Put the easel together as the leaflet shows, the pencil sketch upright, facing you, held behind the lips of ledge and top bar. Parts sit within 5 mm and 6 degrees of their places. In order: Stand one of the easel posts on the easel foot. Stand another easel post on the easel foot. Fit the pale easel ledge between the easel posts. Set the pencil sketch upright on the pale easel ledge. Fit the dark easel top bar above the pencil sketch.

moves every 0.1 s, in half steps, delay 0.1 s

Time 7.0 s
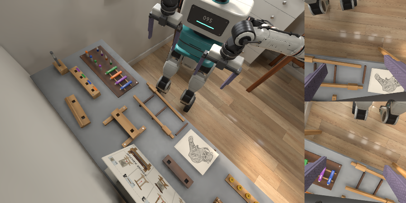C563 R525647409500600500587500450128e476591465 L582648356500600500587500450128e656591356

hold
B504500502
B514500508
B527500515
B540501522
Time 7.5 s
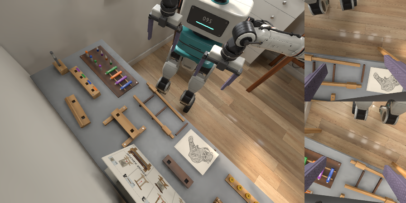C563 R525647405500600500587500451128e474591461 L582648354500600500587500451128e656591355

B551501527
B558502531
B561502533
B560502533
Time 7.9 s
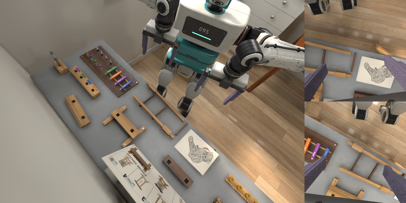C563 R519647379500600500591500459128e465591433 L581648332500600500591500459128e655591341

R502500500 L502500500 B556502531
B550501528
B541501523
B529500516
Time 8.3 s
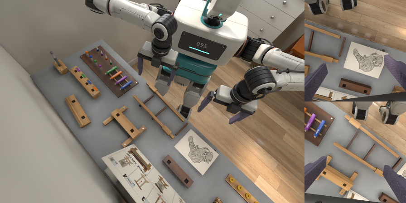C563 R517647350500600500595500468128e458591398 L582649309500600500595500467128e655591325

L499498504 B515500508
hold
R499498504
hold
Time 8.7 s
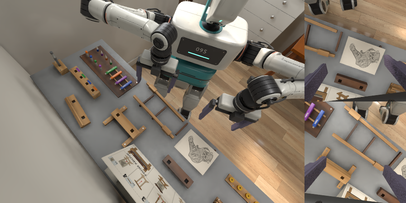C563 R516647343500600500595500470128e456591386 L582648304500600500595500469128e655591319

hold
hold
hold
hold
L512498500
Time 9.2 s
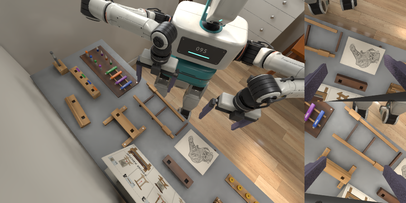C563 R516647344500600500595500470128e456591387 L582648304500600500595500469128e655591319

L529498500
L555494501
L578492500
L594490501
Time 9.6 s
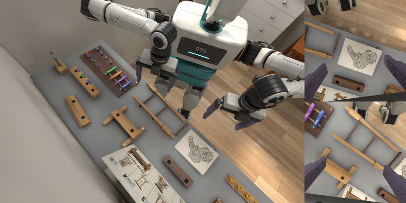C563 R516647343500600500595500470128e456591387 L589648304500600500595500469128e661592321

L604488501e582526540
L600488502e574524544
L586490503
L562494502
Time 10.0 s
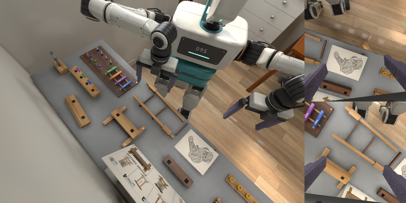C563 R516647344500600500595500470128e456591387 L610645304499600500595501469128e679598329

L538496498
L518498498
hold
hold
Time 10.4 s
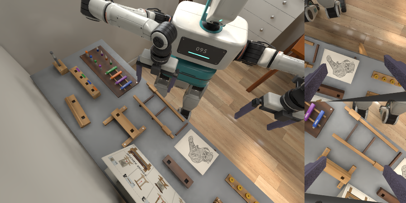C563 R516647343500600500595500470128e456591387 L619644304500600500595500469128e685601333

R502504498500504500500
R505508495500508498460
R509514492501514496460
R510520490503522493460
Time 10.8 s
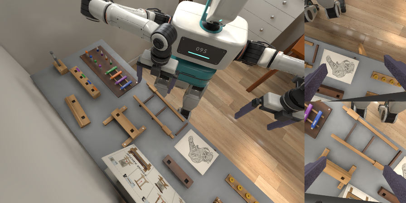C563 R517648343501600500594499466128e456591387 L620644304500600500595500469128e684601333

R513524485503528493500
R517526482500530492500
R517528482500532492460
R515530483502532491460
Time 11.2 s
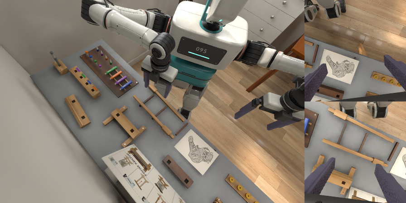C563 R520654340506600501584495447079e456593385 L620644304500600500595500469128e684601333

R516530480502532489471e499506496
R518530480500534490500
R517530482500534492500
R517530482502534491500
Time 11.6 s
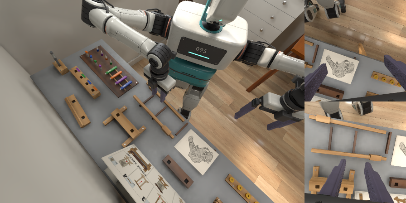C563 R524660335513599500568491427042e456595383 L619644304500600500595500469128e684601333

R516530480502534489500
R516532480502534489500
R517532482502534491500
R516530480500534492500
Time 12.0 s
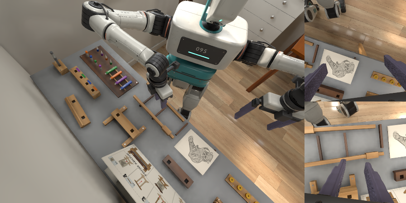C563 R527667331520598498546488412042e456598381 L619644304500600500595500469128e684601333

R516530480500534492500
R514530481502532491500
R515530483502532489500e501506496
R514530481500534490500
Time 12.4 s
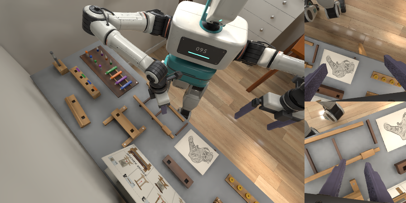C563 R531674327525597493521488403042e456600379 L619644304500600500595500469128e684601333

R514530481500534492500
R515532483502532491500
R515532483502532491500
R514532481500534492500
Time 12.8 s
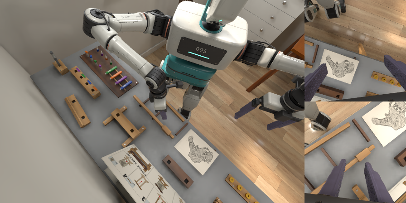C563 R534681323529595488495489401042e457602377 L619644304500600500595500469128e684601333

R514534481500536490500
R514532481502536489500
R512532481502534491500
R512532481502534491500e509502486
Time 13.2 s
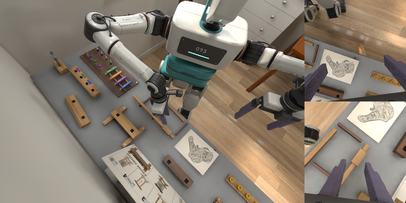C563 R537688319531593481468491406042e458604375 L619644304500600500595500469128e684601333

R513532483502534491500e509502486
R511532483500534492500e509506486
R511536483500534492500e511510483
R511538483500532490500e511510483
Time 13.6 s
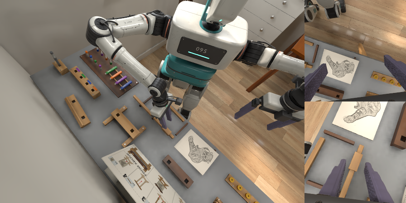C563 R540696315531591474445495417042e460606371 L619644304500600500595500469128e684601333

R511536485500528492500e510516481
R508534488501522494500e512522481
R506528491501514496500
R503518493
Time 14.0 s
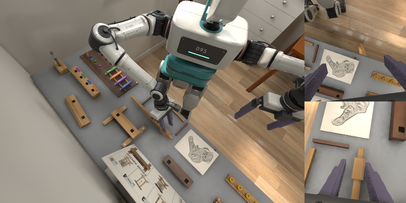C563 R542704312531590469430500429042e462609367 L619644304500600500595500469128e684601333

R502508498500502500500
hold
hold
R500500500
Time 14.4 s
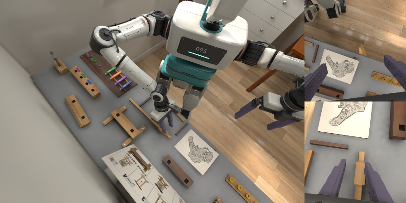C563 R542705312531590469429500430042e463611366 L619644304500600500595500469128e684601333

hold
R498500498
R494500499498500498500
R487500499495498495500
R483502497494496493500
R481502498494496493500
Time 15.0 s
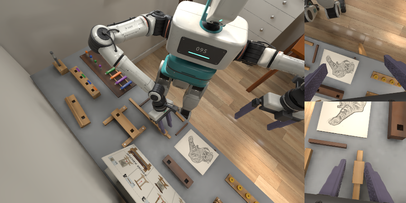C563 R541705311533588467430500429042e461612368 L619644304500600500595500469128e684601333

R483504497493498495500
R487504497495498497500
R493504497
R498502498500500498500
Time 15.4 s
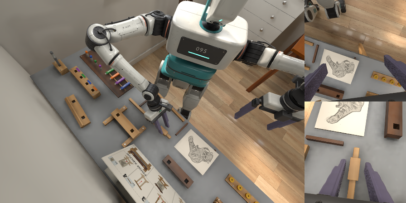C563 R537706311537586465431500428042e457614372 L619644304500600500595500469128e684601333

hold
hold
hold
hold
R500510500500498500500
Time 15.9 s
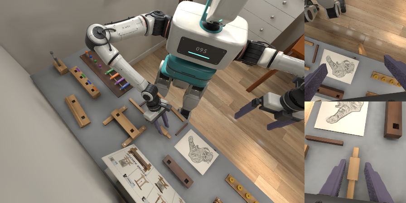C563 R537706311538586464431500428042e456614372 L619644304500600500595500469128e684601333

R500520500
R502532500
R502536500e506518489
R500534500
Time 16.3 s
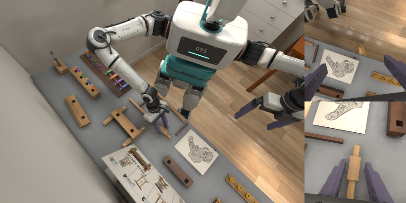C563 R538711311538586465432500427042e457617371 L619644304500600500595500469128e684601333

R498524500
R498514502
R500504500
hold
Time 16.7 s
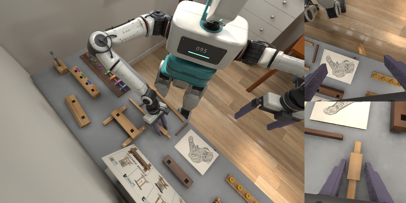C563 R537716311538586465432500427042e457620370 L619644304500600500595500469128e685601333

R500500500500498500460
R500500500500498500460
R500500500500500500460
hold
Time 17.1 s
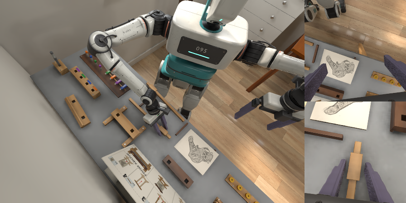C563 R537716311538585465432500427034e458620370 L619644304500600500595500469128e685601333

R500500500500500500474
hold
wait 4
R500492500
R500482500500498502500
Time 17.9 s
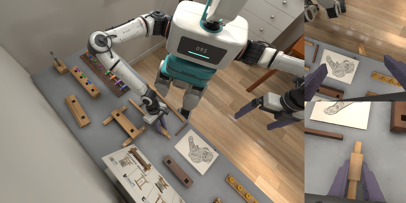C563 R537716311538585465432500427025e457620370 L619644304500600500595500469128e685601333

R498472500499496506500
R496466501500492512500
R492466502500486518500
R488468500501482524500e526450486
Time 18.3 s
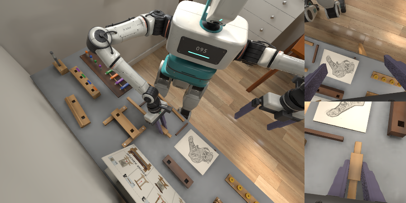C563 R537709311534588466436496424025e458615370 L619644304500600500595500469128e685601333

R484472499501480526500e528452486
R480476500500478529500e526458488
R477478499500476529500e526462488
R475478499500478531500e528466488
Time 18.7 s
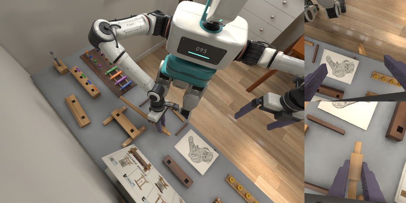C563 R533704311521593470451484414025e463606368 L619644304500600500595500469128e684601333

R473478497500478531500e527468490
R473478497500478529500e525470493
R473478497500478529500
R473480497500478529500
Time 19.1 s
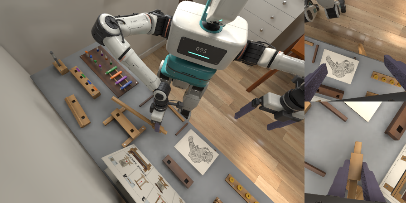C563 R527699310505596472471475408025e469598366 L619644304500600500595500469128e684601333

R471482496500478529500
R469480496500478529500
R468480494500478531500
R471480496500478531500
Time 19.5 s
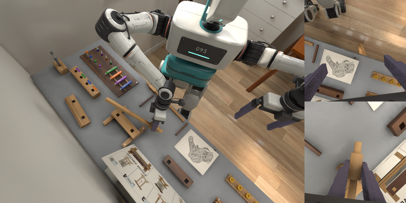C563 R520694309489595471493471405025e473593365 L619644304500600500595500469128e684601333

R468480494500478529500
R468482494500478529500
R468482494500478531500
R469482496500478531500e528476498
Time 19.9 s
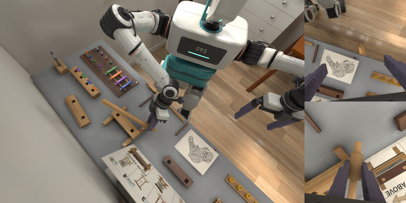C563 R514690308473591468516471405025e478589364 L619644304500600500595500469128e684601333

R468482494498478529500
R468482494498478529500e510492500
R468484494500478529500e499506496
R468486494500478529500e502504498 L500500500
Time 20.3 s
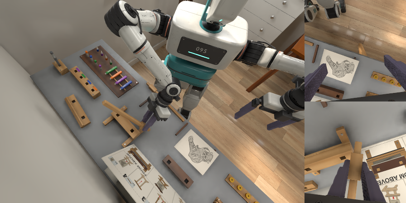C563 R507687307460583462538477410025e482585364 L620644304500600500595500469128e684601333

R468486494500478529500e500504498
R468486494500478529500e493508497
R468488492500480529500e487516495
R468494494500480529500e484524493
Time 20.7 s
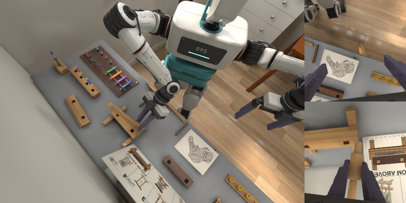C563 R499683305450573454556487418025e481587364 L620644304500600500595500469128e684601333

R470500494499480527500e482528493
R473510495499482523500e480530494
R477520499499488516500e478536492
R484528501500494510500e480542490
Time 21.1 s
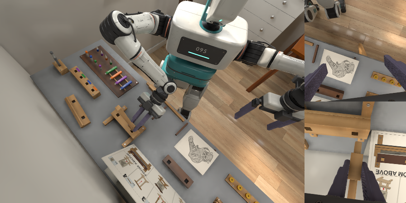C563 R493685304445563446569498427025e478592362 L620644304500600500595500469128e685601333

R492526502e488534490
R498518502
R500510502
hold
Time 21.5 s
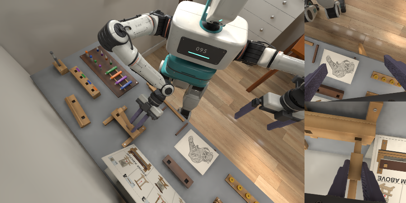C563 R492689305444562445570500428025e475599360 L619644304500600500595500469128e684601333

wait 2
R502500500500498500500
R502504502500496500500e490510502
R500508502e488520500
R498510502e488522500
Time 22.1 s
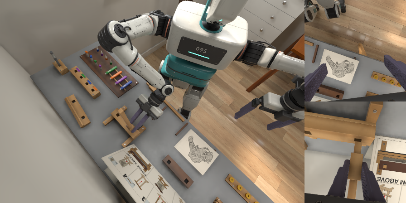C563 R492690305444562444571500429025e474601360 L620644304500600500595500469128e685601333

R500510502e490518500
R502512502
R502512502
R505516503
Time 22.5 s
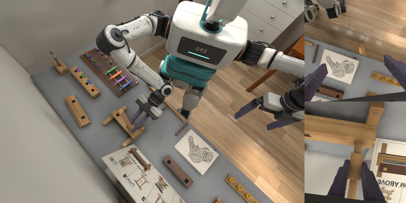C563 R492692305444561444571500429025e473604360 L620644304500600500595500469128e684601333

R505512503
R503510504
R503512504
R503512504
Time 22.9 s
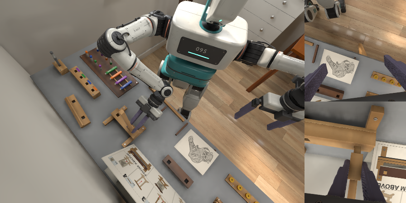C563 R492695305444561444571500430025e473606359 L619644304500600500595500469128e684601333

R504512501
R504512501
R503512504
R503510504
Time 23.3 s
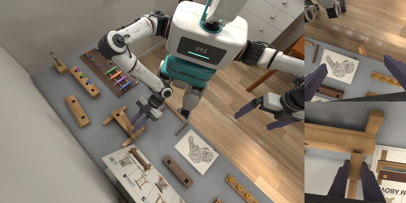C563 R492697305444561444571501429025e474608358 L619644304500600500595500469128e684601333

R502508502
hold
R502502502
hold
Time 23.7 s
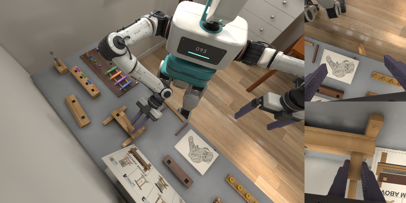C563 R492699306444561444571500429025e474609358 L619644304500600500595500469128e684601333

hold
R502502502500498500521
hold
hold
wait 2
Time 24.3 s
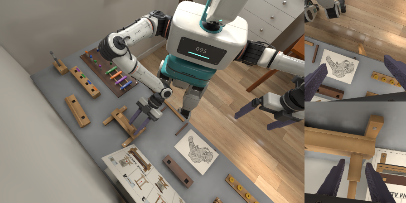C563 R493699306445561444572500430046e474609358 L620644304500600500595500469128e684601333

hold
R503496504
R508490509
R518480517
R528468529
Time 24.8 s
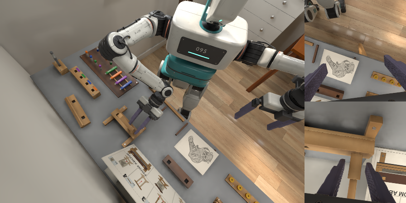C563 R494698307445561444572500430046e474609358 L620644304500600500595500469128e684601333

R531464532
R526472525
R515484515
R505492505
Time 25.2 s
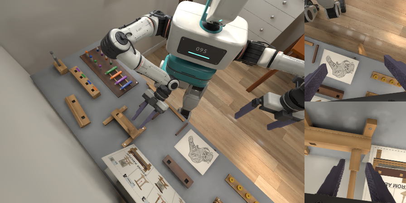C563 R500691313445561444572500430046e477605357 L620644305500600500595500469128e684601333

hold
R500500500
hold
R500500502500502500500
R501500506500506498500
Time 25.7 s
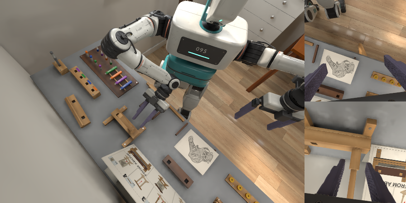C563 R500690314445561444571500430046e477605357 L620644304500600500595500469128e684601333

R505500513500510498496
R507500523500516500500
R511500532500524500500
R512502540502530498500e532510479
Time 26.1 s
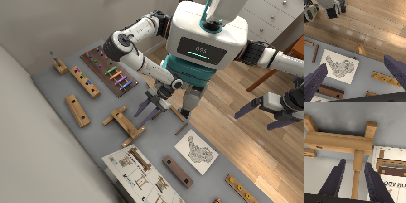C563 R501690317440562449564500423042e479606356 L620644304500600500595500469128e684601333

R513502544502532498500e541500479
R514502548500532498500e549488482
R516502548500534498500e548486484
R516500548500534498500e542488487
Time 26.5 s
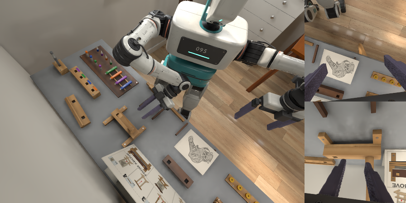C563 R504691327431563465544499410042e488606351 L620644304500600500595500469128e684601333

R516502548502534498500e537486490
R516504550502534498500e535486493
R517504552500536498500e536484495
R517504552500536498500e534482497
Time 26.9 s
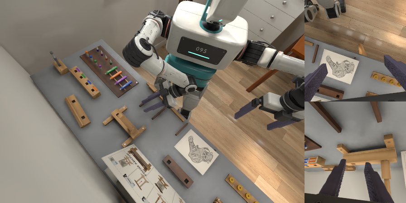C563 R508691338425564484519498402042e497604349 L620644304500600500595500469128e684601333

R516504550501534496500e531482500
R518506549501534496500e520490500
R516506550500534498500e512502498
R516508550500534498500
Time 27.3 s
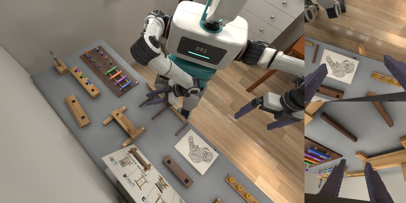C563 R512692349425566504493498400042e504600348 L620644305500600500595500469128e684601333

R518508549502534498500
R518508549502536498500
R516510550499536496500
R516512550499534496500
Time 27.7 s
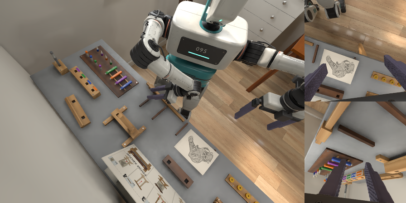C563 R516694360430567523467498406042e504603348 L620644304500600500595500469128e684601333

R518514549502534498500
R518516547502534498500
R514518546500534498500
R511522545500532498500e467528501
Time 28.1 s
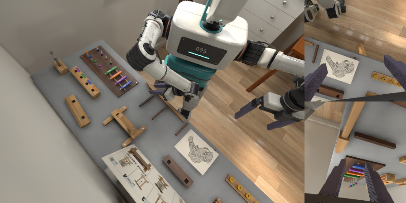C563 R519697371439568540444499417042e500607347 L620644304500600500595500469128e684601333

R510526541501530496500
R505528534502524498500
R501526526500516498500
R502520518500510498500
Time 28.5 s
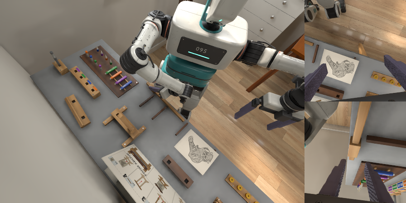C563 R521703379449569552428500430042e494612347 L619644304500600500595500469128e685601333

R500512510
hold
hold
hold
R498506500
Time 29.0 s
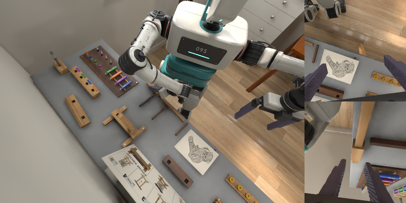C563 R521705381452570553426500433042e493614348 L620644304500600500595500469128e685601333

R498512500
R498520500500502502500
R498526500
R500530500
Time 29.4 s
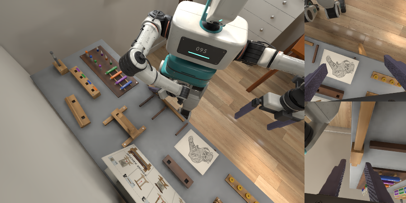C563 R520708381451569554426500433042e493616347 L620644304500600500595500469128e684601333

R500532500
R500526500
R500516500
R500508500
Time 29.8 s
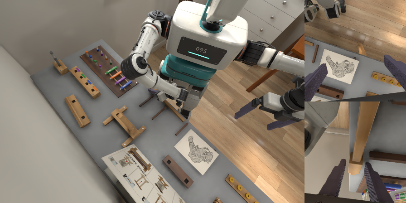C563 R520714381451569554426500433042e494621346 L620644304500600500595500469128e684601333

hold
hold
R500500500500500500460
R500500500500500500460
R500500500500500500460
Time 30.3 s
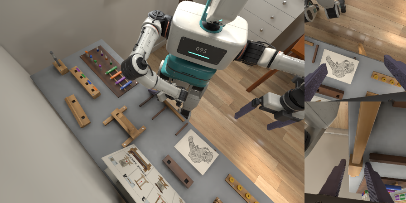C563 R520715381451569554426500433042e495621346 L620644304500600500595500469128e684601333

R500500500500500500470
hold
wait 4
R500492500
R500482498500500498500
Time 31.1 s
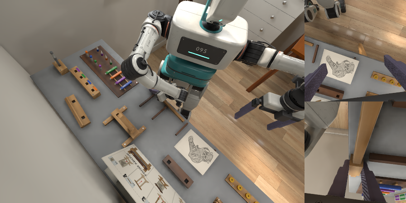C563 R520715381451569554426500433025e495621346 L620644304500600500595500469128e684601333

R499472496497500495500
R496464493492500491500
R491458488487502486500
R484456481484502483500
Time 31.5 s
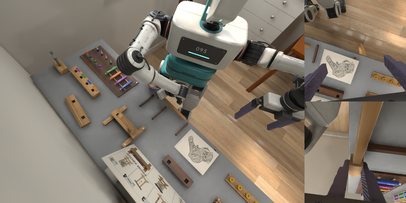C563 R520708380455574550426501433025e491616348 L620644304500600500595500469128e684601333

R478458474481502479500
R473464469479502478500
R470468465477502476500
R466470464477502476500
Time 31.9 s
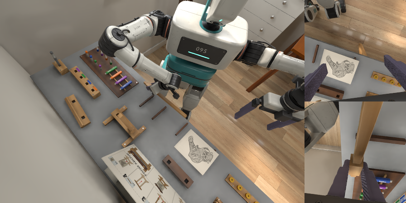C563 R515700374469587539425503434025e474604359 L620644304500600500595500469128e685601333

R465472460479502476500
R465476458479500476500e424490597
R463478459477500476500
R463478459477502476500
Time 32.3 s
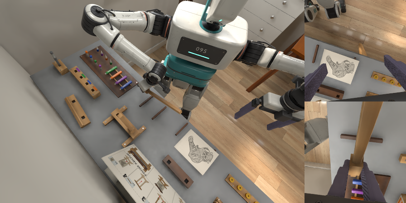C563 R507694365487596523425506434025e456600379 L620644304500600500595500469128e685601333

R462476457477502476500
R462478455477502476500
R460480455477502476500
R460480455476502474500
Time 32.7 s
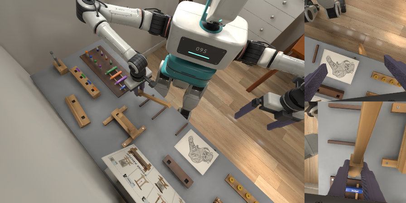C563 R499689356506600506426509434025e444606402 L620644304500600500595500469128e685601333

R460480455474502475500
R460482455475502477500
R460484455477502476500
R460484455478502474500
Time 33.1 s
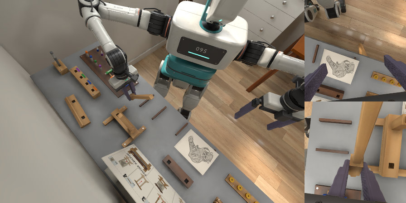C563 R490685346525596488427510433025e439615420 L620644305500600500595500469128e685601333

R460486453476502474500
R458488454475502477500
R458492456477502476500
R460496457477502476500
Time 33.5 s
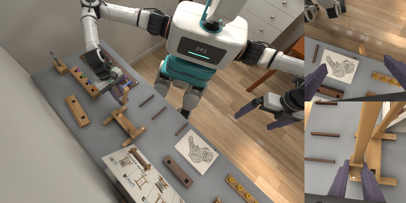C563 R481682336543586471428513432025e439621429 L620644304500600500595500469128e685601333

R463506461479502478500
R466518466482502481500
R474528475485502487500
R482532483490502492500
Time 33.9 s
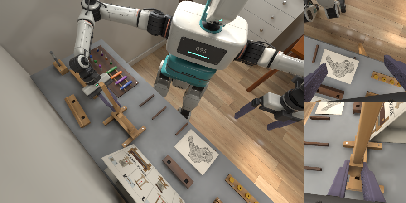C563 R473685328555573459430515430025e439624430 L619644304500600500595500469128e685601333

R490528492
R498520498
R502510500500500500500
hold
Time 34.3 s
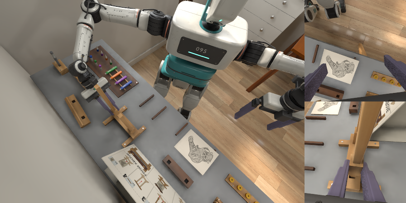C563 R472690326557570457430514430025e439625428 L620644304500600500595500469128e684601333

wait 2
R500500502
R501504504498500500500
R501508504
R501510504
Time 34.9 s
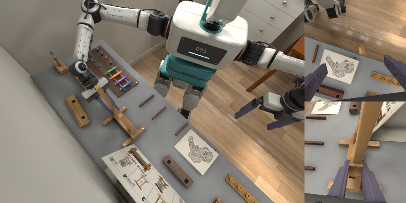C563 R472690327557570457430514430025e439625429 L620644304500600500595500469128e684601333

R500510502
R502510502
R502510500
R500512500e501496496
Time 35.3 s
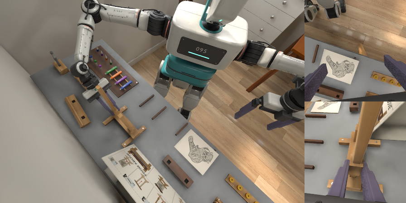C563 R472693327557570456430514430025e439626429 L620644304500600500595500469128e684601333

R500512502e501496496
R500510502e502498498
R502510502
R500510502
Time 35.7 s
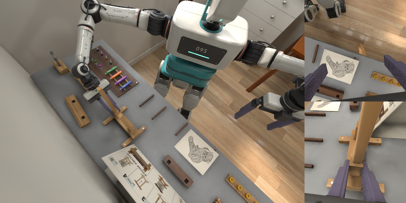C563 R472695327557570456430514430025e439625428 L620644304500600500595500469128e685601333

R500512502
R500512502
R502510502
R500510502
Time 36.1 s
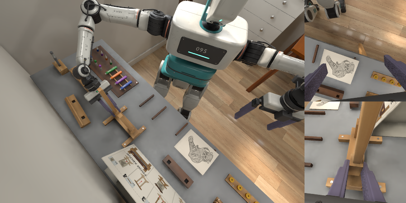C563 R473698328557570456430514430025e439625428 L620644304500600500595500469128e685601333

R500508500
hold
hold
hold
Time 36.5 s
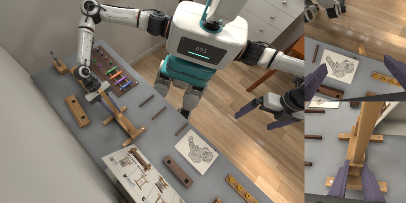C563 R473699328557570456430514430025e439626427 L620644304500600500595500469128e684601333

R500500500500500500521
hold
hold
hold
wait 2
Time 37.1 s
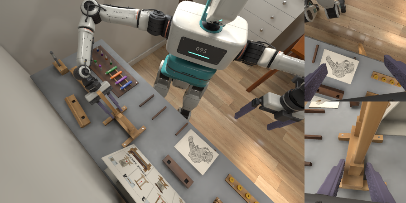C563 R473699328557570456430514430046e439626427 L620644304500600500595500469128e684601333

R496496503
R491490508
R482478514
R472464522
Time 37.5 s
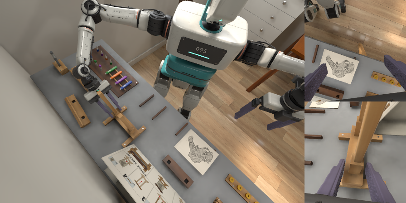C563 R471698329557570456430514430046e439626428 L620644304500600500595500469128e684601333

R468460525
R474466522
R484480511
R493492504
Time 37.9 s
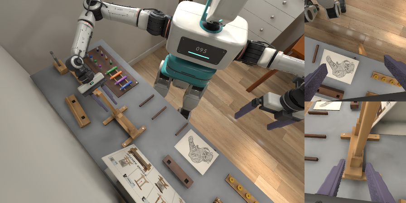C563 R466690333557570456429514430046e440626435 L620644305500600500595500469128e684601333

hold
hold
R495502497
R488502490500500502540
R476504481502500502540
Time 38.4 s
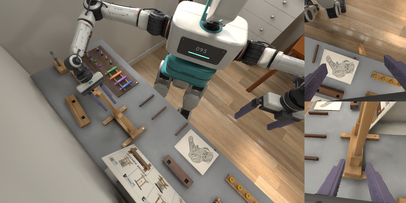C563 R465690333557570456430514430046e440626435 L620644304500600500595500469128e684601333

R464508475503500504540
R455512472507500507540
R454512473511500512540
R458512476516502519522e500474449
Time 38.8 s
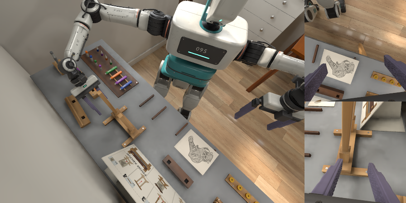C563 R457691329555573459429514431067e439625427 L619644304500600500595500469128e684601333

R466514485521502524500e501474455
R469512488522502526500e503476454
R472514492522502526500e504480452
R471510490522502526500e506484450
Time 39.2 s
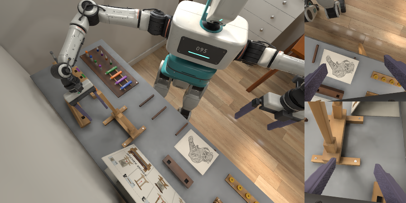C563 R450694325542585470427512433086e439620416 L620644304500600500595500469128e685601333

R472510492524502526500e508486447
R472512492524502526500
R472514492524500526500
R472514492524500526500
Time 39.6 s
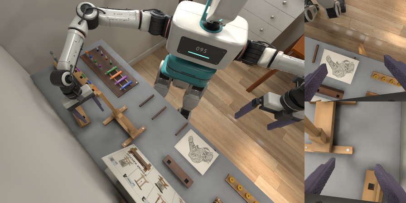C563 R443697323524596485424509436089e441616405 L619644304500600500595500469128e685601333

R472512494522502526500e517498443
R472512494522502526500
R472514494522500526500
R472516494522500526500
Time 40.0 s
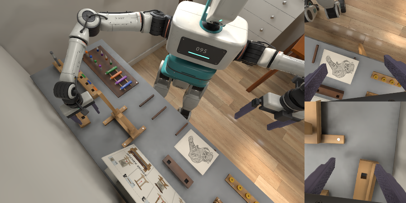C563 R437699321505600502422505438089e445615392 L620644305500600500595500469128e684601333

R474518495521502524500
R477520497516502519500e523518452
R481522498511500514500e514526469
R487520499508500509500
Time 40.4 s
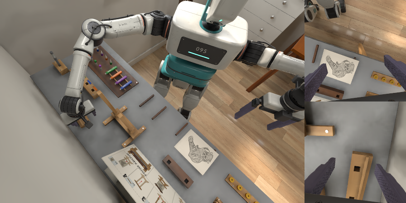C563 R431703320488598517421501439089e451616380 L620644304500600500595500469128e684601333

R493514497
R498508498
hold
hold
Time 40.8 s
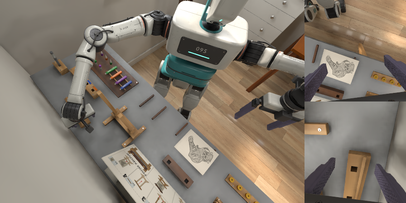C563 R430706319485597521421500439089e453619376 L620644304500600500595500469128e684601333

hold
R498508500
R498518500
R498532500
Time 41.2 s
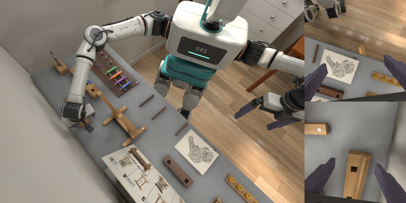C563 R429707320485597520421500439089e453620377 L620644304500600500595500469128e685601333

R500538500
R500534500
R500526500
R500514500
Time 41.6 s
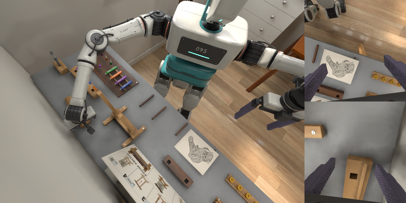C563 R429714320485597521421500439089e453623375 L620644304500600500595500469128e685601333

hold
hold
R500500500500498500460
R500500500500500500460
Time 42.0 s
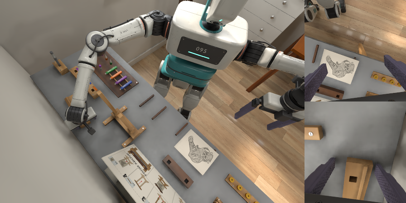C563 R429716320485597520421500439089e453624375 L620644304500600500595500469128e685601333

R500500500500500500460
R500500500500500500460
R502500500500500500460
R500500500500500500490
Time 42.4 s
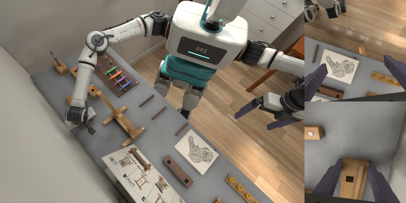C563 R429716320484597520421500439056e453624375 L620644304500600500595500469128e685601333

R500500500500500500490
R500500500500500500490
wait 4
R500492500
R499480504
R497460513500502502500
R495442524502504502500
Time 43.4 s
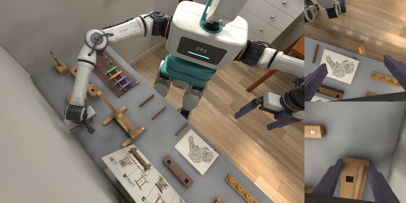C563 R429713320485597520421500439055e453623376 L619644304500600500595500469128e684601333

R494434532502506500500
R493436536502510500500
R496452531502510502500
R498470521502508502500
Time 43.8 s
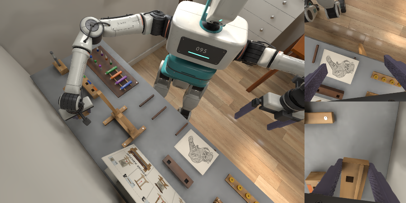C563 R428700327485597521417500444055e449616384 L619644304500600500595500469128e684601333

R498486511
hold
hold
hold
R502496502502504502500
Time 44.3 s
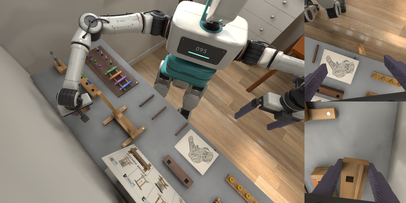C563 R427697329486597522416500445055e447614387 L619644304500600500595500469128e684601333

R501490506502510502500
R502482510502518502500
R503476516502526502500
R504472520503532504500
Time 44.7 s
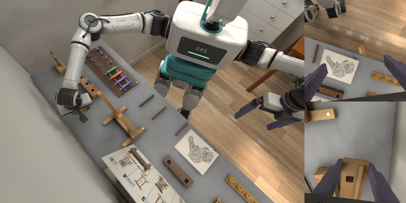C563 R428695330487596524412500452055e448614387 L619644304500600500595500469128e684601333

R504470522503534504500e500484508
R506468521504536501500e502484508
R508466521504536501500e501486506
R508466521505536503500e500488510
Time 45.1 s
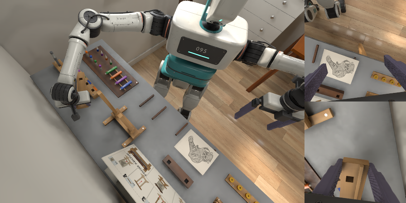C563 R429689334492596528403499476055e447611389 L620644304500600500595500469128e684601333

R510466520503538504500e499486513
R512468520502538502500
R512468518504536501500
R514466518505536503500
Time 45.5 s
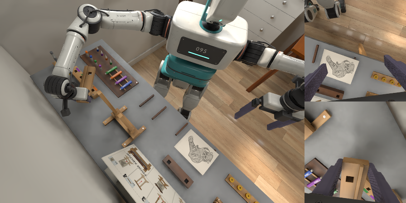C563 R431682339499595530400497505055e447608392 L620644304500600500595500469128e684601333

R515466515505536503500
R516468517504536501500
R517468515502536502500
R517468515502536502500
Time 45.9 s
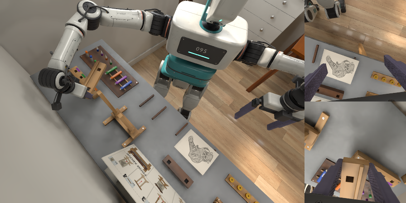C563 R434675342506595532406495532055e446606394 L620644304500600500595500469128e684601333

R519466514504538501500
R521468514504538501500
R521468512504536501500
R521470512504536501500
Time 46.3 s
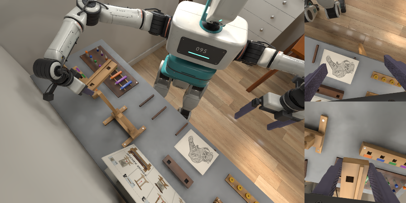C563 R438668345514594530419493558055e445604399 L619644304500600500595500469128e684601333

R520470510502536502500
R522470510502536502500e500484520
R522468510504536501500e502484518
R524468507504536501500
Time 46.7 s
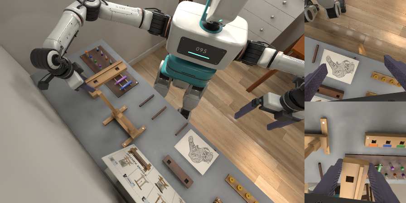C563 R443662348520594527438491578055e445602403 L619644304500600500595500469128e684601333

R524470505504536501500
R524470505502536502500
R524470505502536500500
R526470505502536500500
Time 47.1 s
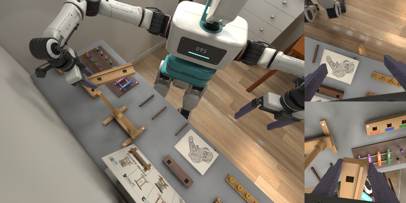C563 R448655349525594522463488592055e444600408 L619644304500600500595500469128e684601333

R525470503504536501500
R525470501504536501500
R525470501504536499500
R525470501502536500500
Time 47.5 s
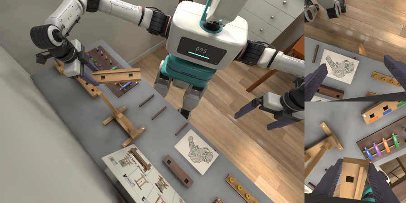C563 R453649350529594516490486599055e444599412 L620644304500600500595500469128e684601333

R524470499502536502500
R526470497502536502500e504490518
R526470497502536500500e504488518
R524472495502536500500e503490516
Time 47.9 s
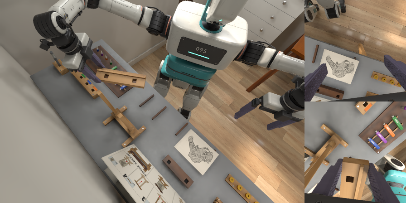C563 R459642350531595509518485597055e444598416 L619644304500600500595500469128e684601333

R524472495502536500500e503492514
R523470493502536502500
R523470491502536500500
R522468489502534500500e500498502
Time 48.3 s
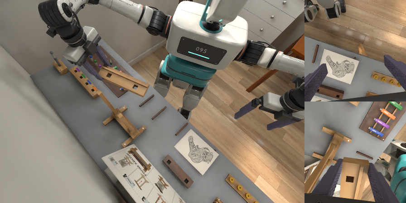C563 R464636348531595501544485588055e445596419 L619644304500600500595500469128e684601333

R522466487502534500500
R523458481502530500500
R523450473502522498500
R520448469500514498500
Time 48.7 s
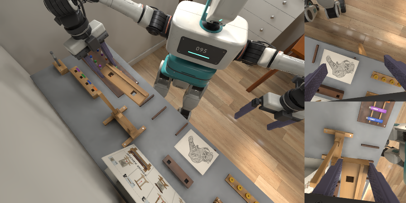C563 R469629345530595495565484574055e446593418 L619644304500600500595500469128e685601333

R516454468500508500500
R509466476
R505478485
R500490492
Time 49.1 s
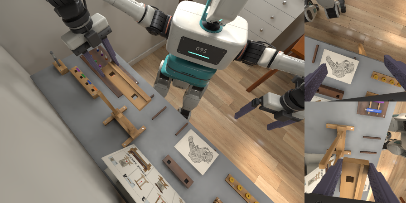C563 R472619339529595494570483569055e451586412 L620644304500600500595500469128e685601333

hold
hold
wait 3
R500498502
hold
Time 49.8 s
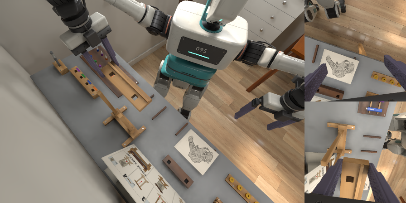C563 R472618338529595494570483569055e451585411 L620644304500600500595500469128e685601333

hold
hold
R490504490
R477508478498502500500
R464514465
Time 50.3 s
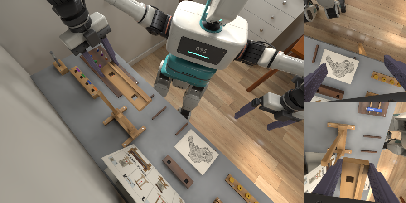C563 R471618338529595493570483569055e451585410 L620644305500600500595500469128e685601333

R456518454
R456520456
R464520463
R477518478498502500500
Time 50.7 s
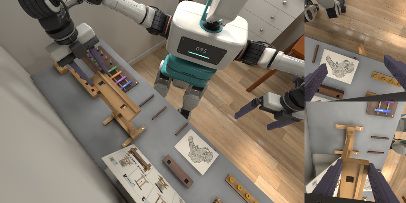C563 R463622329529595493571483569055e452586402 L619644304500600500595500469128e685601333

R492516491
R500516498
R502514502
R502512502
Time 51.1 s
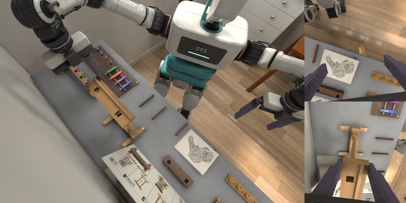C563 R460626326529595493571484568055e452588400 L620644304500600500595500469128e685601333

R500508502
hold
hold
hold
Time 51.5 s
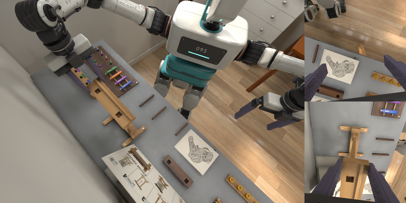C563 R460628326529595493571484568055e451589401 L620644304500600500595500469128e685601333

R502504500
R502512502
R503526504
R505540505e491510516
R507556507
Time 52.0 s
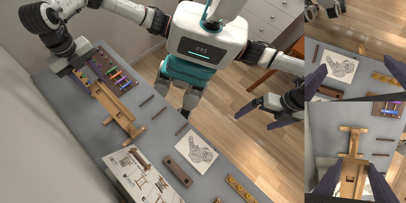C563 R460631327529596493571484568055e450590403 L620644304500600500595500469128e685601333

R507566507
R508574509
R510578510
R510578510e479540519
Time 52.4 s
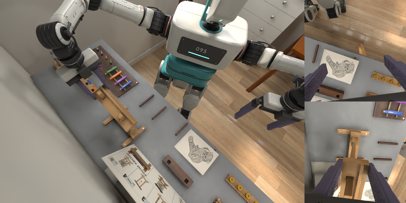C563 R462645328529596493571484568055e447595407 L620644304500600500595500469128e684601333

R510578508498500500500e481542516
R510578508
R508578509
R508578511
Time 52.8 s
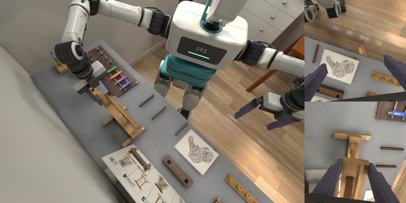C563 R464663330528596492571485568055e443603410 L619644304500600500595500469128e684601333

R510576510e489536508
R508572509e491536506
R507566507
R505552505
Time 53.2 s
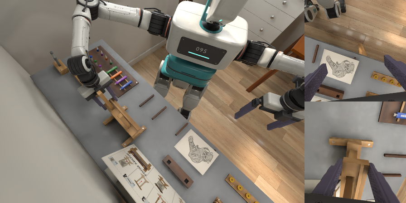C563 R466680332528596492571484568055e441610412 L620644304500600500595500469128e684601333

R505536505
R503520504
R500510500
hold
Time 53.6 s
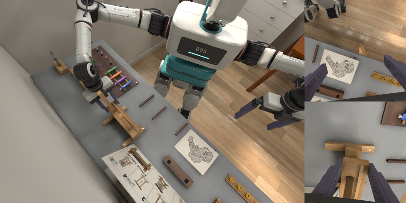C563 R467689333528596492571484568055e440613413 L619644304500600500595500469128e684601333

R500500500
hold
R500500500498500500500
hold
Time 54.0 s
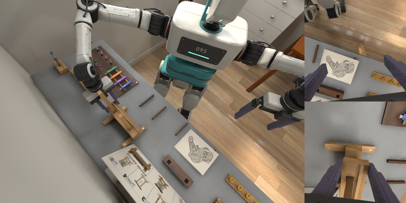C563 R467689333528596492571485569055e440613413 L620644304500600500595500469128e684601333

hold
R500500500500500500521
hold
hold
hold
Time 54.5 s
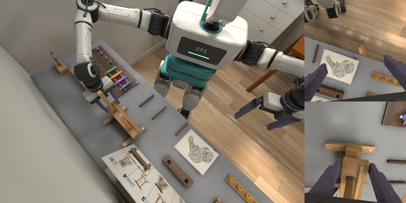C563 R467689333528596492571485569072e440613413 L620644304500600500595500469128e684601333

R500498500
R498490500
R494478501
R489460504
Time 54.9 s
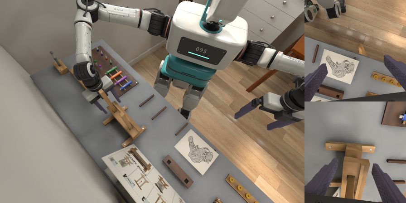C563 R467688333528596492571485569076e440613413 L620644304500600500595500469128e684601333

R485446505
R484450503
R488464502
R495482503
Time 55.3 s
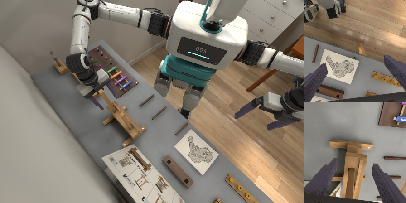C563 R464678334528596491571485569076e440612415 L620644304500600500595500469128e684601333

hold
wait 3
B499500499
B499500492
B500500480
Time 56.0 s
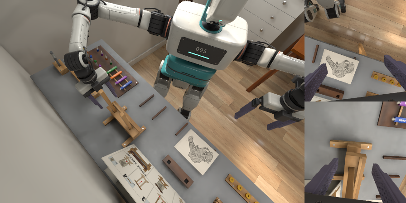C563 R463676335528596492571485569076e440611416 L619644304500600500595500469128e684601333

R498500500 B501500465
L498500498 B500500452
B500500442
B500500434
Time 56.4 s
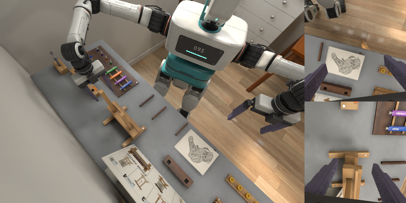C563 R456676346527596489578485561076e441611429 L609644301500600500592500460128e676601323

R498500502 L498500500 B500500429
B500500428
B500500430
B500500434
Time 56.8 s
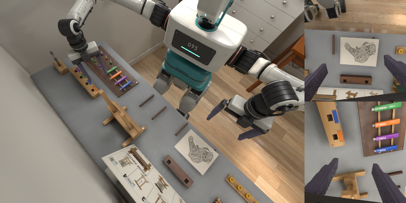C563 R444676373524596483589485544076e447611457 L584644297500600500581500442128e655601305

B500500442
B500500453
R502500498 L502500500 B500500465
B500500479
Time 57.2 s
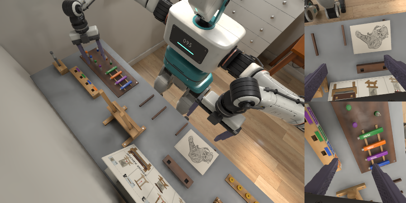C563 R439676398521596479595485527076e457612480 L563644298500600500570500428128e634601293

hold
R502500498 L502500500
hold
R500500498
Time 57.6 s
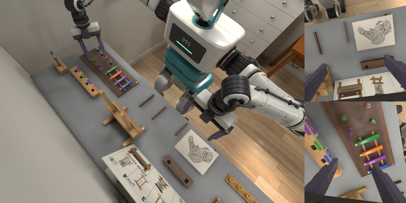C563 R439676402520596478596485524076e460611484 L559644298500600500567500426128e630601291

L500500500
hold
hold
L502506500500498502500
L505512497503496505460
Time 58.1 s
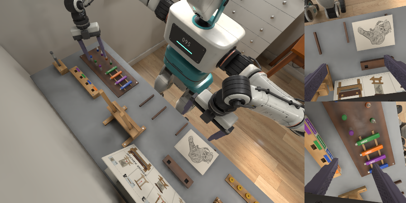C563 R439676402520596479596485524076e459611484 L559644298500600500567500426128e630601291

L513524493506494509460
L516536490509492514460
L522548487512488520500
L526558486513486524460
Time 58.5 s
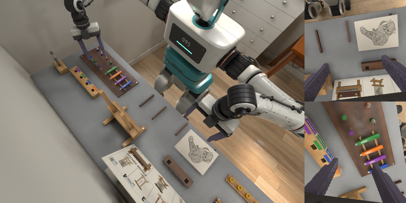C563 R439676402520596479596485524076e459611484 L561649297493600504570508429107e637607291

L528562486513486524460
L527562484515486523460
L525562485515484525476
L525562485513484524500
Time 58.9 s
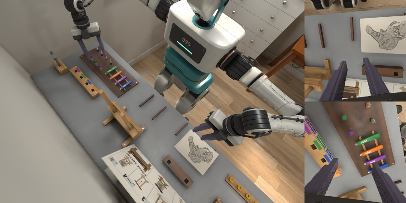C563 R439676402520596479596485524076e459611484 L567663294474596513574528439027e654623298

L524560487513484524500
L521560485513486524500e551548559
L521562485513486524500e543546559
L520562486515484523500e539542559
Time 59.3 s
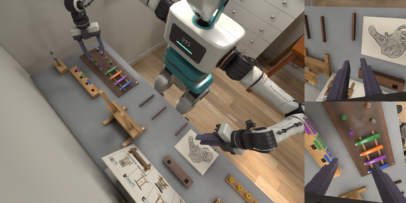C563 R439676402520596479596485524076e459611484 L572676291455587519573548452024e668634311

L518562486515484523500e529536553
L516564487513484524500
L512568487513484524500
L508568488513486524500
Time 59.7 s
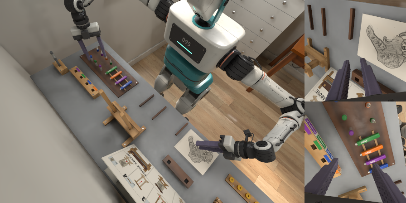C563 R439676402520596479596485524076e459611484 L576690288438575522568566466024e675642323

L502562491512488520500
L499554494509490514500e501524514
L498540498504494507500e497520507
L496524501501496504500
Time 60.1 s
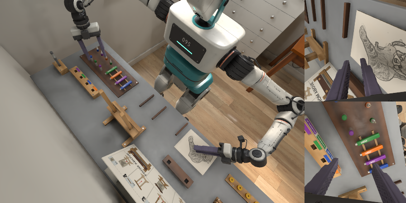C563 R439676402520596479596485524076e459611484 L577704286425563522559578479024e676647327

L496512501
L500504500
hold
hold
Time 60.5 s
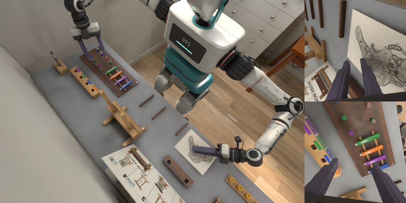C563 R439676402520596479596485524076e459611484 L577707286424561521558579480024e675649328

L500506500502500500500
L498510498
L498514498
L500518498
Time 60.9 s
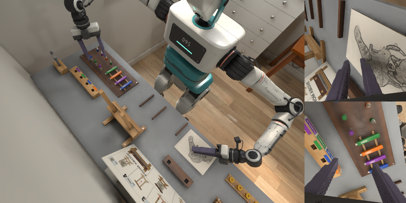C563 R439676402520596479596485524076e459611484 L576709286424561521558579481024e675649327

L502516500
L505508503500500498500
L513506514
L523506524
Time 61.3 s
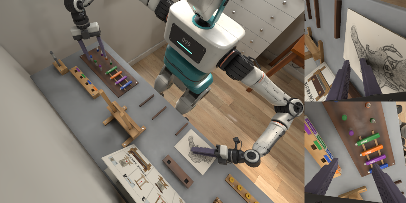C563 R439676402520596479596485524076e459611484 L577711286424561521558579480023e675649327

L533506530
L536506534
L536506535e519504551
L536506535e514508550
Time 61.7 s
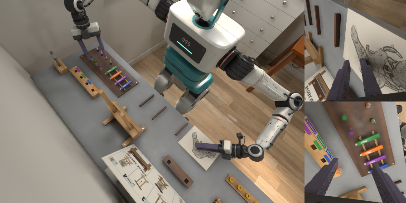C563 R439676402520596479596485524076e459611484 L583711292424561521558579480023e678649334

L530506528e510504539
L521506520e507498525
L510506510e504496511
L505506505
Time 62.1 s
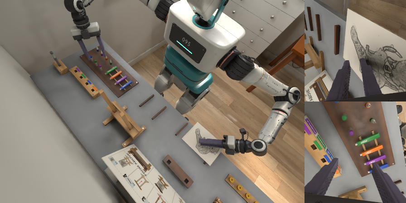C563 R439676402520596479596485524076e459611484 L588711297424561520558579480023e681650343

hold
hold
L505498503
L507490505502500500500
L516480507503500505500
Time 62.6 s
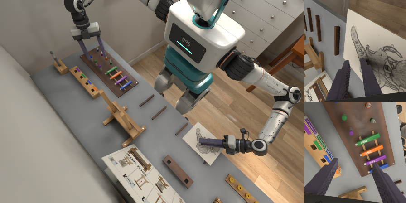C563 R439676402520596479596485524076e459611484 L589710298424561521558579481024e681650344

L531476512504500511500
L553484518506500519500
L570490522508500527500e505504546
L577494525508500531500e504504538
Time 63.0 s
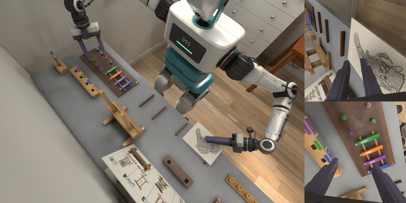C563 R439676402520596479596485524076e459611484 L598706301417552522549586484024e682651351

L579496525508500531500e498514531
L579496525508500531500e492524522
L576498523508500529500e489528508
L559508518508502527500
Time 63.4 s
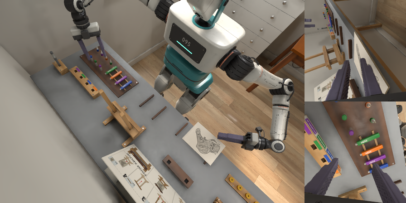C563 R439676402520596478596485524076e459611484 L615705306408530524528595489024e682654358

L537520511507502525500
L515534501506502521500
L501542496506502519500
L495534497505502513500
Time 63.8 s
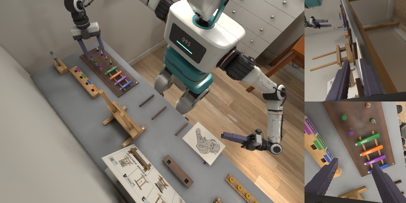C563 R439676402520596479596485524076e459611484 L622710308404511526510599494024e678662355

L495522497504500507500e479532488
L498512498
hold
hold
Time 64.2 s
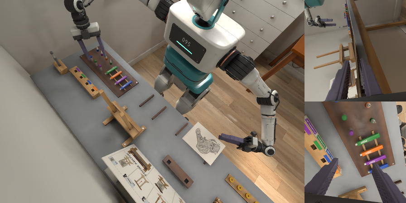C563 R439676402520596479596485524076e459611484 L621715307404505526504600496024e673670351

hold
L495500495
L492500491
L487500484500502500500
L481500479
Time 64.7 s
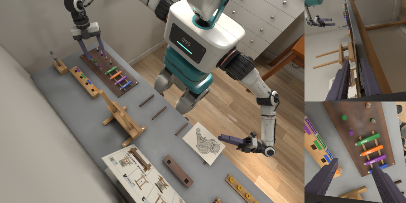C563 R439676402520596479596485524076e459611484 L620715306404505526504600496024e673670350

L477500476
L477500476
L482500481
L487502486
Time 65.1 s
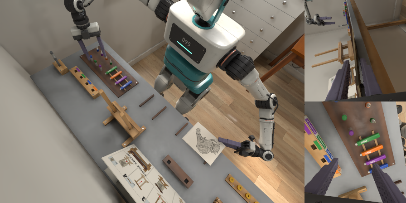C563 R439676402520596479596485524076e459611484 L615715301404505527504600496024e671671346

L493502493
L498500498
hold
L500500500498500500476
L500500500
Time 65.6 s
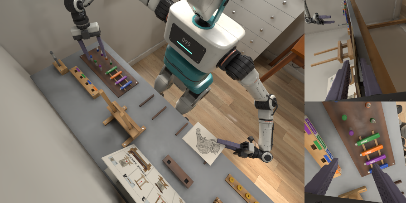C563 R439676402520596479596485524076e459611484 L614715300404505527504600496024e670672345

hold
hold
hold
hold
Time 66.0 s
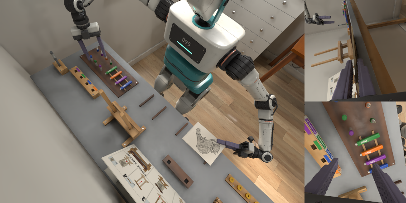C563 R439676402520596479596485524076e459611484 L614715300404505527504600495004e670672345

hold
hold
L500490500
L498480500
L493464504496504501500
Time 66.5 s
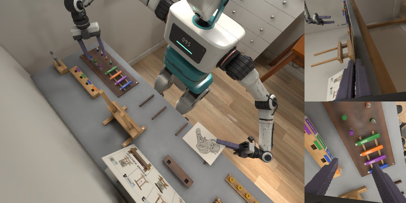C563 R439676402520596479596485524076e459611484 L614714300404505527504600495003e670672346

L487450505490508502500
L473440510482514502500
L462436514478518502500
L452436514476520503500
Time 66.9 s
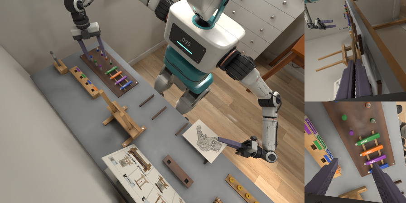C563 R439676402520596479596485524076e459611484 L611704301406508532504599487003e674668348

L446440515474520501500
L440444516472522502500
L436446517472522502500
L434446518472522502500
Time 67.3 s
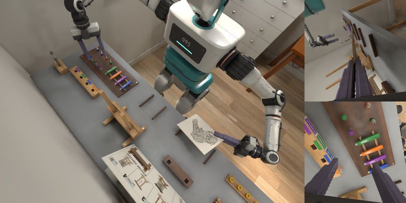C563 R439676402520596479596485524076e459611484 L599691305412516544500595467003e675664346

L434448518472522502500
L434450516472522504500
L431450514472522504500
L429452515472522502500
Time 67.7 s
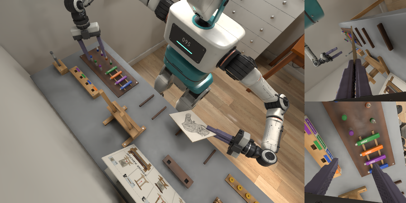C563 R439676402520596479596485524076e459611484 L584680308420526555492585448003e674661337

L429454515472522502500
L429454515470522502500
L429454513470522502500
L427454511472522502500e470408416
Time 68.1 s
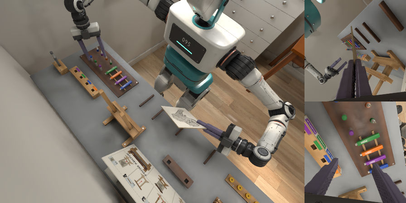C563 R439676402520596479596485524076e459611484 L569670312431539561481572433003e670654322

L427456511472520502500e461384418
L427458511470522502500e447386423
L424458510470522502500e435400434
L424458508472520502500e425416442
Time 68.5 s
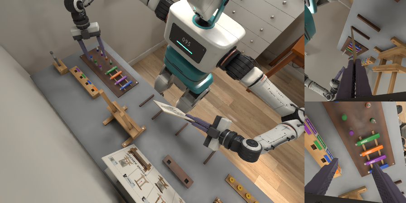C563 R439676402520596479596485524076e459611484 L553660314441553562468555423003e661631304

L424458506472520502500e417424452
L424460508472522502500
L424460506472522502500
L423462504472520502500
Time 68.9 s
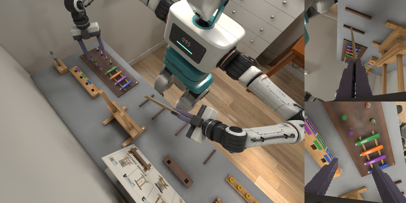C563 R439676402520596479596485524076e459611484 L536651316452566558455537419003e642613292

L423464502472520504500
L424468499472522504500
L424470497474520501500e404444508
L423474493474518501500e403450514
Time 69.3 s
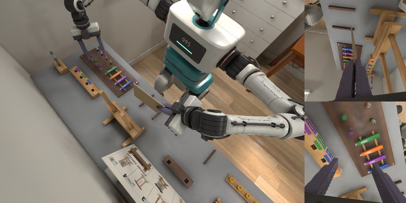C563 R439676402520596479596485524076e459611484 L520644316460577550441520422003e621599289

L424480489476518501500e408462517
L429494482480514502500e415478515
L436506475486510503500e429492513
L449516472
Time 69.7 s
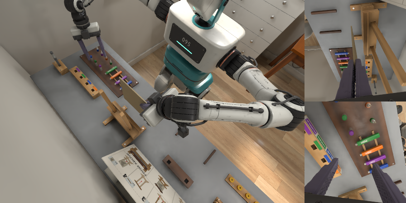C563 R439676402520596479596485524076e459611484 L503640314467586540430507428003e600591293

L463520471496500503500
L477516478
L487510486500500500500
hold
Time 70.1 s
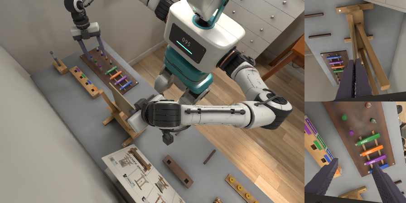C563 R439676402520596479596485524076e459611484 L495643308467587538429503430003e591593294

hold
L500500500
hold
hold
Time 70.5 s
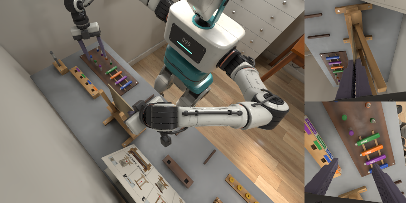C563 R439676402520596479596485524076e459611484 L494644308467587538429504430003e590593294

L498502500
L498504498
L497508496
L495510495
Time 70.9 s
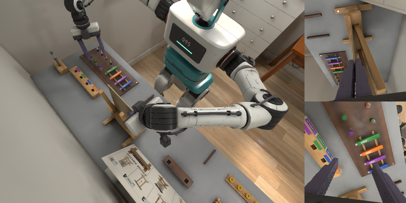C563 R439676402520596479596485524076e459611484 L493645307467587538429504430003e589593294

L495512497
L498512498
L500512498
L500512500
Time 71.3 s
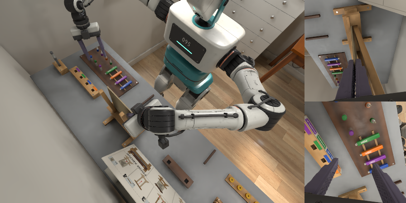C563 R439676402520596479596485524076e459611484 L493648307467587538429504430003e589595293

L500510500
L500506500
hold
L500502500
hold
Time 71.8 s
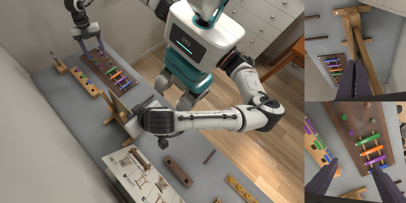C563 R439676402520596479596485524076e459611484 L493649307467587538429504430003e589596293

hold
L500502500500500500510
hold
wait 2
L502498500
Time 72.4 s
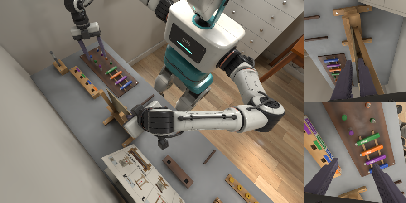C563 R439676402520596479596485524076e459611484 L493650307467587538429504430013e589596293

L504492497
L507482493
L508474488e507488505
L511466485e507482507
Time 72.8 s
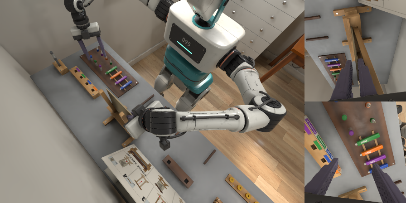C563 R439676402520596479596485524076e459611484 L494647306467586538429504430013e589595293

L517458482
L524448477
L533440473
L549448471
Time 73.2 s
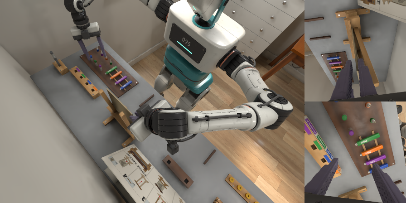C563 R439676402520596479596485524076e459611484 L498637301467587538429504430013e592592294

L570468475e560492494
L590490479e584500491
L601506483e596512488
L603514487e596522490
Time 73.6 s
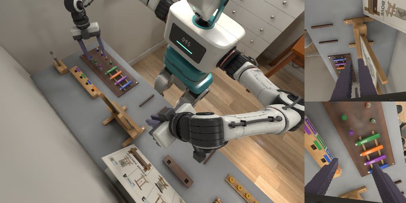C563 R439676402520596479596485524076e459611484 L515631296467586538429503430013e604591292

L602514487e591528495
L583512489e571526500
L560508492
L534504497
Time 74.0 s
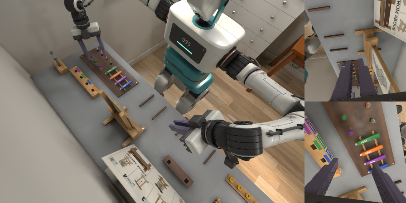C563 R439676402520596479596485524076e459611484 L534634294466586538429503430013e624596291

hold
hold
hold
R500496500 L500496500
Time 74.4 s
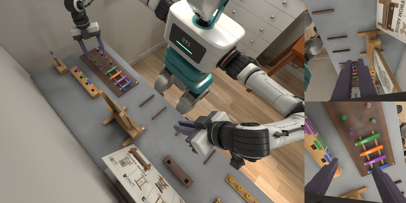C563 R439676402520596479596485524076e459611484 L537634293467587538429504430013e627598291

R500482500e500482500 L500482500e502482500
R500466500e500464500 L500466500e502464500
R500456500e500454500 L500456500e502454500
R500458502e500456500 L500458500e502456500
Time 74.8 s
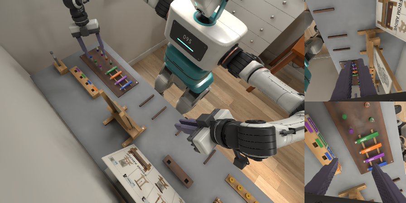C563 R439671402520596479596485524076e459607484 L537629293467587538429504430013e627594291

R500466500e500464500 L500466500e502464500
R500482500e500480500 L500482500e502480502
hold
hold
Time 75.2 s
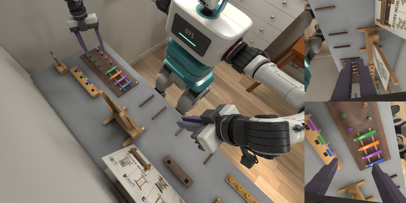C563 R439665402520596479596485524076e459600484 L537623293467587538429504430013e627586291

hold
hold
hold
B500500494
B500500479
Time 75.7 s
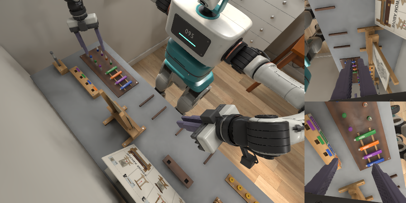C563 R439665402520596479596485524076e459600484 L537623293467587538429504430013e627586291

L498500500 B500500460
R499502504 B500500447
B500500441
B500500442
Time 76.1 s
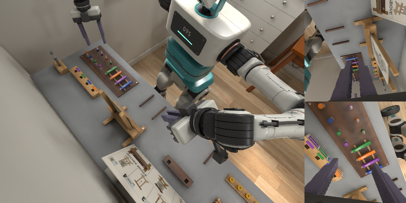C563 R438665420517596476598485511076e467600496 L522623300472587542420504440013e614586287

L500500500 B500500450
B500500465
B500500483
R502498498 L502500498
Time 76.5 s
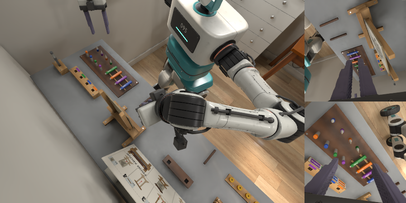C563 R441665439514596474599485498076e481600512 L507623308479587545413504451013e594586283

R501498496 L504500497
hold
L500500500
hold
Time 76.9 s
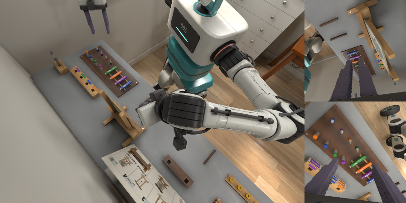C563 R441665438514596474599485498076e481600512 L507623308478587545413504451013e594586283

hold
L505506495
L512516487498498498540
L522530477498496498540
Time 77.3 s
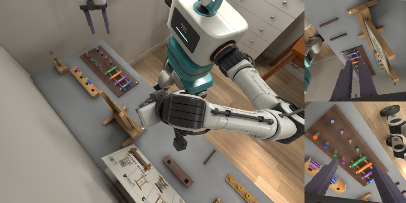C563 R441665438514596474599485498076e482600512 L508624307478587545413504451013e594587283

L532542467496496499540
L542556457495496497540
L547564451495494495540
L549568449493492495532
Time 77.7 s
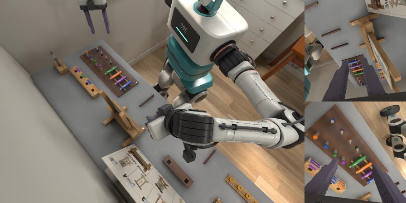C563 R441665438514596474599485498076e482600512 L516634299478588541415504447041e601593281

L551570449493492497500
L551570449493494497500
L550572447493494495500
L551572449493494495500
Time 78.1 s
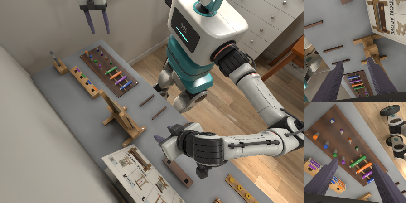C563 R441665438514596474599485498076e482600512 L527649288478591536418503443062e612603280

L549572451493492495500
L547570451493492495500
L547572449493494495500
L547574449493494495500
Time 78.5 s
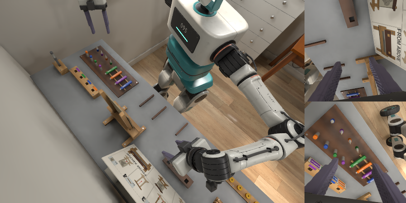C563 R441665438514596474599485498076e482600512 L537665277479593530422503438062e621611282

L547578451493492495500
L547580451493492495500
L545580452491492498500
L540580457491492498500
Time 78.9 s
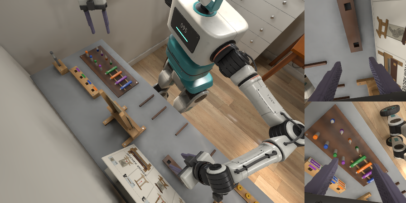C563 R441665438514596474599485498076e482600512 L548682266480595525425502434062e627617284

L537582464493494495500
L528574470495496497500
L520564478496496499500
L512546487496496499500
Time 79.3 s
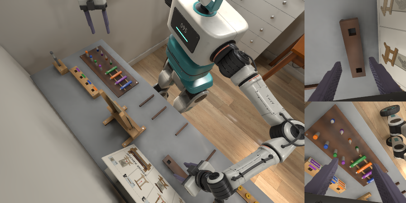C563 R441665438514596474599485498076e482600512 L555699259481596520428501431062e629618285

L505528495
L502512498
hold
hold
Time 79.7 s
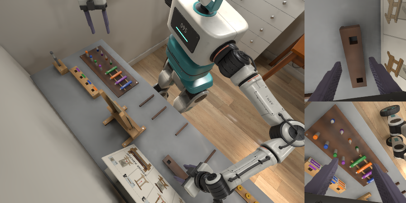C563 R441665438514596474599485498076e482600512 L556705258482597519429500430062e629618285

L500508500
L500518500
L500530500
L498536498
L500532500
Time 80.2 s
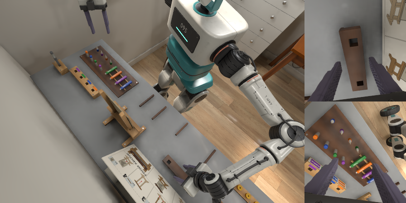C563 R441665438514596474599485498076e482600512 L556709258482597519429500430062e627618285

L500522500
L500512500
L500504500
hold
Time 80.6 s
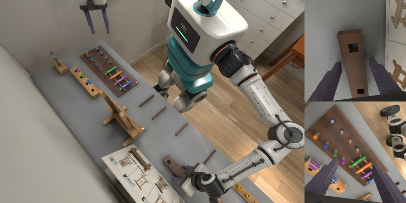C563 R441665438514596474599485498076e482600512 L556714258482597519429500430062e625618284

L500500500500500500460
L500500500500500500460
L500500500500500500460
hold
L500500500500500500460
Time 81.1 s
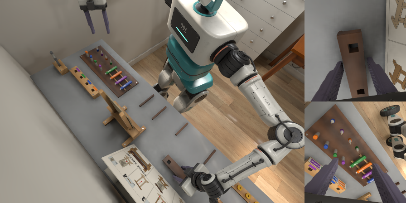C563 R441665438514596474599485498076e482600512 L556714258482597519429500430044e625618284

L500500500500500500490
L500500500500500500490
L500500500500500500490
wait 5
L500492500
L498480500
L495462505
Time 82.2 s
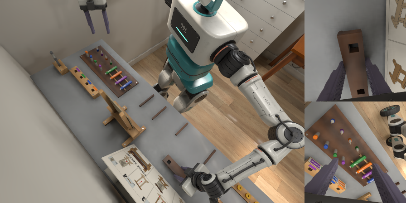C563 R441665438514596474599485498076e482600512 L556713258482597519429500430042e625618284

L490446510502500500500
L484434520
L475426530502500498500
L469422539504500497500
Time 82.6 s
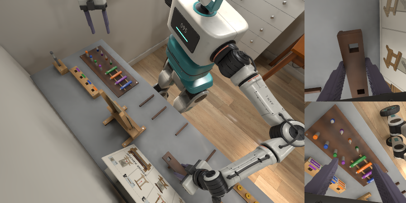C563 R441665438514596474599485498076e482600512 L553700261482597519429500430042e628618285

L463422547504500497500
L458424552504500497500
L456424552504500497500
L454426554
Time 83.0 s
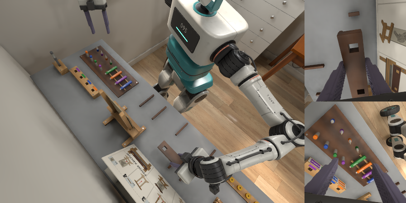C563 R441665438514596474599485498076e482600512 L545684271484597520429503429042e627617284

L452428555504500497500
L452430555
L452430555504502497500
L450430555504502499500
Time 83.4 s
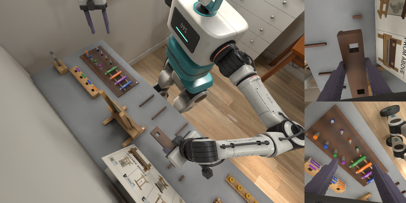C563 R441665438514596474599485498076e482600512 L535668283486597522429505429042e619612281

L450432555504500499500
L450432555504500497500
L448432556504500497500e442452498
L448434556
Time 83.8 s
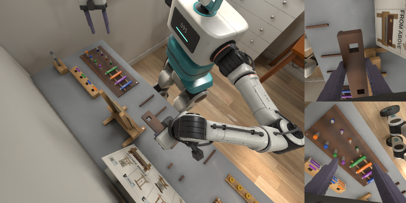C563 R441665438514596474599485498076e481600512 L524653295488596524429508430042e607605279

L448432554504500499500
L446434554
L444434554504500497500e434450516
L444436554e433446522
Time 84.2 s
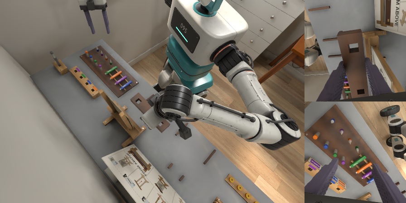C563 R441665438514596474599485498076e482600512 L512638307489596526429511430042e593595280

L443438551502500500500e436452526
L444442546502500500500e437460529
L445444540504500499500e437464533
L449454529
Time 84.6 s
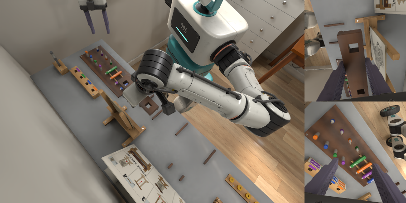C563 R441665438514596474599485498076e481600512 L500625317491596527429513430042e578584286

L455466520
L469480510
L482490504500498500500
L492496500
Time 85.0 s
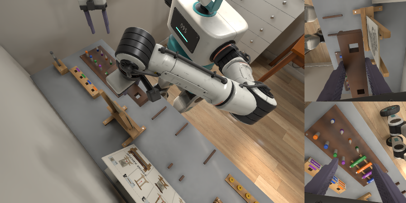C563 R441665438514596474599485498076e482600512 L491618321491596528429514431042e568579292

hold
hold
L492502491
L481506479
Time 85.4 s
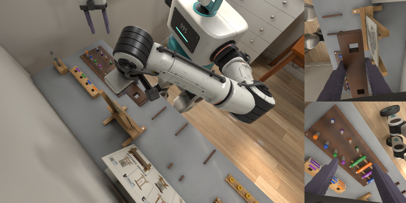C563 R441665438514596474599485498076e482600512 L490618321491596528430514430042e567579292

L469510468
L459514458
L459516458498502500500
L462516463e465504517
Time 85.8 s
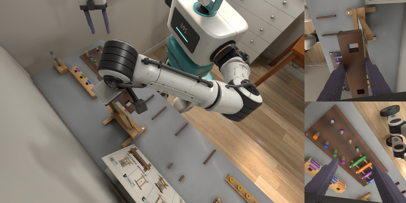C563 R441665438514596474599485498076e482600512 L483621313492595529430515430042e561581294

L474516475
L487516486
L497518495
L500518500
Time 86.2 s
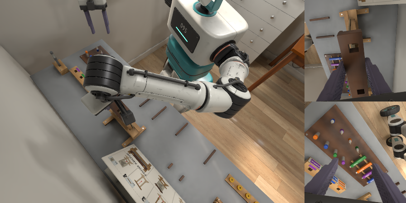C563 R441665438514596474599485498076e482600512 L478624309492596528429514431042e556582296

L500518502
L502516502
L502510502
L502506500
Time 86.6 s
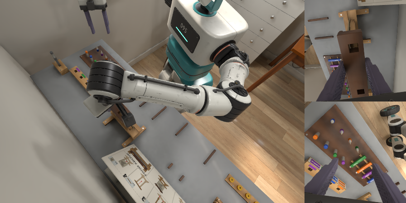C563 R441665438514596474599485498076e482600512 L479628309491596528429514431042e557584294

L500504500
hold
hold
hold
L503502504
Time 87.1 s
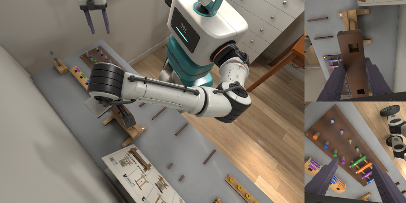C563 R441665438514596474599485498076e482600512 L479629309491596528429514431042e557584294

L505504505
L509508506
L512510510
L510514510
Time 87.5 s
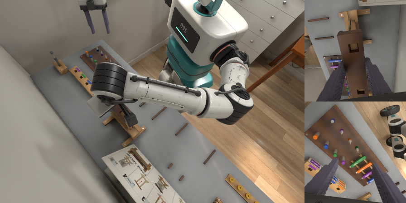C563 R441665438514596474599485498076e482600512 L480631310491596528429514431042e558585293

L506516507
L505516503
L502514502
L498512498
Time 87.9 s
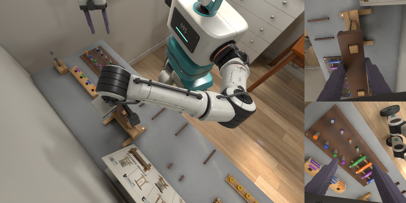C563 R441665438514596474599485498076e482600512 L481634311491596527429513430042e560586291

L495508495
L493506493
L495504495
L497502496
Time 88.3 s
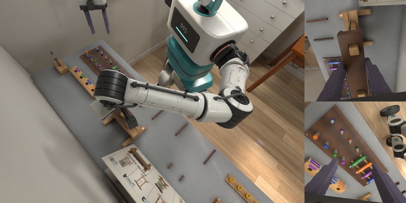C563 R441665438514596474599485498076e482600512 L480636310492596528429514431042e559587291

hold
hold
hold
L500500500500500500520
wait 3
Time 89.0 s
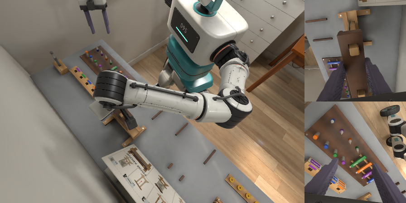C563 R441665438514596474599485498076e482600512 L480636310491596528429514431042e559588291

hold
hold
L500494500e501490504
L502486498
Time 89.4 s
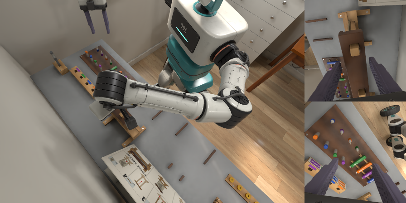C563 R441665438514596474599485498076e482600512 L480636310491596528429514431062e559588291

L502474491
L503458487
L505442483
L506428480
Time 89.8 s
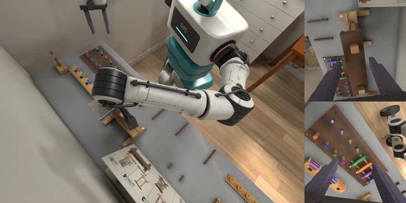C563 R441665438514596474599485498076e482600512 L480630308491596528429514431062e559585293

L511422483500500500538
L516420490e495464526
L526426505e506462521
L535436523
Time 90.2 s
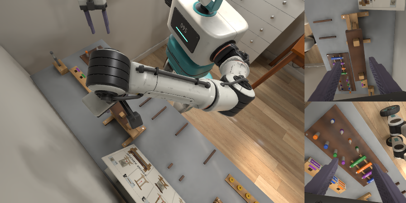C563 R441665438514596474599485498076e482600512 L482614305491596528429514431062e557579297

L535454530
L525470523
L515484513
hold
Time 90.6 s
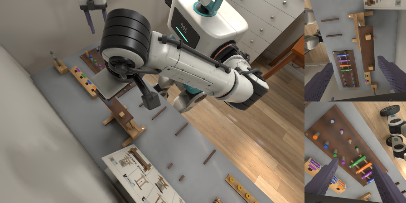C563 R441665438514596474599485498076e482600512 L489603310491596528429513431100e561574298

hold
L500500500
hold
hold
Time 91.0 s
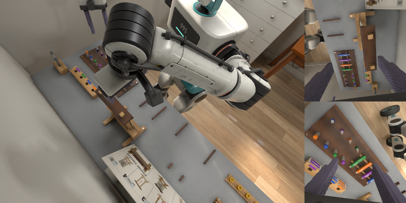C563 R441665438514596474599485498076e482600512 L490602310491596528429514431100e562573298

hold
hold
hold
hold
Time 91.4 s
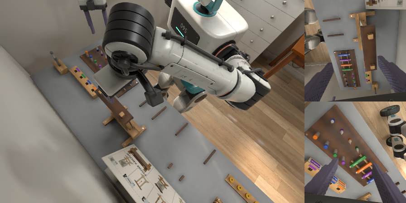C563 R441665438514596474599485498076e482600512 L490602310491596528429514431100e562573298

done
